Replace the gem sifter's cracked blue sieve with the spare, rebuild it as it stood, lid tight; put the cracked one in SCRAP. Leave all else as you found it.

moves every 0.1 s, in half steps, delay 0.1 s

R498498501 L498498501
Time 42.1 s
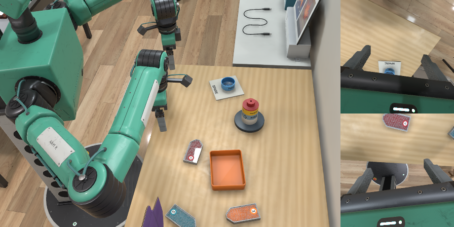C548 R473698423500600501506501400110e443654334 L478703499499600501494499600110e454659587

B502504496
B506514484
B512527469
B518539455
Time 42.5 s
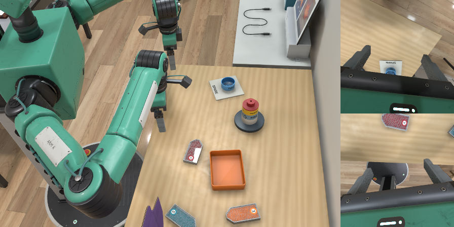C548 R473698422500600501502501400110e442654335 L480703498499600501497499600110e457659588

B522548446
B524552440
B525553438
B523549443
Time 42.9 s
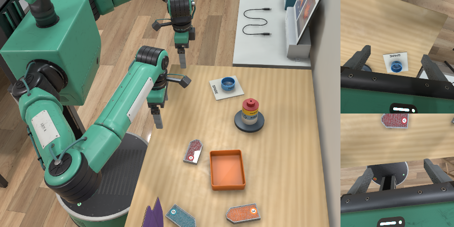C548 R473698426500600500485500401110e428654344 L493703499499600501514500599110e483659590

B520543450
B515533461
B510521475
hold
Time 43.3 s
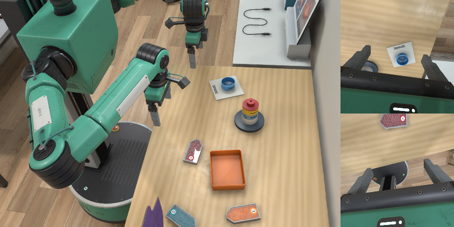C548 R473698428500600500472500404110e416654353 L504703498499600501527500596110e508659588

hold
hold
hold
hold
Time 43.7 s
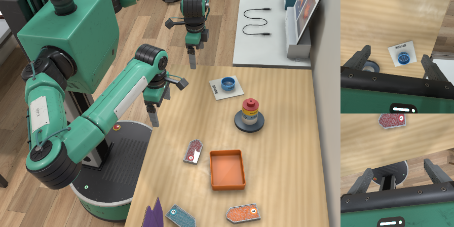C548 R472698427500600501471501404110e415654354 L503703496500600501528499596110e511659588

hold
hold
hold
R515498508497498489460 L509498490500522500460
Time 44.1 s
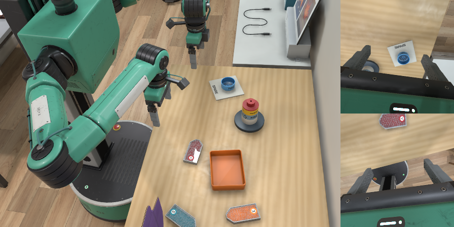C548 R473698427500600501471501404110e415654354 L504703497499600501528499596110e511659588

R535500517493494478460 L524498477500550500460
R564506532490490465460 L544500455500578500460
R586516544489488454460 L560500438500596498475
R592536547489488454460 L565500436500596498500e508502432
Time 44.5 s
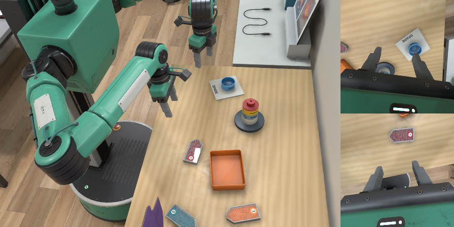C548 R483699432520598495477500403053e419654356 L511703490499600501566500575060e512661582

R586554546490488456460 L560498438500590498500e505498437
R578564544493490459477 L555496441499584498500e503502437
R576568543495490460500 L555502443499580498500e502504435
R576572543495490460500 L555516443500578498500
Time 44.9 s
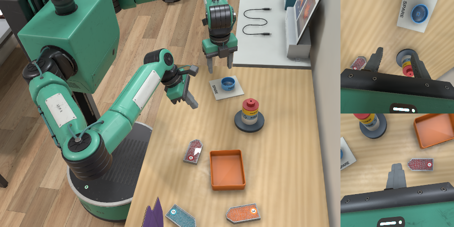C548 R502712442550586492485500401000e431660362 L524703476500600501598500518060e513661568

R574572543496492464500 L554534445500578498500
R574574545496494472500 L557550444499582498500
R570570542498496483500 L557554442499586498500
R557558536500496492500e542534539 L557536442499596498500e488512421
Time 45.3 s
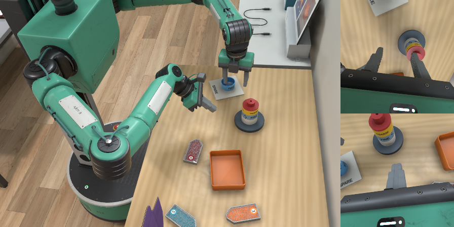C548 R518728451568573493490500400000e442672369 L537712464500600501591500458060e513665554

R541538526499498496500e532522530 L552514447499604498500e485500424
R521518515e518514519 L534500463499610496500e487498443
L516498483499610496500e493500468
R500498502 L505498497499608498500e499502487
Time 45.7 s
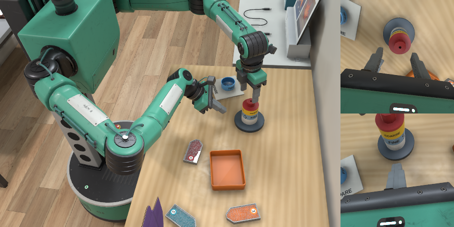C548 R526735455570571494491500400000e449678376 L547715454500600500535500406060e510666540

L500498500500610498500
L498498501500608498500
L498502501500604498500
L500498502500584500500e497498495
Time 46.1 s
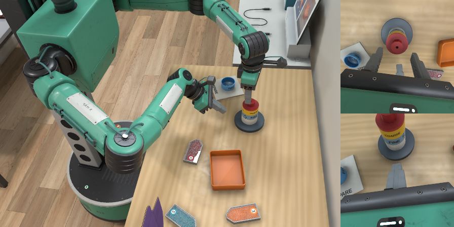C548 R526735456570571494491500400000e449677376 L547716453500600499456500410060e510666539

L498498501500560500500
L498494501500532500500
hold
hold
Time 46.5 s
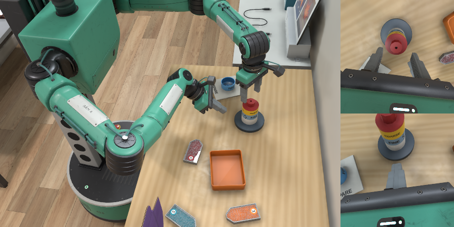C548 R526735455570571494491500400000e449678376 L547715453500600499425499434060e510666539

hold
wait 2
L497498503
R497496503
L497498503
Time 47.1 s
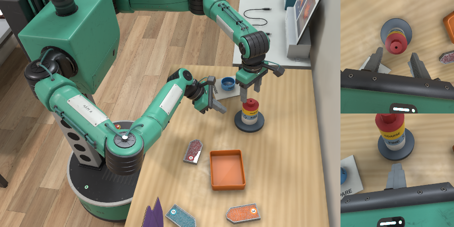C548 R526735455570571494491500400000e449678376 L547715453500600499425499433060e510666539

hold
hold
R506502501 L500506502500508500500
R515508499 L501518502500518500500
R525516498 L503534503500520500500
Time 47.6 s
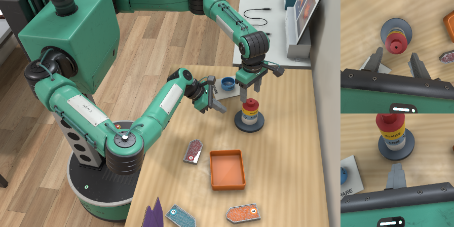C548 R526735456570571494491500400000e449678376 L547716454500600499424499435060e510666539

R536520496 L503544503500520500500
R542524498 L501534502
R540524495 L498520501500504498500
R530520497 L498506501
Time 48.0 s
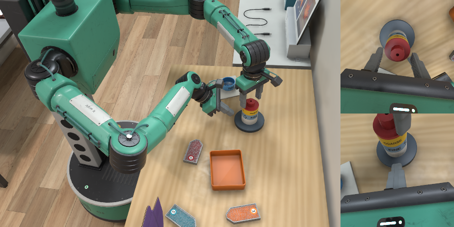C548 R534740455570571494491500400000e451681378 L548724454499600500416499445060e510671539

R519514498 L498500501500500500500
R510514500
R502514500 L498498501500500500460
R498510501 L498498501500500500460
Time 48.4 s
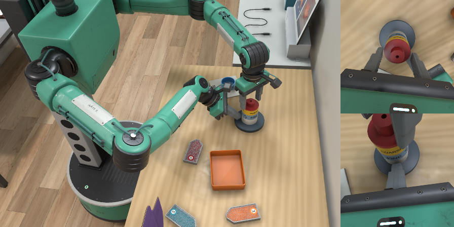C548 R539744454570571494491500400000e452683380 L548725454500600500416500446060e510672539

L500498502500500500467
R498508501 L500498502
hold
hold
hold
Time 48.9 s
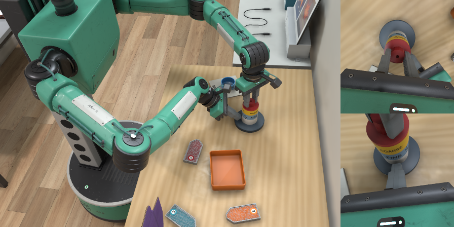C548 R539744454571570494491500400000e452684380 L548725454500600500416500446027e510672539

L498498501500500500490
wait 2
L498500501500492500500
L498504501500480500500
L498504501500458500500e498500493
R498508501501500502500 L498504501500434500500
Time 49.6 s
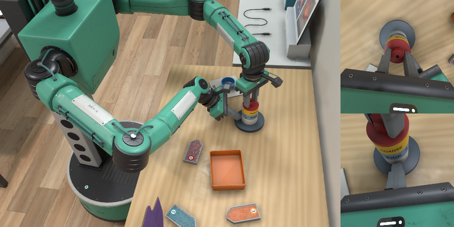C548 R539744454571570494491500400000e452684380 L548725454500600500422500437027e510672539

L500504502500418500500
L500504502500408500500e499504496
L500504502500400502500
L500504502498394501500
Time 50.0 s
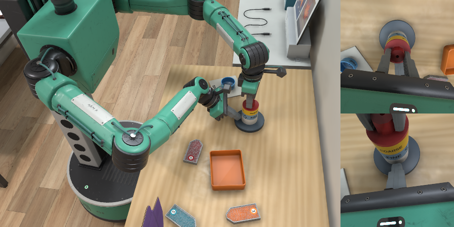C548 R539744454571570494491500400000e452683380 L548725453500600500474500403027e510671538

L499504504498392501500e500506498
L501504504498390501500
L501504504498390501500
L499502506498390501500e500506498
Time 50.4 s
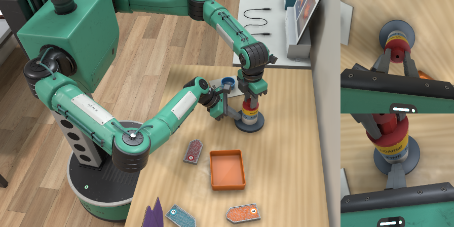C548 R539744454571570494491500400000e452683380 L548725453500600500552500415027e510672538

L499502506498390501500
L499500506498390501500e502502500
L499500506500390502500
L499498506500390502500
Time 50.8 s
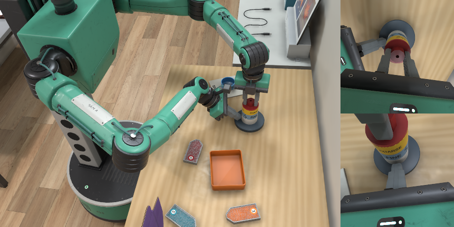C548 R539744454571570494491500400000e452683380 L548725453500600500598500481027e510672538

L497498505498390501500e500504498
L497498505498390501500
L497498505498390501500
L497498503500390502500e497504495
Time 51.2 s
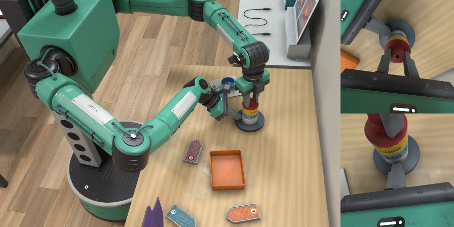C548 R539744454571570494491500400000e452683380 L548725453501600500581499559027e510673539

L495498503500392502500
L495498503498388501500e499504496
L495498505498390501500
L495498503495390503500e500506502
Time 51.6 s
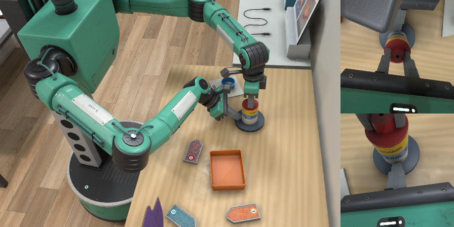C548 R539744454571571494491500400000e452683380 L548725454501600501511499599027e510673538

L495498503497390503500
L495498503498390501500
L495498503498392501500e499506498
L496498501498392501500
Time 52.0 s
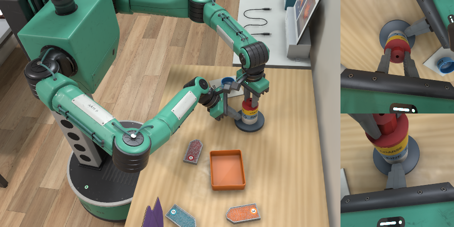C548 R539744454571570494491500400000e452683380 L548725454501600501435500576027e510674538

L496498501498390501500e499502496
L496498501498394501500
L498498500498416501500
L498498500498444501500
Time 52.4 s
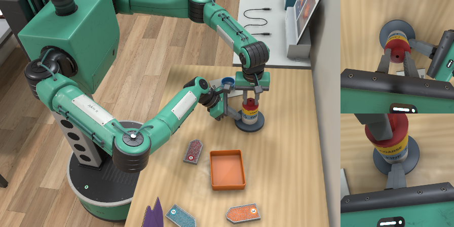C548 R539744454571570494491500400000e452684380 L548725454500600501400500508027e510675539

L496498499500470500500
hold
hold
hold
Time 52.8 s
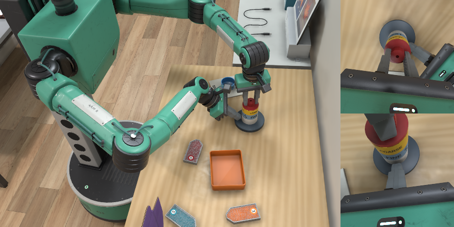C548 R539744454571570494491500400000e452683380 L548725454500600500401500489027e510676538

L498498500500500500517
hold
hold
hold
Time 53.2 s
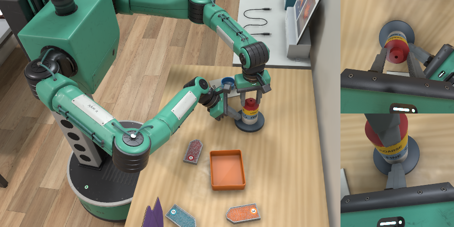C548 R539744454571570494491500400000e452683380 L548725453500600500401500488044e510676538

L499498504500514500500
L500498502500534500500
L500498502500562500500e499494498
L498498501500588500500
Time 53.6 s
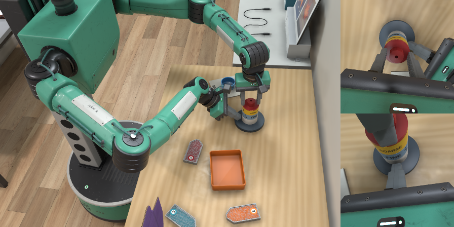C548 R539744454571570494491500400000e452683380 L548725454500600500400500507044e510676538

L500498502500602500500
L500500502500608500500
L498500501500608500500e499496494
L498500501500608498500
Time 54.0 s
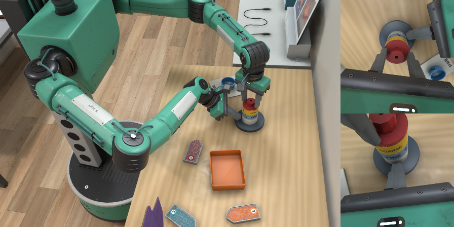C548 R539744454571570494491500400000e452683380 L548725454500600500434500575044e510675538

L500498502500608498500
L500500502502608500500e497496495
L500498502502610500500
L500498502500610498500
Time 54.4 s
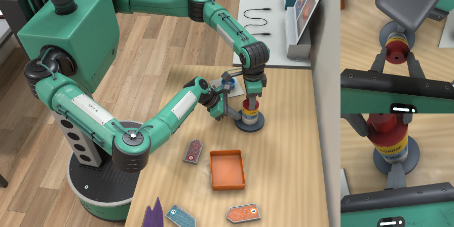C548 R539744454571570494491500400000e452683380 L548725454500600500509500600044e510674538

L498498501500608498500e499498498
L498498501500610500500
L498498501500608500500
L500502502502608499500e499498496
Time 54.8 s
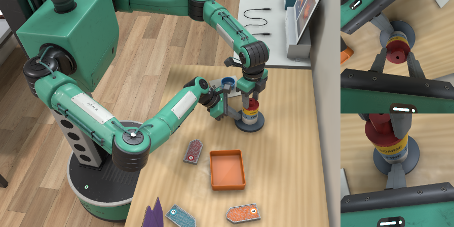C548 R539744454571570494491500400000e452682380 L548725454500600500573500568044e510673539

L500498502500610498500
L500496500500610500500
L500496502500610500500e499492494
L498500501502608499500
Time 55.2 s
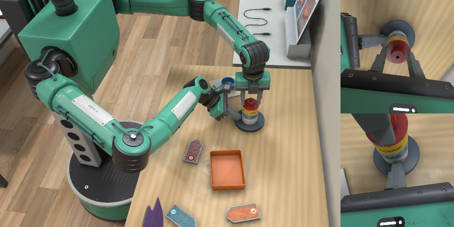C548 R539744454571570494491500400000e452684380 L548725454500600500599500483044e510673539

L500498502500610498500
L500498502500608500500
L500500502500608498500e499496496
L498500501500610498500
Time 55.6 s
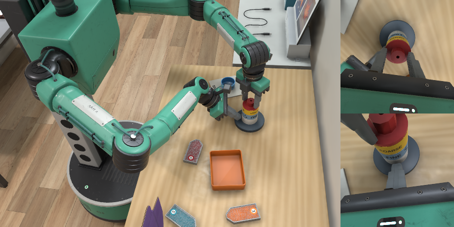C548 R539744454571570494491500400000e452684380 L548725454500600500563500422044e510672539

L498498501500610498500
L500500502502610500500
L500498502502608500500e498496493
L498500501500608500500
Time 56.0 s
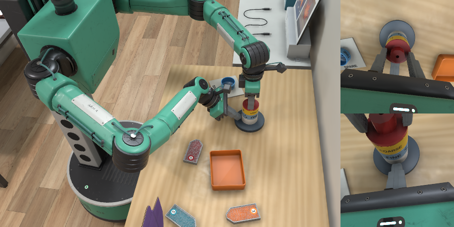C548 R539744454571570494491500400000e452683380 L548725454499600500475500403044e510672538

L500498502500598498500
L500498502500580500500
L498498501500554500475
L500498502500524500500
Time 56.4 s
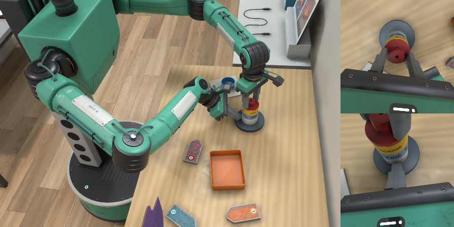C548 R539744454571570494491500400000e452684380 L548725454499600500421500439044e510671538

L500498502
hold
hold
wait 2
L498498501498478500500
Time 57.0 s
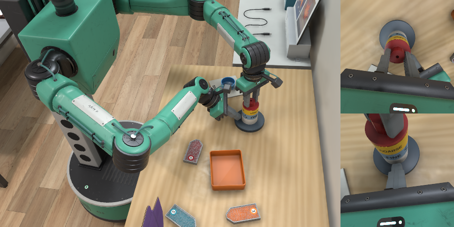C548 R539744454571570494491500400000e452684380 L548725454499600500417500444029e510672538

L498498501498450500500
L498498501500422500500
L498498501500402500500e499498494
L498498501500394500500
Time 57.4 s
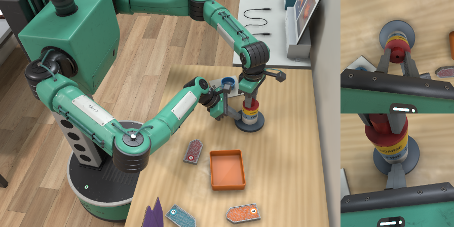C548 R539744454571570494491500400000e452684380 L548725454500600500449500414029e510672539

L498498501500392502500
L498496501498392501500
L498496501498392500500e499504498
L500496502498390501500
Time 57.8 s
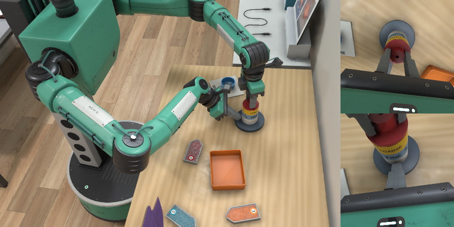C548 R539744454571570494491500400000e452684380 L548725454500600500528500404029e510673538

L499496504498390501500e500498498
L497496503498390500500
L497496503498390500500
L499496504498390501500
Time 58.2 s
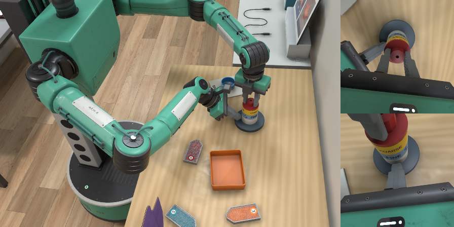C548 R539744454571570494491500400000e452684380 L548725453500600500589500455029e510672539

L499496504498390501500e499502496
L497496503500390502500
L497496503500392502500
L495496503500390502500e497506495
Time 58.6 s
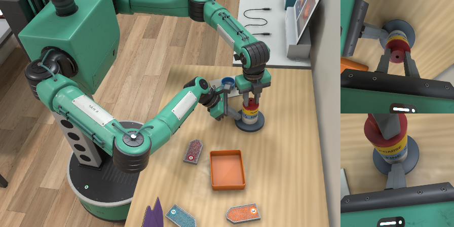C548 R539744454571570494491500400000e452684380 L548725454500600500593500536029e510673539

L495496503498392501500
L495496503498392501500e499504494
L495496503498392501500
L495494503498390501500e500504492
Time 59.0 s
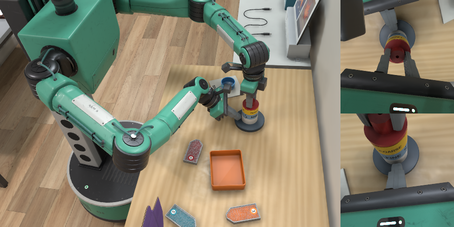C548 R539744454571570494491500400000e452683380 L548725454501600500538499593029e510674539

L496494501497392503500
L496494501497392503500e498504493
L496494501498390501500
L496494501498390501500e499502496
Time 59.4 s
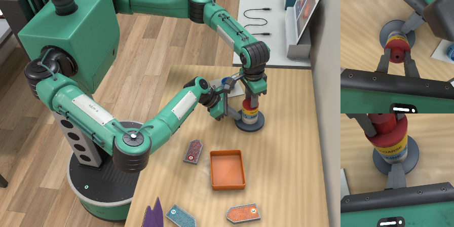C548 R539744454571570494491500400000e452683380 L548725454500600501467499594029e510675538

L496494501498392501500
L496494501498392501500
L496494499498394501500e498504491
L496494499500410502500
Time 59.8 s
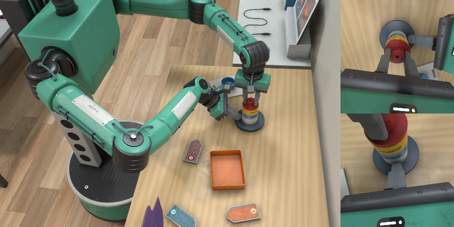C548 R539744454571570494491500400000e452684380 L548725454500600500405500530029e510676538

L496494499500432500500
L496494499500462500500
hold
hold
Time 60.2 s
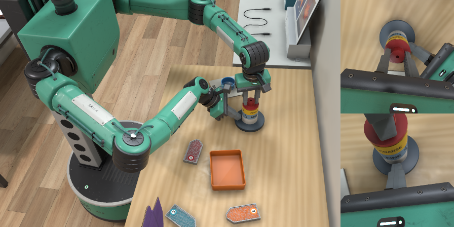C548 R539744454571570494491500400000e452683380 L548725454500600501401500488029e510677538

L498494500498500501515
hold
L498494500500502500500
hold
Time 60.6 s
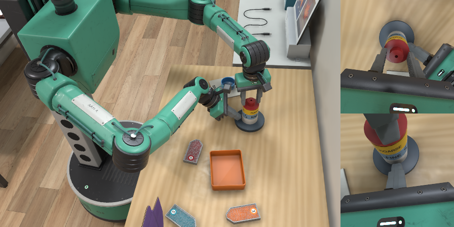C548 R539744454571570494491500400000e452683380 L548724454500600500401500488044e510677538

L500500502500504500500
L499500504500522500500
L499500504500546500500
L500500502500576500500
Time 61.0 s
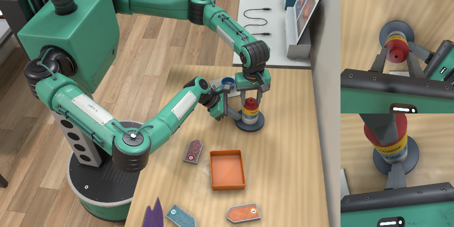C548 R539744454571570494491500400000e452683380 L548724454500600500400500500044e510677538

L498498501500598498500e501492496
L498498501500608498500
L500498502500610500500
L500500502502608500500
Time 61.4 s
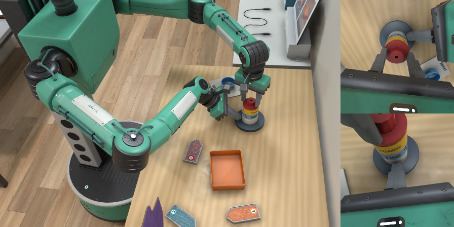C548 R539744454571570494491500400000e452684380 L548724454500600500426500567044e510676538

L498500501502610499500e497494495
L498498501500608500500
L500498502500608500500
L500502502500610500500e501496496
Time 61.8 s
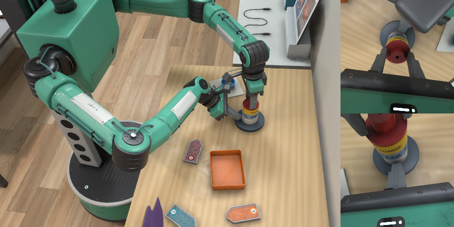C548 R539744454571570494491500400000e452683380 L548724454500600500498500600044e510675538

L500498502500610498500
L500496502500608498500
L498496501500608500500
L498500501502608500500e497492495
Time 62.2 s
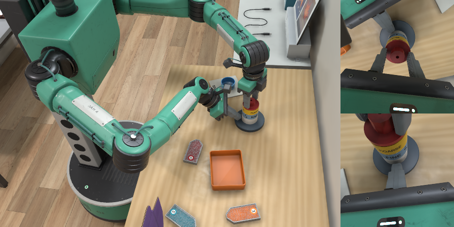C548 R539744454571570494491500400000e452684380 L548724454500600500572500569044e510674539

L500500502502610499500
L500498502500608498500
L498500501500610500500
L500498502500610500500e499494496
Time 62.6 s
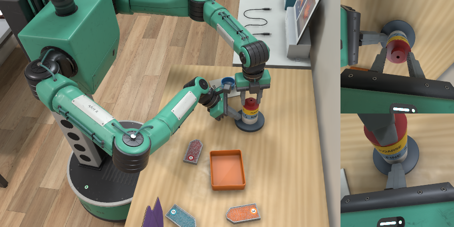C548 R539744454571570494491500400000e452684380 L548724454500600500600500494044e510673539

L500500502500610498500
L500498502500610498500
L498500501500608500500
L500500502500608498500e499500494
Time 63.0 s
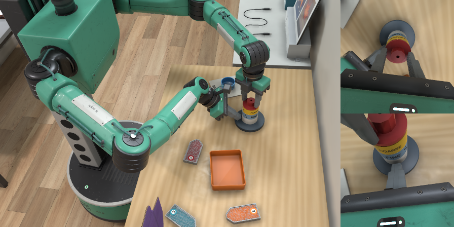C548 R539744454571570494491500400000e452683380 L548724454500600500563500422044e510672539

L500500502500608498500
L498498501500608498500
L498500501500608500500e499494496
L500498502500608500500
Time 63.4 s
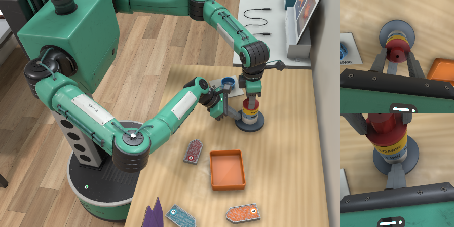C548 R539744454571570494491500400000e452683380 L548725454500600500496500400044e510673539

L500496502500606498500
L500498502500590498500
L500500502500568500475
L498500501500538500500
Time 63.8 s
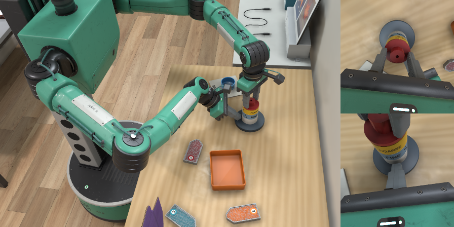C548 R539744454571570494491500400000e452683380 L548725454500600500424500435043e510672539

hold
hold
L498500501500476500500
L498498501500450500500e499494494
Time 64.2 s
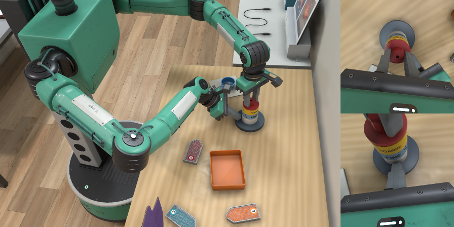C548 R539744454571570494491500400000e452683380 L548725454500600500419500442028e510672539

L498498501500424500500
L498498501500402500500
L498498501500394502500
L498498501498392501500
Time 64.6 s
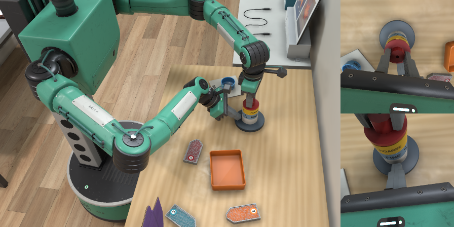C548 R539744454571570494491500400000e452684380 L548725454500600500458500409028e510672539

L498498501498392500500e499502494
L498498501498390501500
L498498501498390501500e498502500
L497498503498390501500
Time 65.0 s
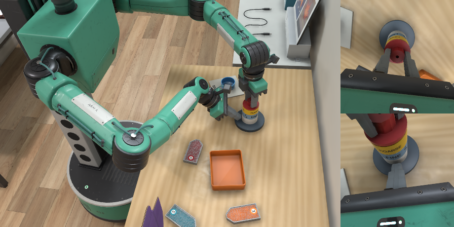C548 R539744454571570494491500400000e452683380 L548725454500600500547500412028e510672539

L499496504500390500500
L499496504500390500500e497504495
L497496503498390500500
L497496503498392501500e500500498
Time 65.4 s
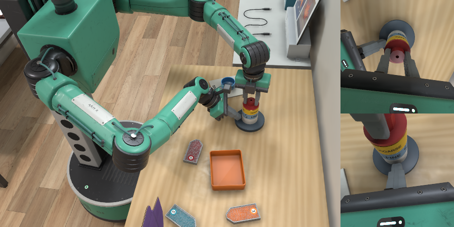C548 R539744454571570494491500400000e452683380 L548725454500600500594500465028e510673539

L497496503500390502500
L497496503500390502500
L495496503500392502500
L495496503500392502500e497498495
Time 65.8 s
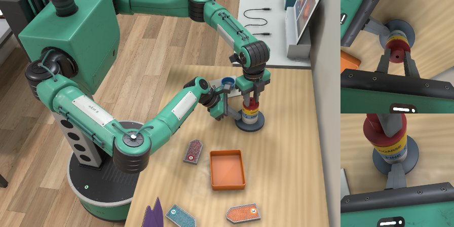C548 R539744454571570494491500400000e452684380 L548725454501600500584499555028e510674539

L495496503500392502500
L495496503498390501500
L495496503498390501500
L498496501498390501500e498506491
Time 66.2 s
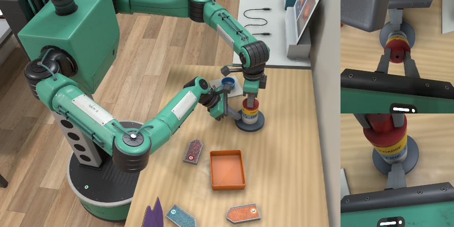C548 R539744454571570494491500400000e452683380 L548724454501600501517499599028e510674539

L498496501498392501500
L496496501498392501500e499500496
L496496501498390501500
L496494501498392501500
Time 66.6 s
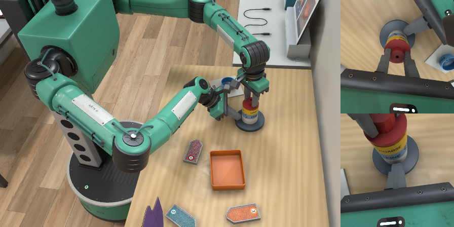C548 R539744454571570494491500400000e452683380 L548724454500600501439500579028e510675538

L496494501498392501500
L496494501498394501500
L496494499498410501500e498502491
L498494500498432501500
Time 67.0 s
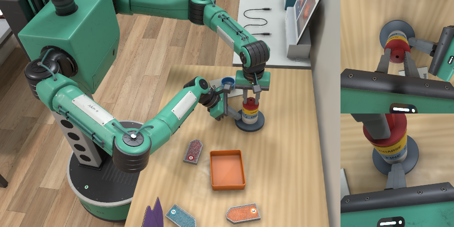C548 R539744454571570494491500400000e452683380 L548724454500600500401500512028e510677538

L496494499500464500500
L496494499500486500500
hold
hold
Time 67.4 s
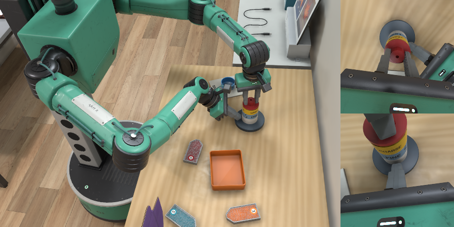C548 R539744454571570494491500400000e452683380 L548724454500600501401500488028e510677538

L498494500498502501516
hold
hold
hold
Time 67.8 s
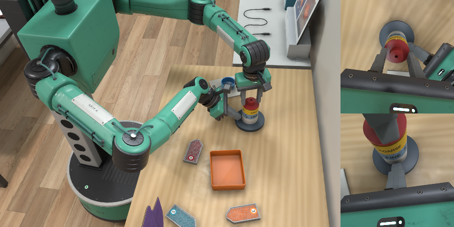C548 R539744454571570494491500400000e452683380 L548724454500600500401500488044e510677538

L500500502500504500500
L500500502500524500500
L498500501500548498500
L497500503500576498500e501494496
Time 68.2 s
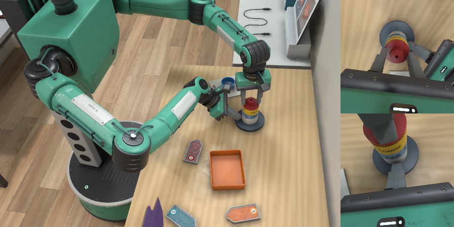C548 R539744454571570494491500400000e452683380 L548724454500600500400500501044e510677538

L499500504502598500500
L500498502500606500500
L498500501500608500500e500492500
L500500502500610498500
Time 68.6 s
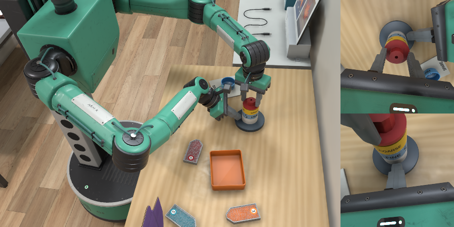C548 R539744454571570494491500400000e452683380 L548724454500600500426500567044e510676538

L500498502500608498500
L498498501500608500500
L498500501502606500500e497494495
L500500502502592499500
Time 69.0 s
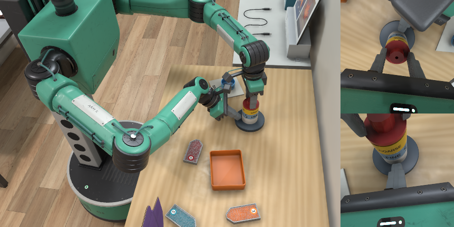C548 R539744454571570494491500400000e452684380 L548724454500600500498500600044e510675539

L500498502500572498475
L500500502500542500500
hold
L498500501500502500500
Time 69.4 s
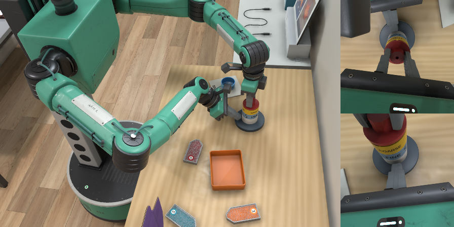C548 R539744454571570494491500400000e452683380 L548724454500600500542500591029e510674539

hold
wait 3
L498500501500476500500
L498498501500450500500
L500498502500424502500
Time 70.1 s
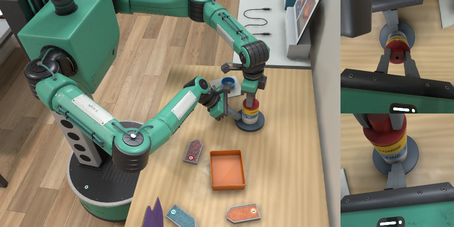C548 R539744454571570494491500400000e452683380 L548724454500600500540500592029e510674539

L500498502498402501500e499500496
L500498502498394500500
L499496504498392500500
L499496504498390501500
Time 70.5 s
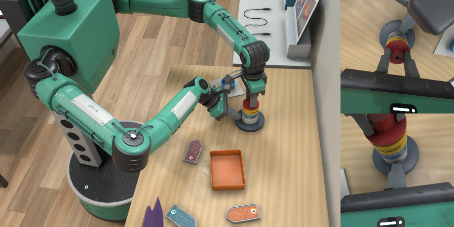C548 R539744454571570494491501400000e452683380 L548724454500600501469499595029e510674538

L499496504498392501500e499506496
L497496503498390500500
L497494503498392500500
L497494503498408501500e500500498
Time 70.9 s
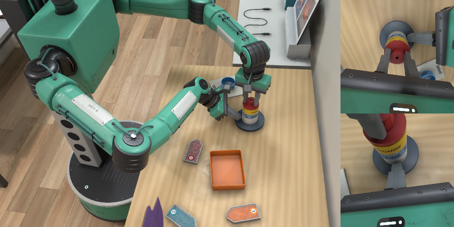C548 R539744454571570494491501400000e452683380 L548724454500600500409500541029e510676538

L497496505500428502500
L497498505502460500500
hold
hold
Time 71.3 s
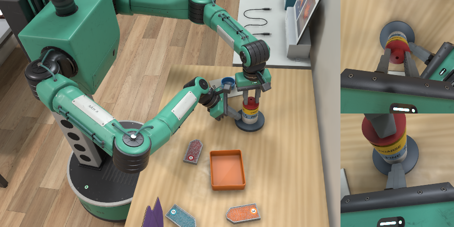C548 R539744454571570494491501400000e452684380 L548724454500600500401500489029e510676539

hold
L497484503
R496506501 L497468505
R491498502 L495442503
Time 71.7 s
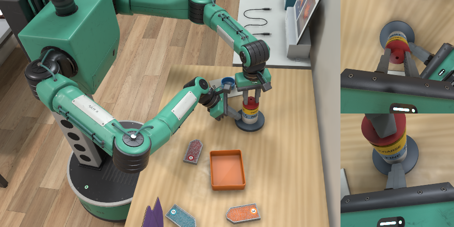C548 R539744454571570494491501400000e452684380 L548723454501600500401501488029e510676538

R486486505 L499424504
R480458505500500502500 L504410515
R476436506499500504540 L513410532
R478430507500500510540 L524414555e506456528
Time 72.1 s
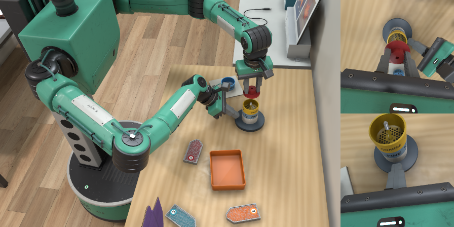C548 R537741455570571494491500400000e452681379 L549708455500600500401500489029e510669538

R486434507502500519540 L532426572e508460543
R497438503502500527540 L541446586e509474556
R506442501502500533528 L545466593e511484556
R523454499504500536500 L548482598
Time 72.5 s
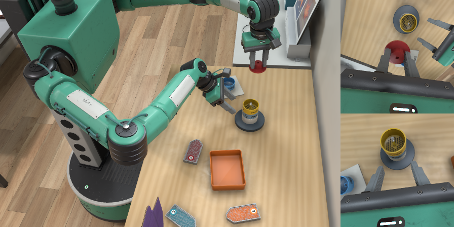C548 R534726455560580495491500400068e453670379 L555692469500600500401500489029e512660548

R542466498505500538500 L546492598
R550486498503500538500 L543500593
R552494496504500536500 L540500582
R542500498504500528500 L526498556
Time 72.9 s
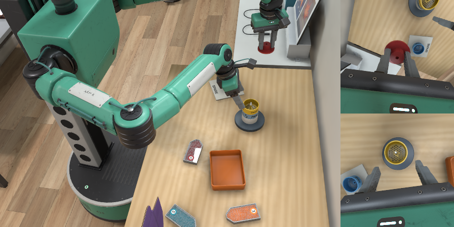C548 R542719455535593497491500400076e459664387 L566690490500600500401500489029e513660563

R530498497504500519500 L511498531
R513498497 L501498513
R500498498500500502500
hold
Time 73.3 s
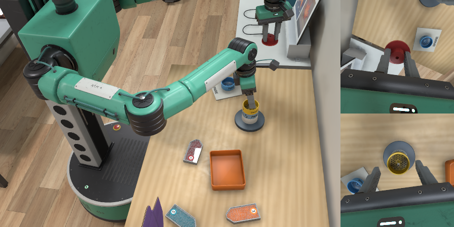C548 R549720454520598499491501400076e465664396 L570691499500600500401500489029e514661568

R498498500
L498498500
hold
R498500500
R499500498
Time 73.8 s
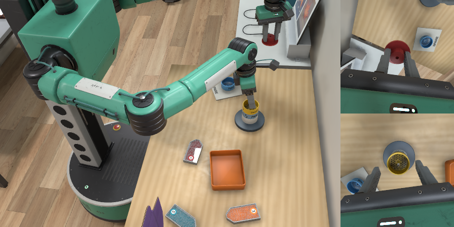C548 R549720454520598499491500400076e465664396 L570691499500600500401500489029e514661568

R499498498
hold
hold
R498512500
R498526500
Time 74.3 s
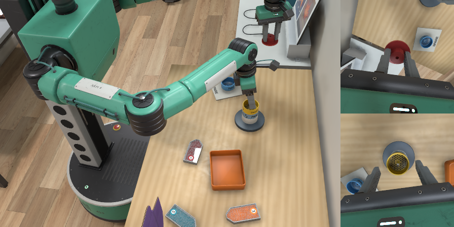C548 R550720454520598499491500400076e465664396 L570690499500600500401500489029e514661568

R496544499
R496554501
R498542501
R498518500
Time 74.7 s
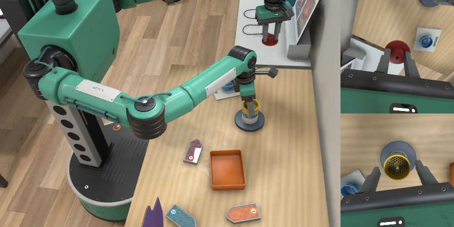C548 R549729454520598499491500400076e465669396 L570690499500600500401500489029e513661568

R498504500
hold
R498498500500500500477
hold
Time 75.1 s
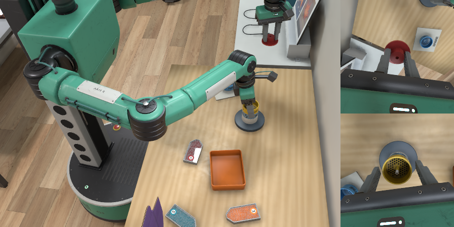C548 R549731454520598499491500400076e465670396 L570690499500600500401500489029e514661568

hold
hold
hold
R498498501500500500495
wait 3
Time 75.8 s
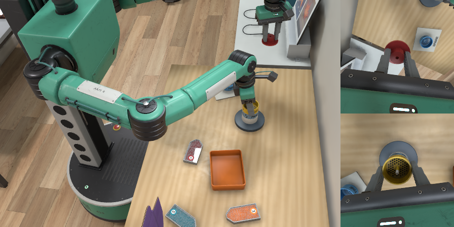C548 R550732454520598499491500400057e465670396 L570690499500600500401500489029e514661568

R498484500
R498466500
R496440499
R497428497
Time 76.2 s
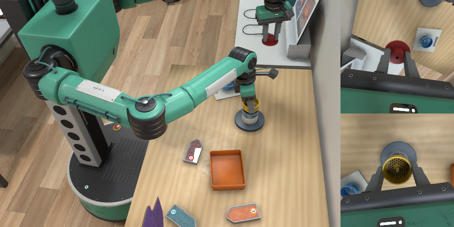C548 R550727454520598499491500400057e465668396 L570691499500600500401500489029e513661568

R504438484500504500500
R508462465500506500500
R518484436500510500500
R525502413500514500500
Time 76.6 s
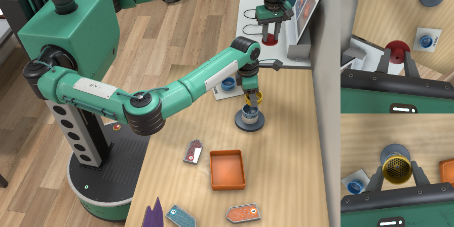C548 R551716449520598498488500401057e464663395 L570690499500600500401500489029e514661568

R527524404500514500500
R525542407498514500500
R523556415499514498500
R522566425500512498500
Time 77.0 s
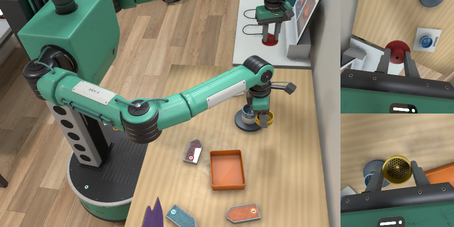C548 R558723428519598496477500403057e462666391 L570691498500600500401500489029e514661568

R516578442500508500500
R509582461498506500500
R504570483
R499550498
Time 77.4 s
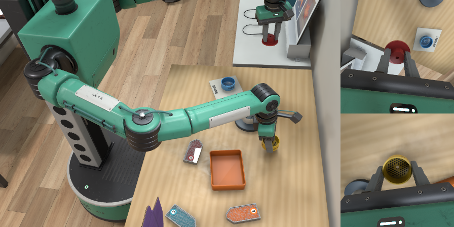C548 R561740416519598494472500404057e461674391 L570691498500600500401500489029e514661568

R498532501
R498514500
R498508501
R498506501
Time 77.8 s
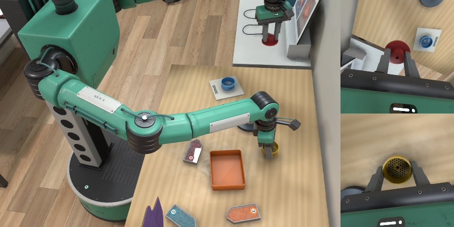C548 R561746416519598494472500404057e462678392 L570690499500600500401500489029e514661568

R498502501
hold
hold
R498500500500500500519
hold
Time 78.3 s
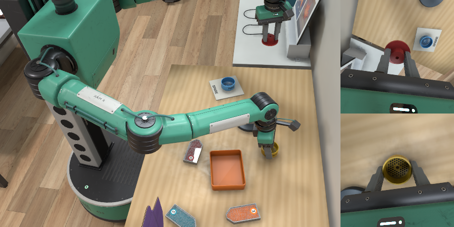C548 R561747417519598494472500404058e462679392 L570690499500600500401500489029e514661568

hold
hold
R496488501
R496476501
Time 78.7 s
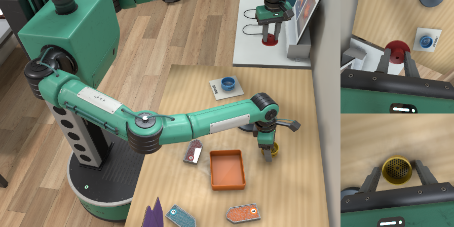C548 R561747417519598494472500404076e462679392 L570691499500600500401500489029e514661568

R497454503
R495426511
R490410526500496500500
R482410549500492500500
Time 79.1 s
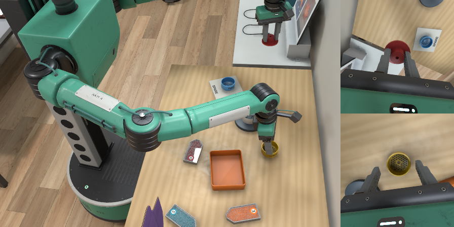C548 R561735418519598494472500404076e461674391 L570691498500600500401500489029e514661568

R474424572500488500500
R471444588500486500500
R468466597500486500500
R467484601500486502500
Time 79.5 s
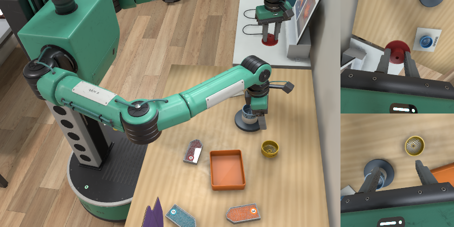C548 R556721434520598496481500402076e462666391 L570690499500600500401500489029e514661568

R469494593501486502500
R474498572502488500500
R483498545500492500500
R491498520
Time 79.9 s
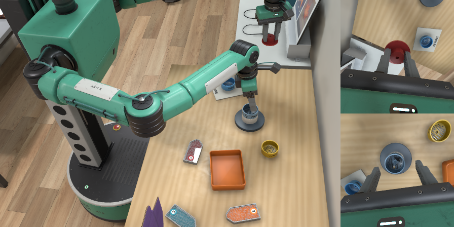C548 R550720452520598498490500400076e464665395 L570691499500600500401500489029e514661568

hold
hold
R498510500
R498526500
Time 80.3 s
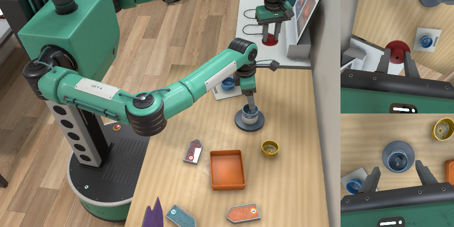C548 R549720454520598498491500400076e465665396 L570691499500600500401500489029e514661568

R498548500
R498564500
R498562500
R498550500
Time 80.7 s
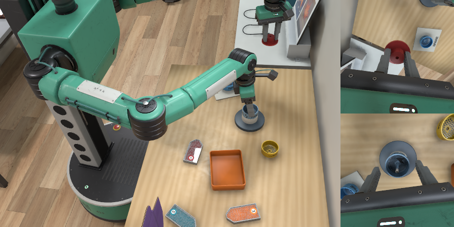C548 R549732454519598498491500400076e465670396 L570691499500600500401500489029e514661568

R498530501
R498514501
hold
hold
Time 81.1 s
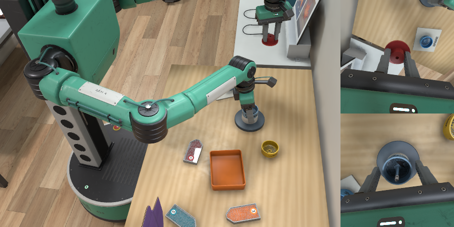C548 R550738454519598498491500400076e465674397 L570690499500600500401500489029e514661568

R498496500500500498477
hold
R496498499500500500500
hold
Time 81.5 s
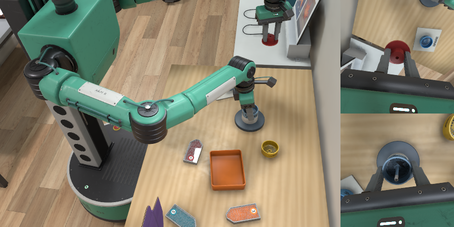C548 R549738454520598498491500400057e465674397 L570690499500600500401500489029e514661568

hold
R498498500500500500495
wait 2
R498484501
R498466501
R498438500
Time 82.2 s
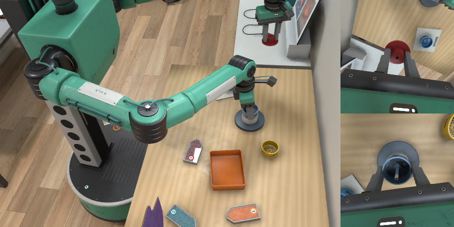C548 R549736454520598498491500400057e465673397 L570691499500600500401500489029e514661568

R496418499
R496416499
R494430501
R479456495
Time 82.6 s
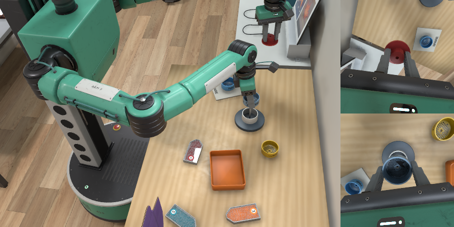C548 R549720454520598498491500400057e465666396 L570690499500600500401500489029e514661568

R458478488
R429496479
R408508473
R400528472
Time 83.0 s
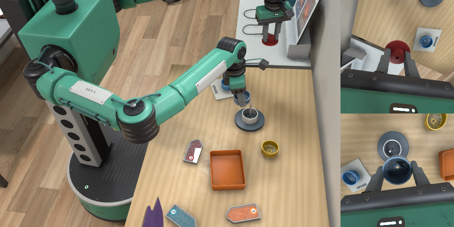C548 R538716450520598498491500400057e460662389 L570691499500600500401500489029e514661568

R406548473
R423568479
R440584483
R465588492e483538484
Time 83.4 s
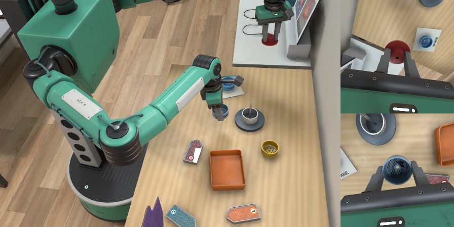C548 R521725445520598498491500400057e449667375 L570690499500600500401500489029e513661568

R484582498 Le499494496
R496560501
R500540502
R498526501
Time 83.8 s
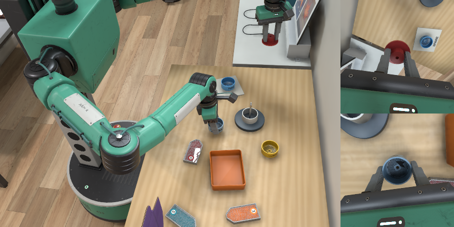C548 R517744444520598498491500400057e447674374 L570691499500600500401500489029e513660568

R498512500
R498504500
R498502501
hold
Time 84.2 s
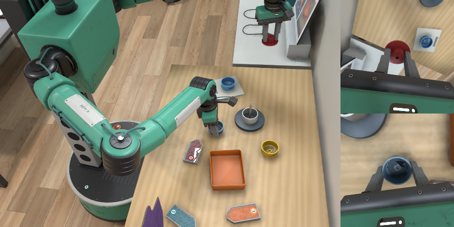C548 R517747444520598498491500400057e447676374 L570691498500600500401500489029e513660568

R500500502
hold
hold
R498500500500500500519
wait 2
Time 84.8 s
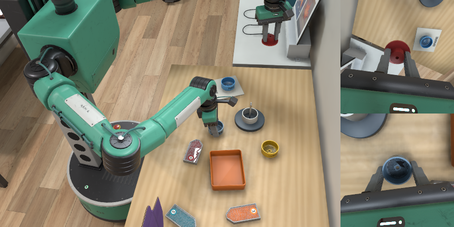C548 R517747444520598498491500400065e447677374 L570690499500600500401500489029e513660568

hold
R498494501
R498480501
R500462502
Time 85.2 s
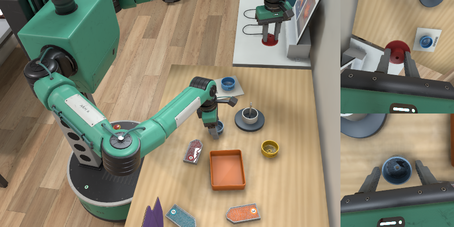C548 R517747444520598498491500400076e447677374 L570690498500600500401500489029e513660568

R501444506
R502436517
R510452544
R520480571
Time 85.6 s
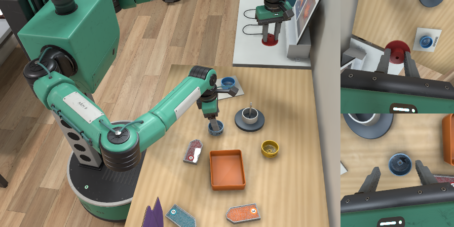C548 R518735447520598499491500400076e448672374 L570690498500600500401500489029e513660568

R526494589
R529498600
R530498604
R528498606
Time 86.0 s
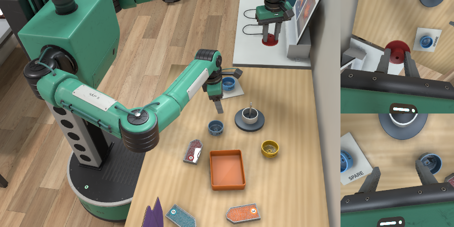C548 R524734467519598498491500400076e459671388 L570691499500600500401500489029e513660568

R528498606
R528498604
R528498597
R523498584
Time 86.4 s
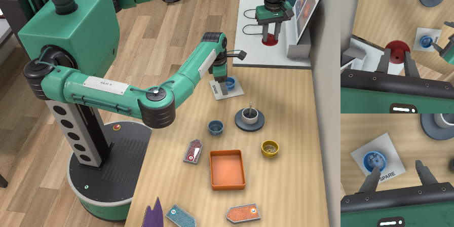C548 R530734490519598498491500400076e471672408 L570691499500600500401500489029e513660568

R514498559
R507498532
R501498513
hold
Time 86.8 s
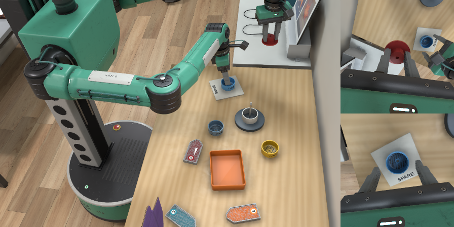C548 R533734502519598498491500400076e475672421 L570691499500600500401500489029e513660568

hold
hold
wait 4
R499512496
R501526496
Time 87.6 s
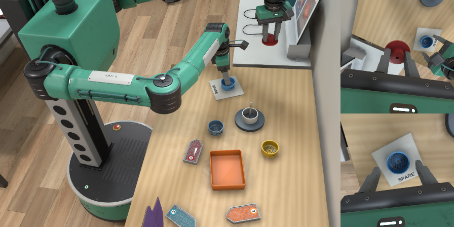C548 R533734502520598498491500400076e475672422 L570691499500600500401500489029e513660568

R501544496
R500550498
R498536500
R498516500
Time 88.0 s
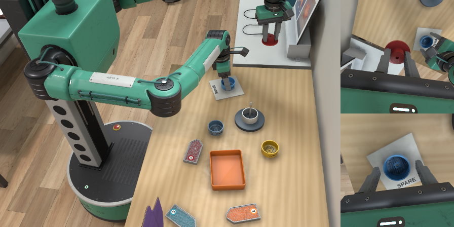C548 R534743501519598498491500400076e475677422 L570691499500600500401500489029e513660568

hold
R496500499
R496498499500500500477
hold
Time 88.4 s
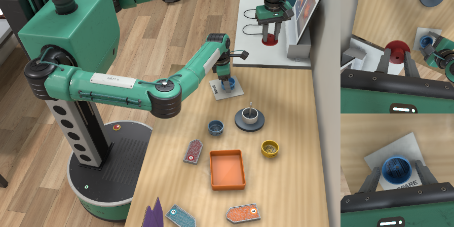C548 R534745501520598498491500400076e475678422 L570690499500600500401500489029e513660568

hold
hold
hold
R498498500500500498495
hold
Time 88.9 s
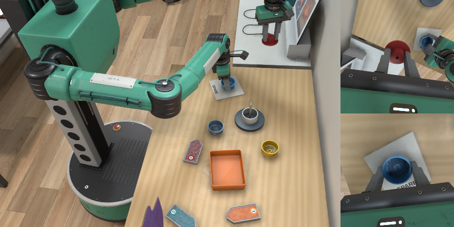C548 R534745501520598498491500400057e475678422 L570691499500600500401500489029e513660568

R499498498500500500500
hold
R498496500
R499484496
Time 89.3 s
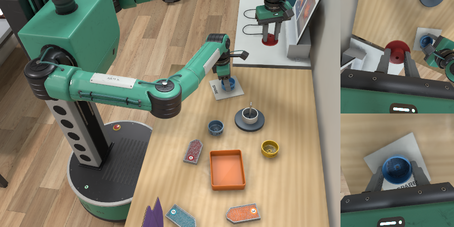C548 R534746501520598498491500400057e475678422 L570691499500600500401500489029e513660568

R501466486
R507442465
R514424444
R519418429
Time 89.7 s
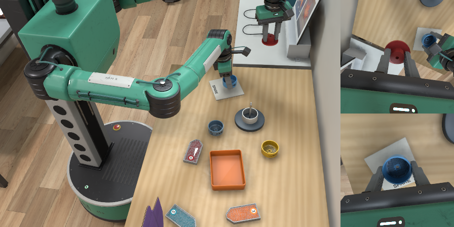C548 R536737496520598498491500400057e474674419 L570691499500600500401500489029e513660568

R521422421
R523430415
R524442411
R527472404
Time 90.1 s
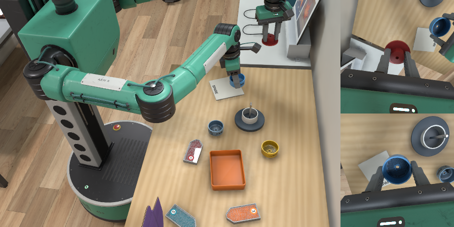C548 R540722481520598499491500400057e471666408 L570691499500600500401500489029e513660568

R528500402
R526508410
R523502423
R511498453
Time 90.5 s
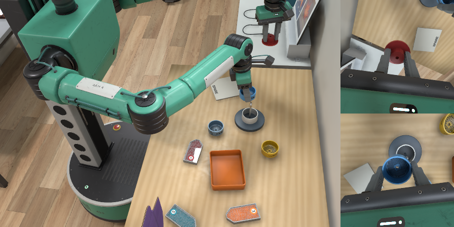C548 R547720458520598499491500400057e466665398 L570691499500600500401500489029e513660568

R503498480
R499498496
hold
hold
hold
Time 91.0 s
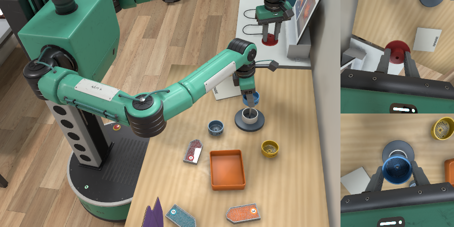C548 R549720454520598498491500400057e464665396 L570691499500600500401500489029e513660568

hold
R498498501
hold
R498498501
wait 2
R500498500
R500500500
R500506500
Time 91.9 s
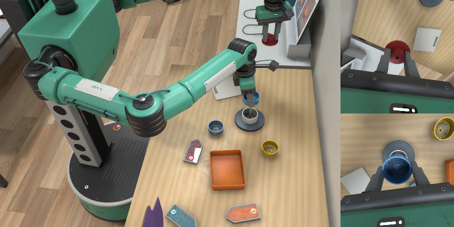C548 R549720454520598498491500400057e465665396 L570690499500600500401500489029e513660568

R498510500
R498510500
R498508500
hold
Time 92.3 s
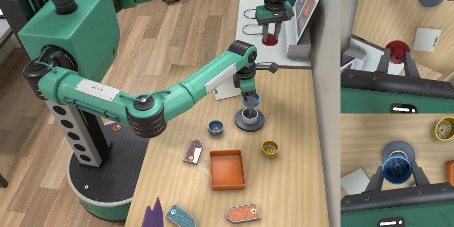C548 R549722454520598498491500400057e465666396 L570691499500600500401500489029e513660568

hold
hold
R498506500
R498518500
R498536500
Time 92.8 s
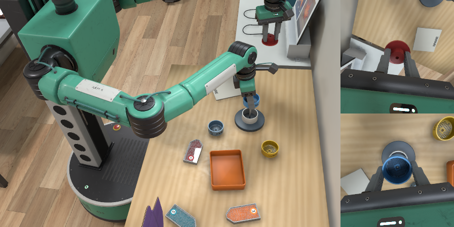C548 R549724454520598498491500400057e465667396 L570690499500600500401500489029e513660568

R498546500
R496546499
R498536501
R498522501
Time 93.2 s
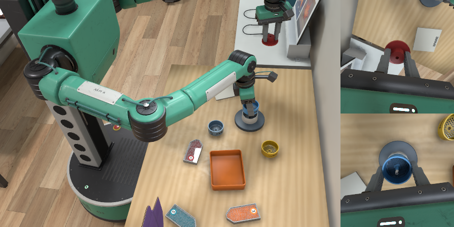C548 R549733454520598498491500400057e465672396 L570691499500600500401500489029e513660568

R498512501
R498506500
R498504500
R498504500
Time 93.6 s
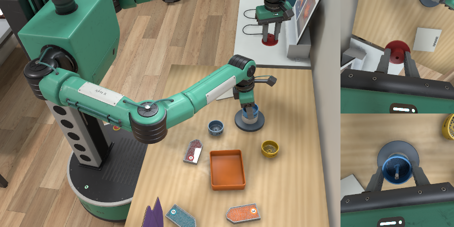C548 R549737454520598498491500400057e465674397 L570690499500600500401500489029e513660568

hold
hold
hold
R498496500500500500519
hold
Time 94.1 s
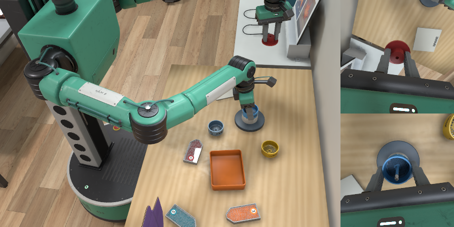C548 R549737454520598498491500400057e465674397 L570691499500600500401500489029e513660568

hold
hold
R496490501
R496478501
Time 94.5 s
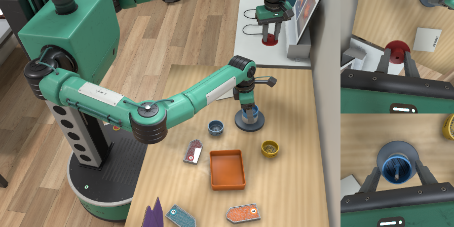C548 R549737454520598498491500400076e465674397 L570691499500600500401500489029e513660568

R498454500
R498428500
R499420498
R500428492
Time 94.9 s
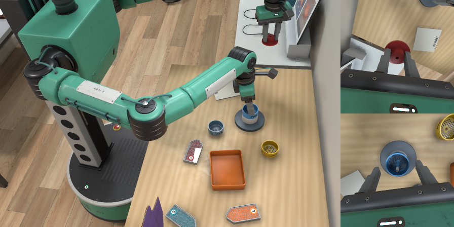C548 R549726454520598498491500400076e465669396 L570691499500600500401500489029e513660568

R507454473500504500500
R515478446500508500500
R521502423500512500500
R524522409500514500500
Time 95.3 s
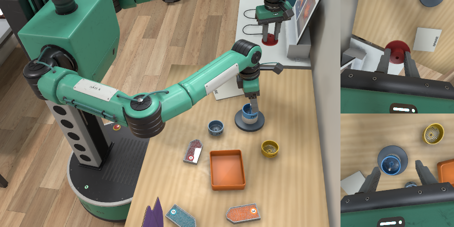C548 R552718446520598497487500401076e464664394 L570691499500600500401500489029e513660568

R525540407500514500500
R523554413500514500500
R521558423500512498500
R518556432500512498500
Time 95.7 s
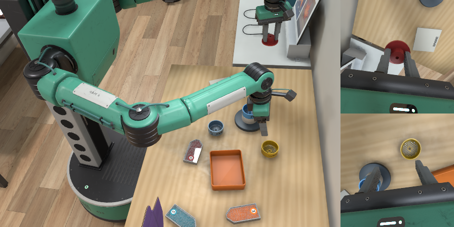C548 R558728426519598496476500403076e461669391 L570691498500600500401500489029e513660568

R512542449498508500500
R504522474498504500500
hold
R498498500
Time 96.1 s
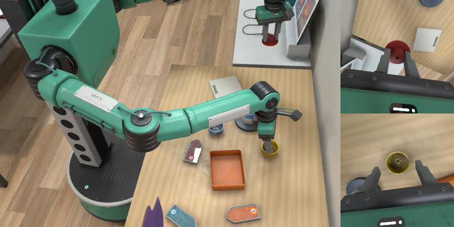C548 R561736417519598495472500404076e461674390 L570691499500600500401500489029e513660568

hold
hold
R500512500
R502526500
R502544500
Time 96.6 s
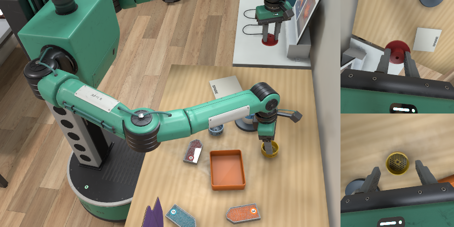C548 R561738417519598494471500404076e461674390 L570690499500600500401500489029e513660568

R500552500
R498538500
R498516501
hold
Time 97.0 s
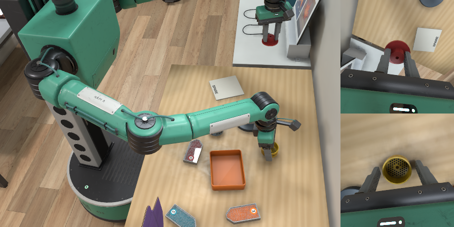C548 R561747416519598494472500404076e462679392 L570691498500600500401500489029e513660568

hold
R498498500500500500477
R498498500
hold
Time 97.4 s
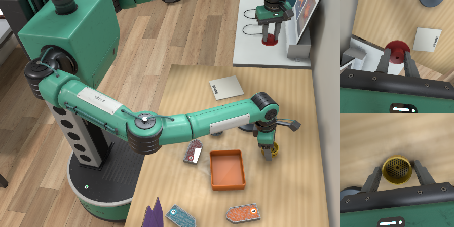C548 R561747416519598494472500404060e462680392 L570690499500600500401500489029e513660568

hold
hold
R498496501500500500495
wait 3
R498484500
R498466501
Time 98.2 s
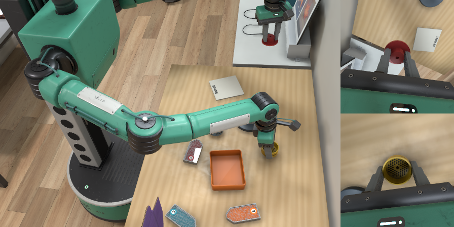C548 R561747417519598494472500404057e462680392 L570691499500600500401500489029e513660568

R493438511
R490418522500496500500
R484410541500492500500
R477416562500490500500
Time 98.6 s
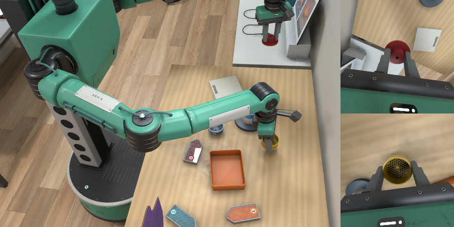C548 R561735419519598495473500404057e461674391 L570691498500600500401500489029e513660568

R473428578500490500500
R471440588500488500500
R469470595500486500500
R468498597500484500500
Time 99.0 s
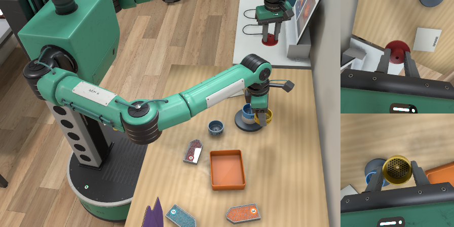C548 R556721432520598496479500402057e462666391 L570690499500600500401500489029e513660568

R472510582500486500500
R477506560502490500500
R486502534
hold
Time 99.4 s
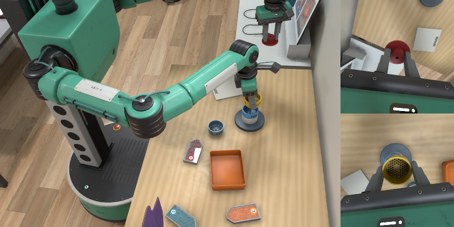C548 R550720452520598498490500400057e464666395 L570691499500600500401500489029e513660568

R498498501
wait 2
R498498500
R500500500
R500506500
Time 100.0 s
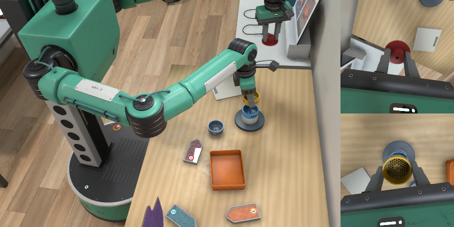C548 R549720454520598499491501400057e465666396 L570691499500600500401500489029e513660568

R498510500
R498510500
R498506500
R498502500
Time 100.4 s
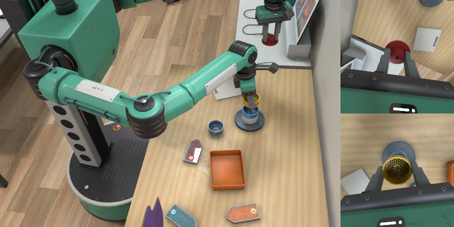C548 R550723454520598499491500400057e465667396 L570691499500600500401500489029e513660568

hold
hold
R498512500
R498526500
R498532501
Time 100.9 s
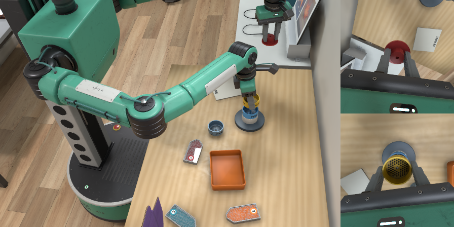C548 R550724454520598499491501400057e465668396 L570690499500600500401500489029e513660568

R498528501
R496520499
R496510499
R498504500
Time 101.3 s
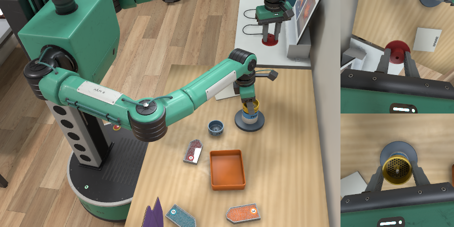C548 R550730454520598499491500400057e465671396 L570691499500600500401500489029e513660568

R498502500
hold
hold
hold
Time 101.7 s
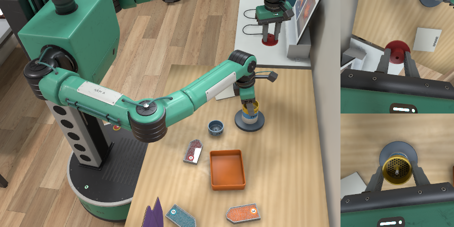C548 R550731454520598499491501400057e465672396 L570691499500600500401500489029e513660568

R498498501500500500519
hold
hold
hold
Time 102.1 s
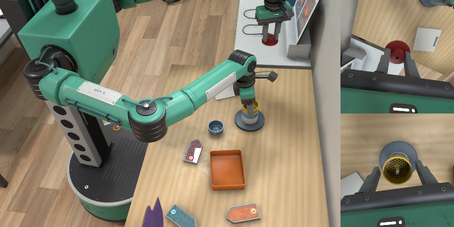C548 R550731454520598499491501400076e465672396 L570691499500600500401500489029e513660568

R498488500
R498472500
R496456499 L496496499
R494444501499500498500 L495496495
R483450502498500491500 L487498478
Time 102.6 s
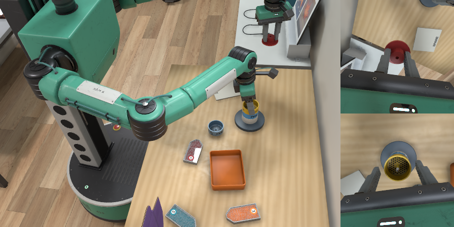C548 R549726454520598499491501400076e465669396 L570690499500600500401500489029e513660568

R467472502498500483500 L474498455
R452490501498500475500 L461498431500502500500
R439496504496500466500 L451498412
R437498505497500462500 L447498403500502500500e493494426
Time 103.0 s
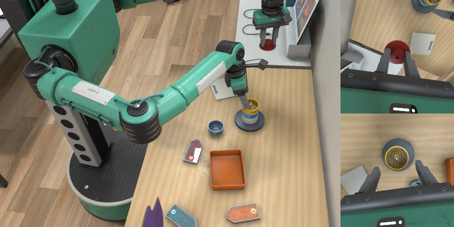C548 R543720454532595497491500400076e460665389 L566690490500600500401500490029e513660562

R447502506497500462500 L447498403500504500500
R466512504496500464460 L450508408
R485528503496500466460 L451528412498502500500
R496536501498500473460 L459554424
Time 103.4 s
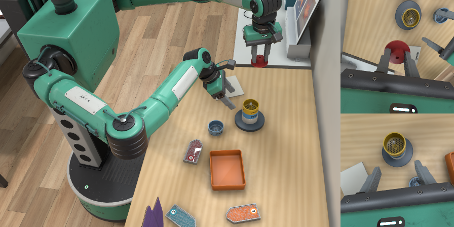C548 R533721455557582495491500400062e452667379 L555691468500600501400500492029e512660547

R501538502498500481460 L471578443500502500500
R501542502499500487500 L479594466e495548476
R500546502 L489602485e498550491
R498540501499500498500 L495588497e499548498
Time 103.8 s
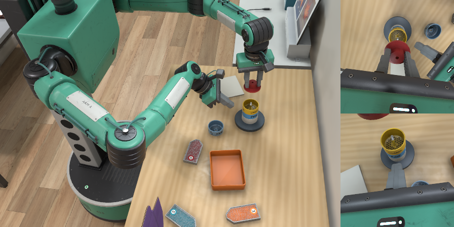C548 R532729455569572494491500400000e451674377 L548707455500600501400500493029e510668538

R500528502 L498556501e499534498
R500514502 L498524501e498512500
Le499502496
hold
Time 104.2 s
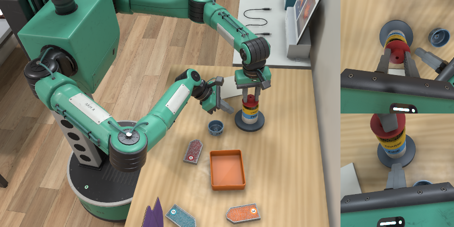C548 R533736455570571493491500400000e451679378 L548721454500600500400500493029e510675538

L499498504
hold
hold
hold
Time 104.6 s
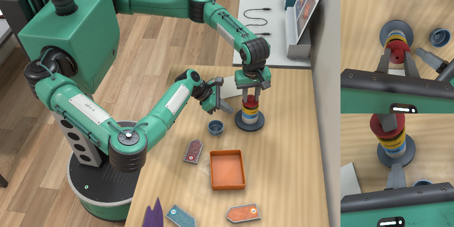C548 R532736455570571493491500400000e451679378 L548721454500600500400500493029e510675538

R500500502
hold
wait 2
L500498500
hold
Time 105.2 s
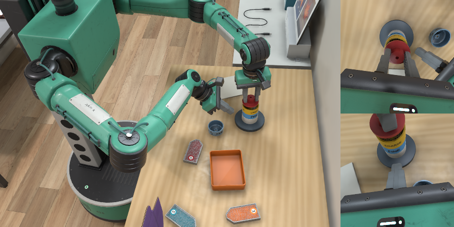C548 R533737455570571493491500400000e451679378 L548721454500600500400500493029e510675538

L500502500
L500506502
L500510502
L500510502
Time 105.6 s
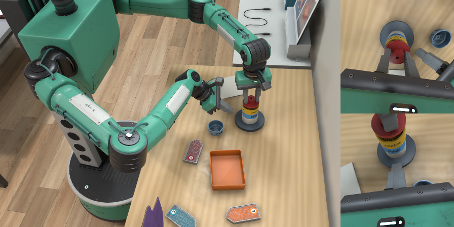C548 R533737455570571493491500400000e451679378 L548722454500600500400500493029e510675538

L498510501
L498506501
hold
hold
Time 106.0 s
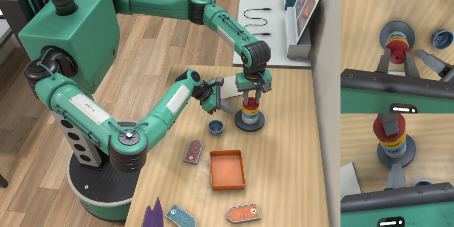C548 R533737455570571493491500400000e451679378 L548724454499600500400499493029e510676538

R504502501 L498500501500524500500
R512510501 L498500501500550498500
R520518501 L498500501500576498500
R527524498 L498500501500598498500
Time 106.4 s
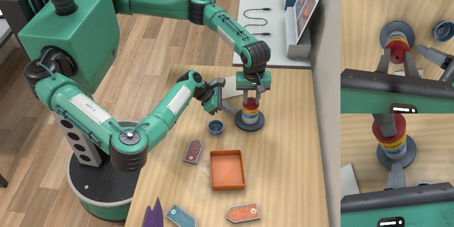C548 R535738455570571493491500400000e451680379 L548724454500600501402500517029e510676538

R525524500 L498500501500610498500e499496496
R516520500 L498500501500610498500
R506516499 L498500500500610500500e499490498
R500514500 L500500500500610500500
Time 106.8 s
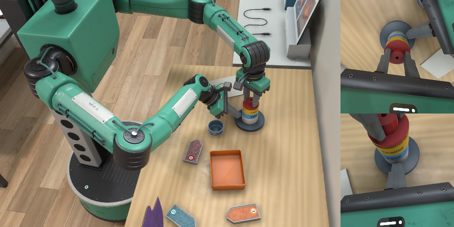C548 R539744455570571493491500400000e453682381 L548724454500600501444499583029e510676538

R500506500 L500500500500610498500
R500506500 L500500500500610498500
L500500498500610498500e497498495
L500500498500610498500
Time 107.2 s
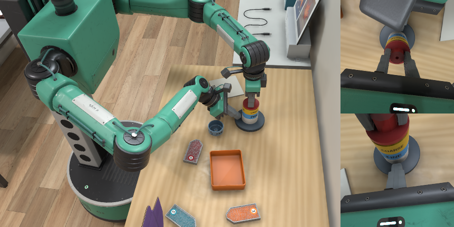C548 R539744455571571493491500400000e453684381 L548724454500600500523500597029e510675538

L499500498500610498500
L499500498500610498500e500496492
L499500498500610498500
L497500497500610498500
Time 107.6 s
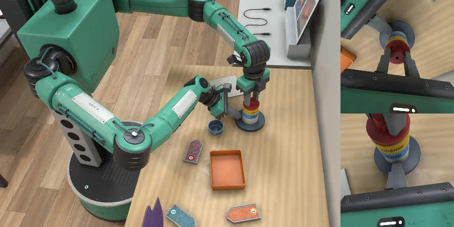C548 R540744455571570493491500400000e453683381 L548725454500600500587500549029e510674539

L497500497500610498500e499494496
L497500497500612498500
L497500497500610498500
L497500497500610498500
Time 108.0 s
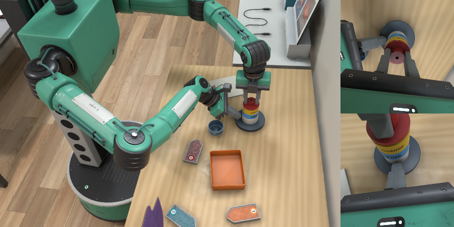C548 R540744455571570493491500400000e453683381 L549724454500600500598500479029e510673539

L495500497500610498500e499494494
Re503498503 L495500497500612498500
L495500497500610500500
L496500499500610500500
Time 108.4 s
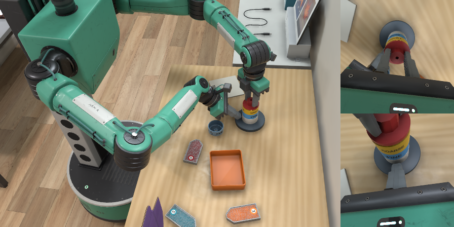C548 R540744455571571494491500400000e453683381 L549724454500600500542500409029e510671539

L496500499500610500500
L496500499500610500500
L494500501498610500500e500502498
Re501504502 L494498501498606500500
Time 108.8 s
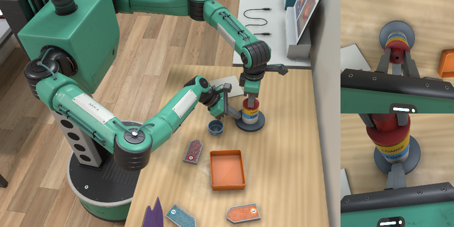C548 R540744455571570494491500400000e453683381 L549724454500600501462501407029e510672538

L496498501500586500500e499500494
L496498501500560502500
L496498501500530502500
hold
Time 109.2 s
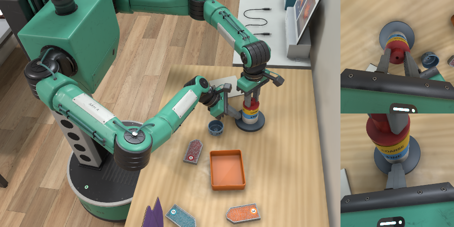C548 R540744455571570494491500400000e453683381 L549725454500600500419500441029e510671539

L495498503500502500500
hold
hold
L495498503500500500515
hold
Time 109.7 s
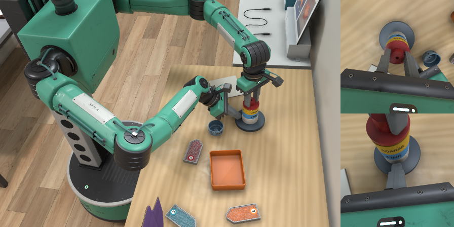C548 R540744455571570494491500400000e453682381 L549725454500600500418500443029e510671539

hold
hold
L500500500500496500500
L498500500500476502500
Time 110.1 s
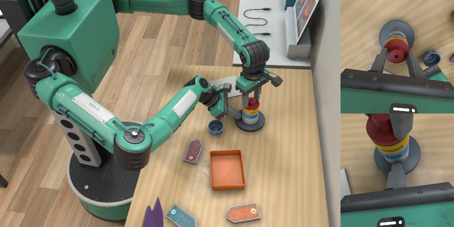C548 R540744455571570494491500400000e453683381 L548724454500600500418500443044e510671539

L498498501500452502500
L500498502500424500500e499496494
L500498502500404500500
L500498502500392500500
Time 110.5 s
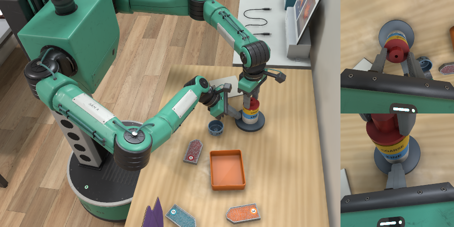C548 R540744455571570494491500400000e453683381 L548725454500600500442500419044e510671539

L498496501500392500500
L498500501498392500500e499502496
L498500501498392501500
L500500502500392502500
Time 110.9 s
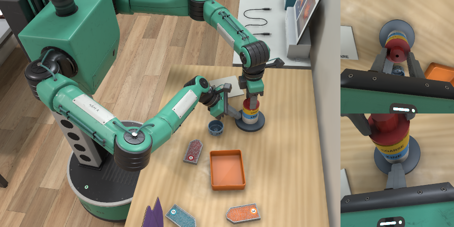C548 R540744455571570494491500400000e453683381 L548724454500600500520500402044e510672539

L500502502500392500500e498506491
L500498500500390500500
L500498502498392501500
L498498501498390501500e501502496
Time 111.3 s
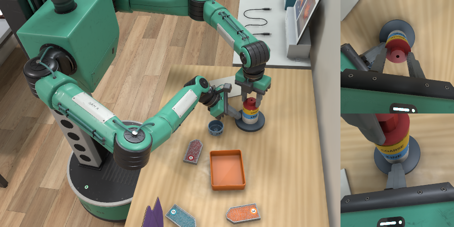C548 R540744455571570494491500400000e453682381 L548725454500600500585500448044e510673538

L497498503500390500500
L500496502500392500500
L500496502500392502500
L498500501500392502500e496502493
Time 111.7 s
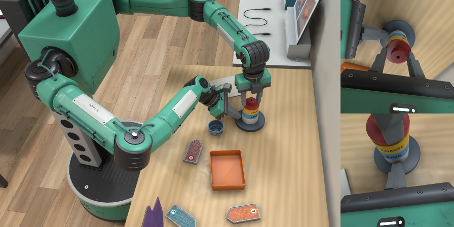C548 R540744455571570494491500400000e453683381 L548724454501600500596499527044e510673539

L498500501498392500500
L500500502498390500500
L499504504500390502500e499506494
L500498500500390502500
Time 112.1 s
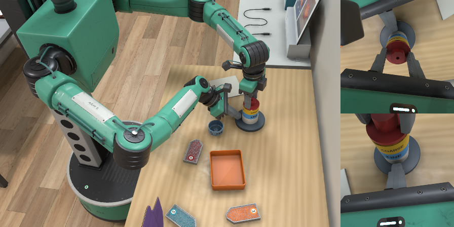C548 R540744455571570494491500400000e453682381 L548725454500600500546500589044e510675539

L498496500500392500500
L498494501498392500500
L497500503498392500500e499506498
L499500504498392501500
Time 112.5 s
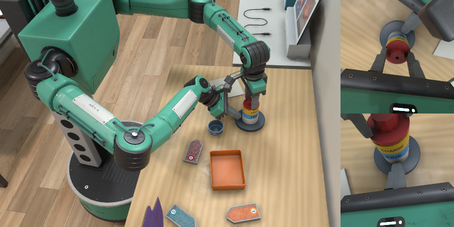C548 R540744455571570494491500400000e453683381 L548724454500600500465500594044e510675538

L500500502500390502500e498502493
L500502502500392500500
L500498500500394500500
L498496501498410500500
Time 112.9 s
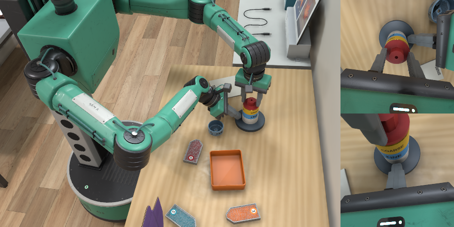C548 R540744455571570494491500400000e453683381 L548725454500600500408500539044e510676538

L498498501498432500475e500498498
L498500501500462500500
L500498502500488500500
hold
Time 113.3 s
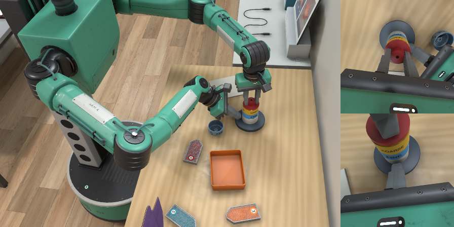C548 R540744455571570493491500400000e453683381 L548725454500600500401500488027e510676538

hold
L496498501500524500500
L498498501500550500500
L498498501500580500500
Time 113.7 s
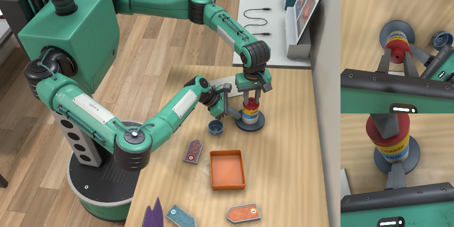C548 R540744455571570494491500400000e453683381 L549725454500600500400500493027e510676538

L496498501500600498500
L496498501500610498500e499496496
L498498501500610498500
L498498501500612500500
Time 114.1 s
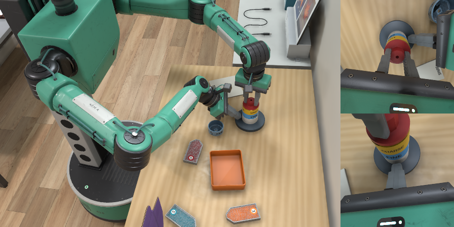C548 R540744455571570494491500400000e453683381 L548725454500600500418500557027e510676538

L498498501500612500500e499496494
L498498501500614498500
L496498501500612498500
L497498503500610498500e500496498
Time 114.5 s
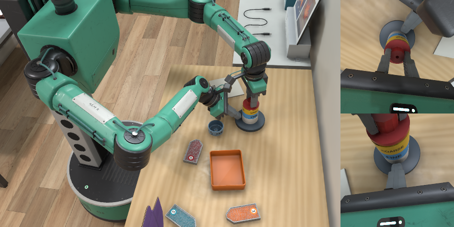C548 R540744455571570494491500400000e453682381 L549725454500600501487499599027e510675538

L497500503500612500500
L497500503500612500500
L498500501500612498500e500492498
L498500501500612498500
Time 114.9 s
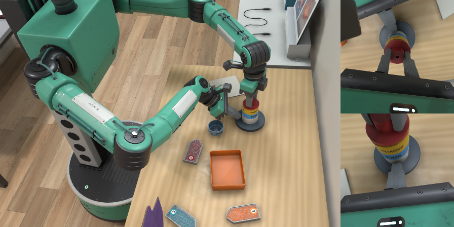C548 R540744455571570494491500400000e453682381 L549725454500600500563500577027e510674539

L497498503500612500500
L497498503500612500500
L497498503500610498500e499498498
L495498503500612498500
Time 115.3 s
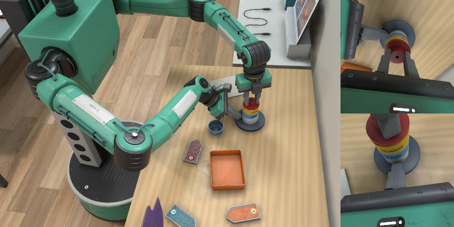C548 R540744455571570494491500400000e453683381 L549725454499600500600501506027e510674539

L497498503500610498500
L497500503500610498500e501498496
L498500501500612498500
L497500503500614498500
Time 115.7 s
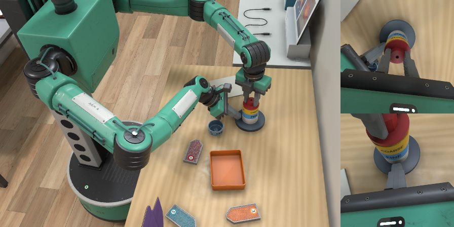C548 R540744455571570494491500400000e453683381 L548725454499600500573500431027e510672539

L497498503500612498500e499496498
L498498501500610498500
L498498501500610498500
L498498501500610498500
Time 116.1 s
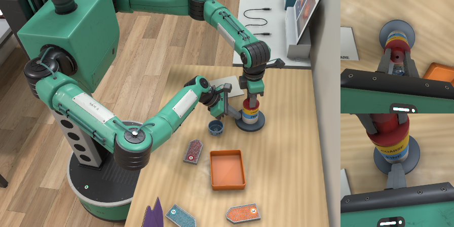C548 R540744455571570494491500400000e453682381 L548725454499600500498500400027e510672539

L498500501500608500500e499496498
L498500501500590500500
L498498501499570498500
L498498501499540498500
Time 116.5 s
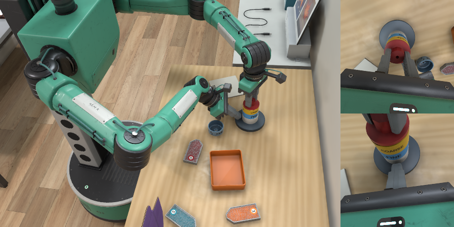C548 R540744455571570493491500400000e453682381 L548725454499600501429500430027e510671538

hold
L498498501500502500500
hold
hold
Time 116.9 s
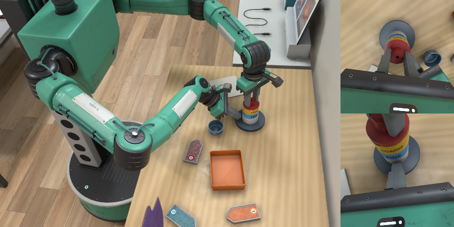C548 R540744455571570494491500400000e453682381 L549725454500600500418500443027e510671539

L496498501500500500517
hold
hold
hold
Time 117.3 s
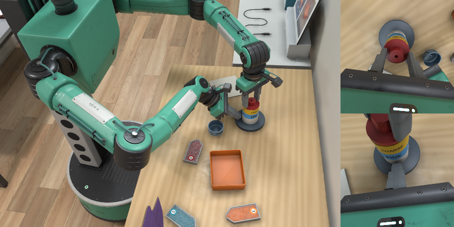C548 R540744455571570494491500400000e453682381 L548725454499600500418500443044e510671539

L500498502500496500500
L500498502500478500500
L500498500500454500500
L500500502498424500500
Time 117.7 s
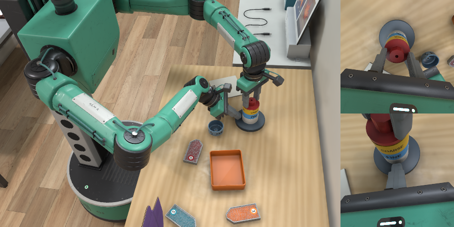C548 R540744455571570494491500400000e453682381 L548725454499600500425500434044e510672539

L498500501498402500500e500498498
L500498502500394500500
L500496500500392500500
L498498501500392502500
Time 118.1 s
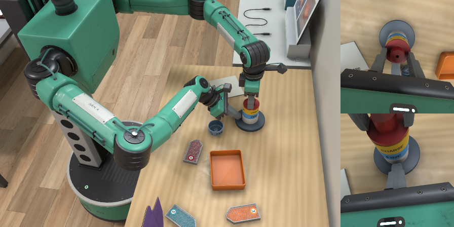C548 R540744455571570493491500400000e453683381 L548725454500600500488500401044e510671539

L498500501498392501500e499506498
L500500502498390500500
L500498502500390500500e499500496
L498500501500392502500
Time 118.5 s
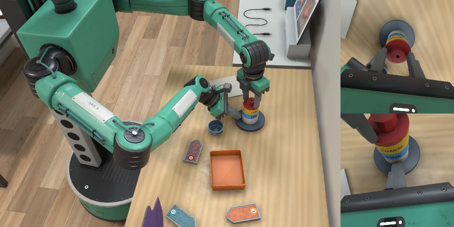C548 R540744455571570493491500400000e453682381 L548725454500600500565500424044e510672539

L500496500500390502500
L500496502500390500500e498498491
L497500503500392500500
L498500501498392500500
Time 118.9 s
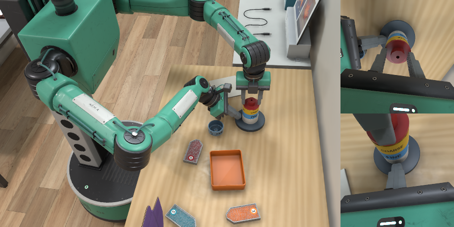C548 R540744455571570494491500400000e453683381 L548725454500600500600500496044e510673539

L500500502498392501500
L500498502500390502500e498502493
L498498501500392502500
L498498501500392500500
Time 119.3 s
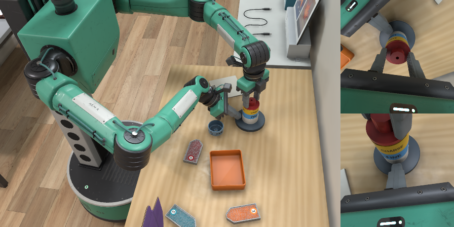C548 R540744455571570493491500400000e453682381 L548725454500600500571500571044e510674539

L500498502500392500500e497504495
L500500502498392500500
L498498501498392500500
L498500501498390501500e499504494
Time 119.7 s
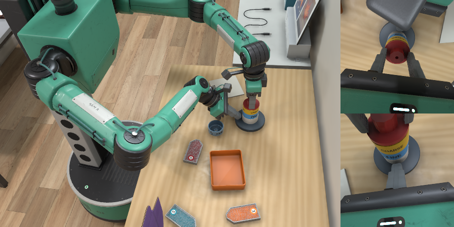C548 R540744455571570494491500400000e453683381 L548725454500600500497500600044e510674539

L500498500498390501500
L500498502500392500500
L498500501500392500500
L498498501498392500500e499506496
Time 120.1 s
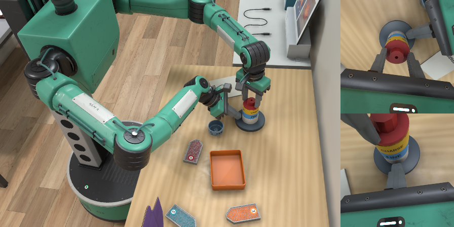C548 R540744455571570493491500400000e453683381 L548725454500600501424500565044e510676538

L500498502498394501500
L500498502500410502500
L498500501500432500475e499498494
L498498501500462500500
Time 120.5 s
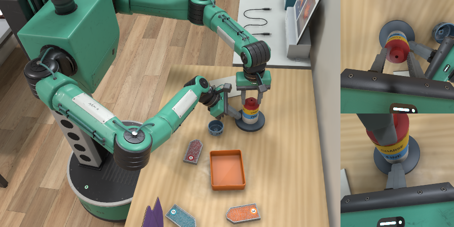C548 R540744455571570493491500400000e453682381 L548725454499600500400499500044e510677538

L500498502500486500500
hold
hold
hold
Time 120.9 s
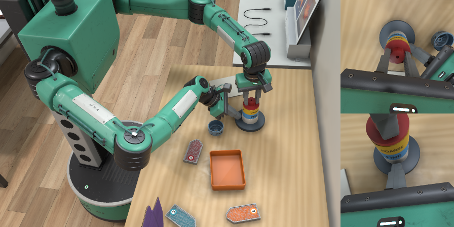C548 R540744455571570493491500400000e453683381 L549725454500600500401500488029e510676538

hold
hold
L498498501500524500500
L498498501500550498500
L496498501500578498500
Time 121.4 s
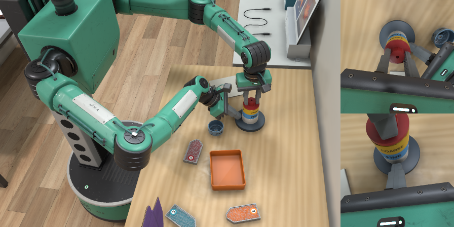C548 R540744455571570493491500400000e453683381 L549725454499600500400499500029e510676538

L498498501500598498500
L498498501500608500500e499496498
L498500501500610500500
L498498501500610500500
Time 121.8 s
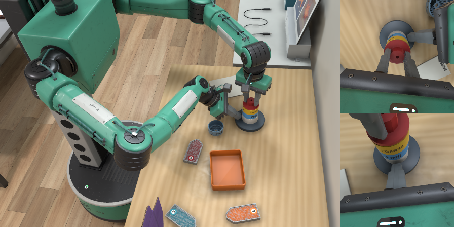C548 R540744455571570494491500400000e453683381 L549725454500600501425499566029e510676538

L498498501500610500500e498496500
L497500503500610498500
L497498503500610498500
L497500503500610500500e500494500
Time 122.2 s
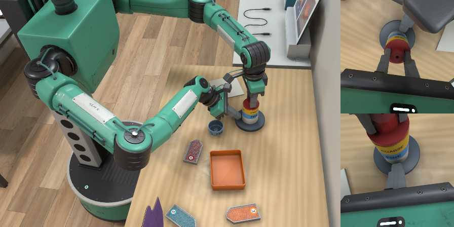C548 R540744455571570494491500400000e453682381 L549725454500600501498499600029e510675538

L497500503500610500500
L497500503500610500500
L495500503500610500500
L495500503500610500500e499498498
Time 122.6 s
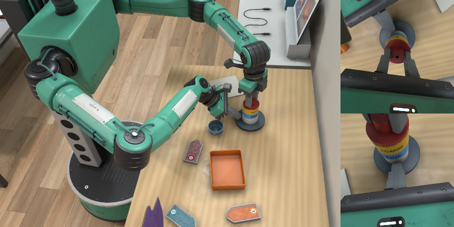C548 R540744455571570494491500400000e453683381 L549725454500600500572500569029e510674539

L497500503502610499500
L497500503502608499500
L497500503500610500500
L497500503500610500500e501494496
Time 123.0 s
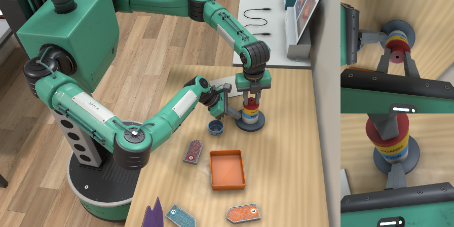C548 R540744455571570494491500400000e453682381 L549725454500600500600500494029e510673539

L497500503500608498500
L497500503500610498500
L497500503500612498500
L497500503500610498500e499498496
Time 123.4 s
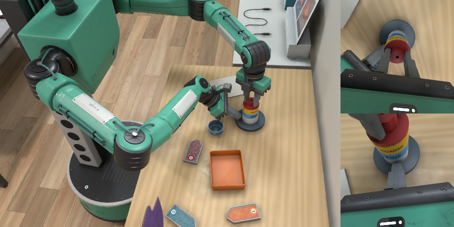C548 R540744455571570494491500400000e453683381 L548725454499600500563500423029e510673539

L498500501500604498500
L498500501500580498500
L498500501500554498500
L498500501499528498500
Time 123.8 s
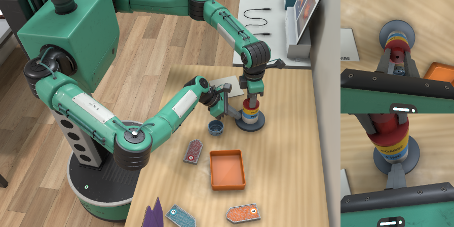C548 R540744455571570494491500400000e453682381 L549725454500600500502500400029e510672539

hold
L498498501500502500500
hold
hold
L496498501500500500515
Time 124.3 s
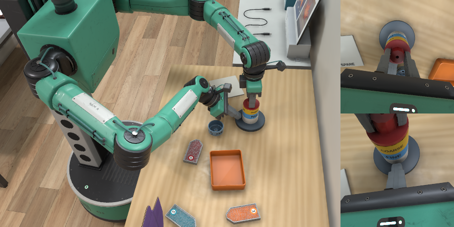C548 R540744455571570494491500400000e453682381 L549725454500600500493500400029e510672539

hold
hold
hold
L500498502500496500500
L500498502500476502500
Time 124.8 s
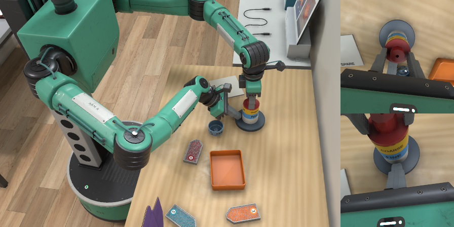C548 R540744455571570494491500400000e453682381 L548725454500600500493500400044e510672539

L500498502498452501500e501496496
L500500502498424500500
L500498502500402500500
L498496501500394500500
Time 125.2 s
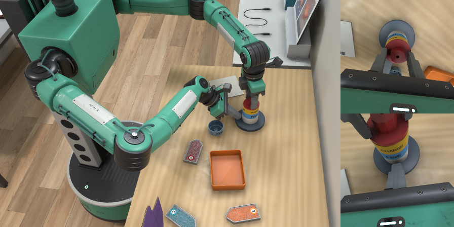C548 R540744455571570493491500400000e453683381 L548725454500600500528500404044e510672539

L498500501500392500500
L500500502500390502500e497500497
L500500502498392501500
L500498502498390500500
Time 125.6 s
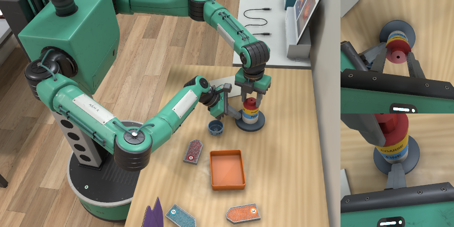C548 R540744455571570494491500400000e453683381 L548725454500600500589500454044e510673539

L498500501500390500500
L498498501500392502500e498504491
L498498501500392502500
L500498502500392500500
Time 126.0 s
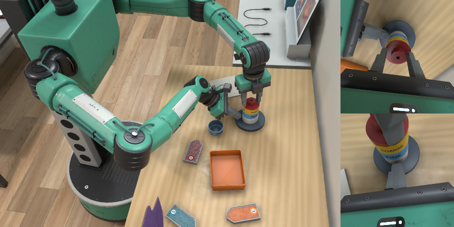C548 R540744455571570494491500400000e453683381 L548725454500600500594500535044e510674539

L500500502498394500500e499504496
L500500502498416500500
L498498501500442502500
L498500501500468502500
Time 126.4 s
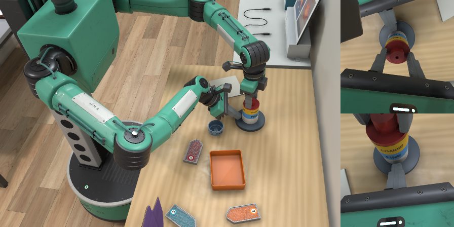C548 R540744455571570494491500400000e453682381 L549725455501600500546500589044e510674539

hold
L500498502
L498496501500502500475
hold
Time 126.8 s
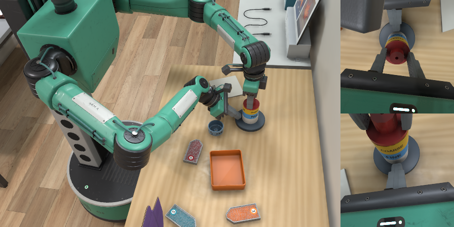C548 R540744455571570494491500400000e453682381 L548725455500600500533500595044e510675539

hold
L500498502
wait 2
L500500502500522498500
L500500502500548498500
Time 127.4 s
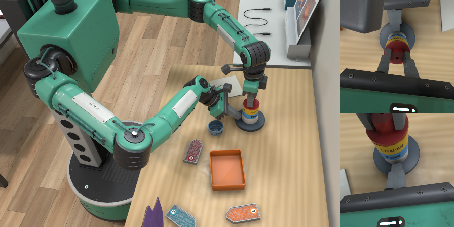C548 R540744455571570494491500400000e453682381 L548725454500600500533500594027e510674539

L500500502500576498500e501492496
L500500500500598498500
L500502500500608498500
L498502500500610498500
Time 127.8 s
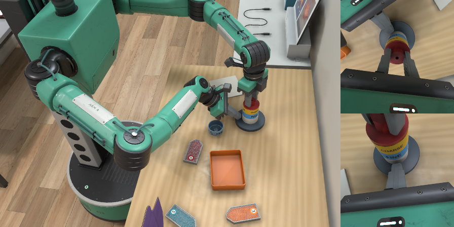C548 R540744455571570493491500400000e453683381 L548725455500600500577500564027e510673539

L498504500500608498500e499496496
L498504500500608498500
L496504499500610498500
L496504499500606498500
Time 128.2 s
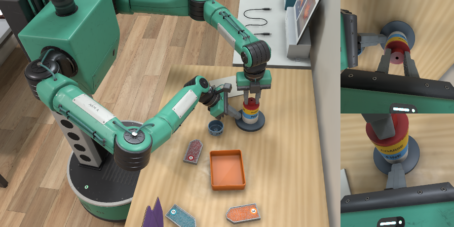C548 R540744455571570493491500400000e453683381 L549725455499600500599501488027e510673539

L496506499500596498500e497500495
L496506499500584498500
L494506501500580498500
L494506501500576498500
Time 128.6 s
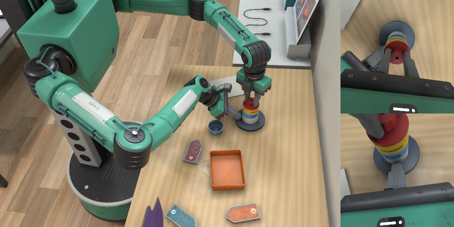C548 R540744455571570493491500400000e453682381 L549725455500600500566500425027e510672539

L496506501500576500500
L496506501500576500500
L495506503500562500500e500498498
L495506505500548500500
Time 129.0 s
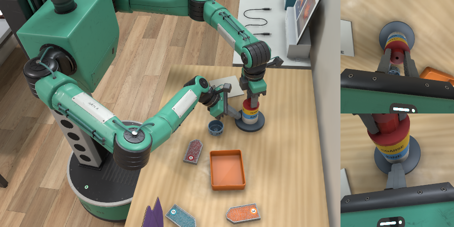C548 R539744455571570494491500400000e453682381 L549725454500600500515500401027e510673539

L498504510502530500500
L500506510
hold
hold
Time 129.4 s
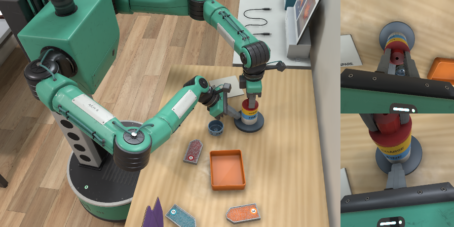C548 R539744455571571494491500400000e453683381 L548725453500600499493499400028e510672539

R496498501 L500506510502502500532
R489488502 L500504510
R479468503 L500490510
R470450505500500500540 L497464505
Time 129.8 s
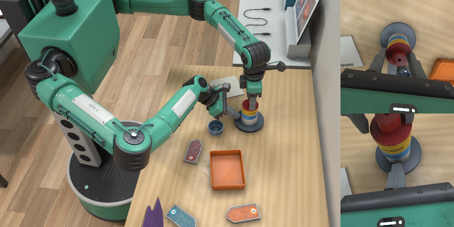C548 R538743455570571494491500400000e453682381 L549726454499600499493499400058e510672540

R472450504500500500540 L498432508
R481462502500500502540 L504412519
R484480496502504511540 L515416547
R482494491503510521540 L526434572e510464552
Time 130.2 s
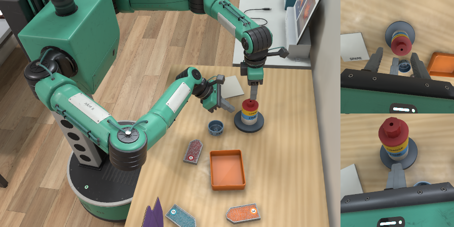C548 R533734455569572494491500400000e451677378 L550711457500600500492500400060e511666541

R472504481506518536540 L531460586
R461508474508522551540 L531482586
R454508470513526559526 L523496565
R451504472516528560500 L511498538
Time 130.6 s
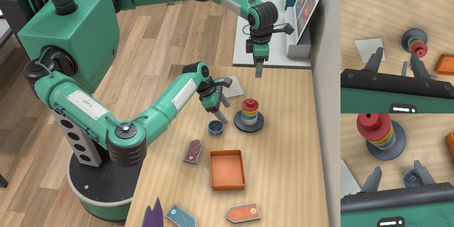C548 R526735450543590490477500403076e452673378 L556703475500600499493499400060e513661555

R451502474519526556500 L503500515
R458500479519522548500
R472498487513514532500
R485498494506508516500
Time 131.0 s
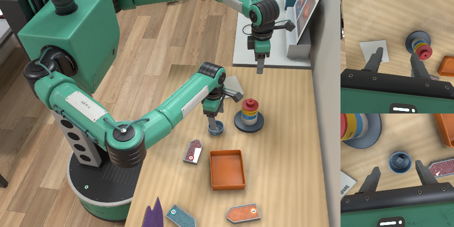C548 R517736445505600498459500409076e451673377 L557704478499600499492499400060e513662559

L497498503
hold
hold
R498498500500500500500
hold
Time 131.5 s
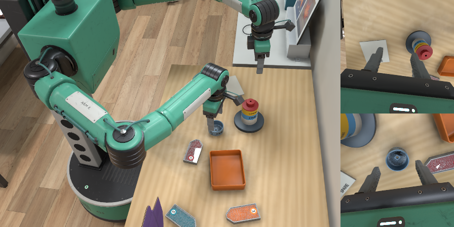C548 R516735445500600500457500410076e451674377 L557704478499600500492500400060e513662559

hold
hold
R498500500
hold
hold
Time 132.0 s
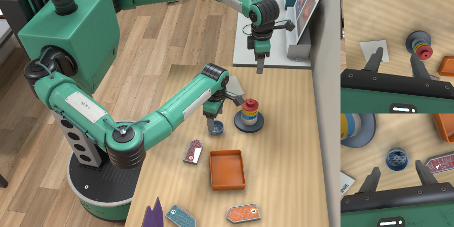C548 R516736444500600500457500410076e450674377 L557704478499600500493500400060e513662559

R498498501
hold
R500506502
R500518502
R500534502
R500550502
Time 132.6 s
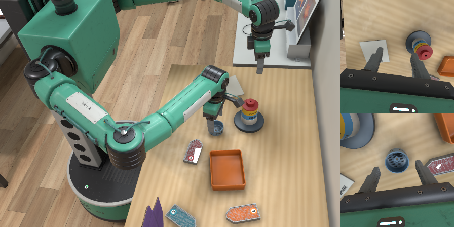C548 R516739444500600500457500410076e451675377 L557704478499600500492500400060e513662559

R500548502
R500528500
R498510501
hold
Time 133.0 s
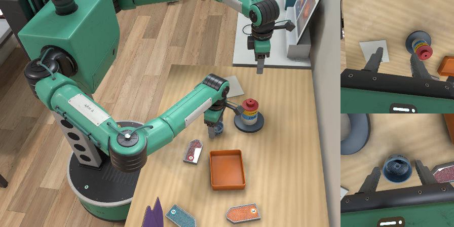C548 R517747444500600500457500410076e451679378 L557704478499600500492500400060e513662559

hold
R500498500500500500477
hold
hold
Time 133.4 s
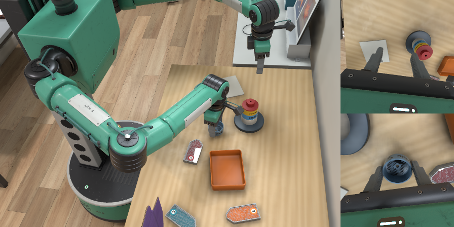C548 R517747444500600500457500410057e451679378 L557704478499600500493500400060e513662559

hold
hold
R498498501500500500495
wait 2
R499482498
R500466492
R501442471
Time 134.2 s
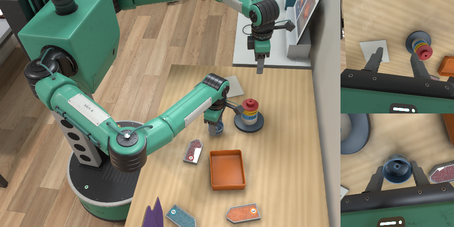C548 R517745444500600500457500410057e451679378 L557704478499600500492500400060e513662559

R501428445
R505436419
R507462403
R509488395
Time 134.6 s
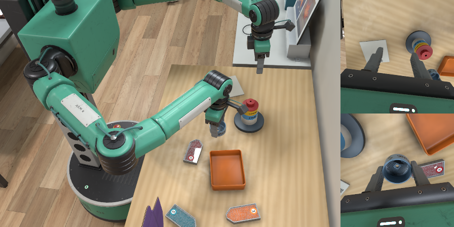C548 R518732430500600500457500410057e446673372 L557703478499600500492500400060e513662559

R507508395
R506510399
R506502407
R504498433
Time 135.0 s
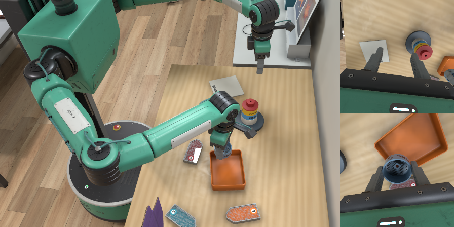C548 R520733407500600501457500410057e437673365 L557704478499600500493500400060e513662559

R502498459
R500496482
hold
hold
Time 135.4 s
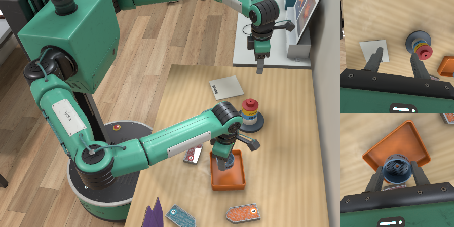C548 R521733398500600500457500410057e434673363 L557704478499600500493500400060e513662559

hold
R500498502
R500500502
R500508502
R500518500
R500534498
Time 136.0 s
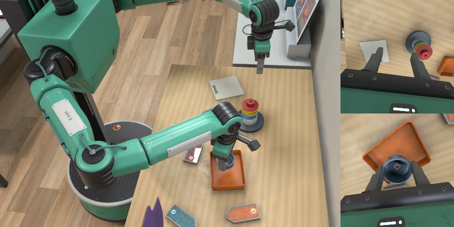C548 R521734399500600500457500410057e434673363 L557704478499600500492500400060e513662559

R502546499e505516505
R500542498
R500528500
R497516503
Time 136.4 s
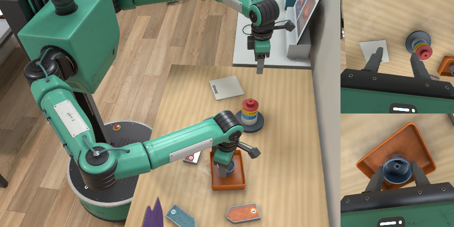C548 R521743398500600500457500410057e434676364 L557704478499600500492500400060e513662559

R497510503
R500504502
R500502502
hold
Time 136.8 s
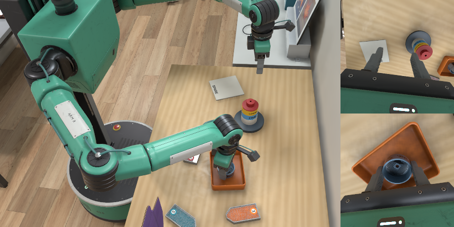C548 R521746398500600500457500410057e434678364 L557704478499600500492500400060e513662559

hold
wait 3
R499498504
hold
hold
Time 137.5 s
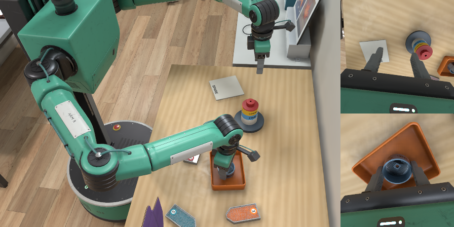C548 R521746398500600500457500410057e435678364 L557704478499600500493500400060e513662559

hold
R498500501
hold
R498502501
hold
hold
R498502501500500500511
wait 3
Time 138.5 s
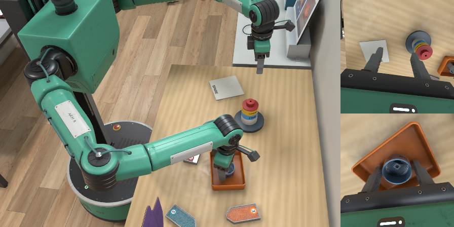C548 R521747398500600500457500410068e435678364 L557704478499600500493500400060e513662559

R500488502
R500472502
R498448501
R498420501
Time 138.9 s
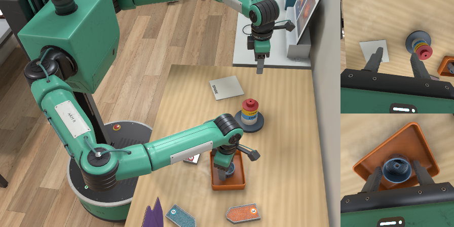C548 R521745398500600500457500410068e435677364 L557704478499600500492500400060e513662559

R498400501
R498394501
R500404502
R499430504
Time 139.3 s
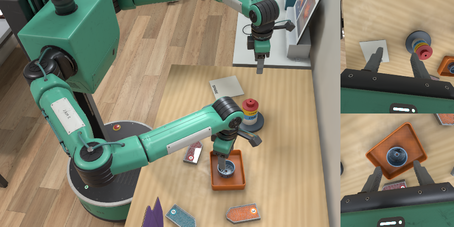C548 R521725398500600500457500410068e434669363 L557704478499600500492500400060e513662559

R500456502
R498478501
hold
hold
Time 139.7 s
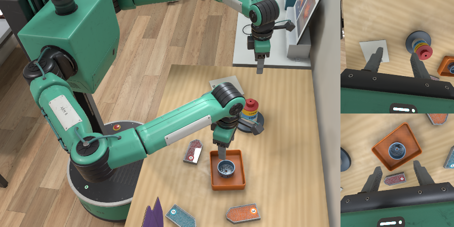C548 R521715398500600500457500410068e434665363 L557704478499600500493500400060e513662559

hold
hold
hold
hold
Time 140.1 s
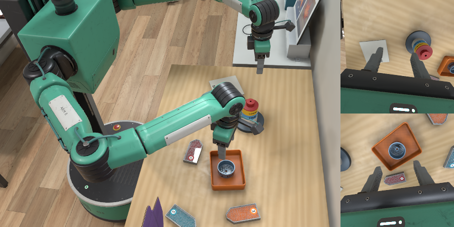C548 R521714398500600500457500410068e434665363 L557704478499600500492500400060e513662559

hold
hold
hold
hold
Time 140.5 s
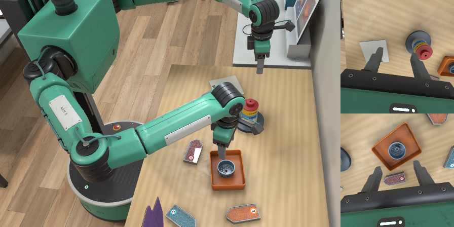C548 R521714398500600500457500410068e434665363 L557704478499600500492500400060e513662559

done
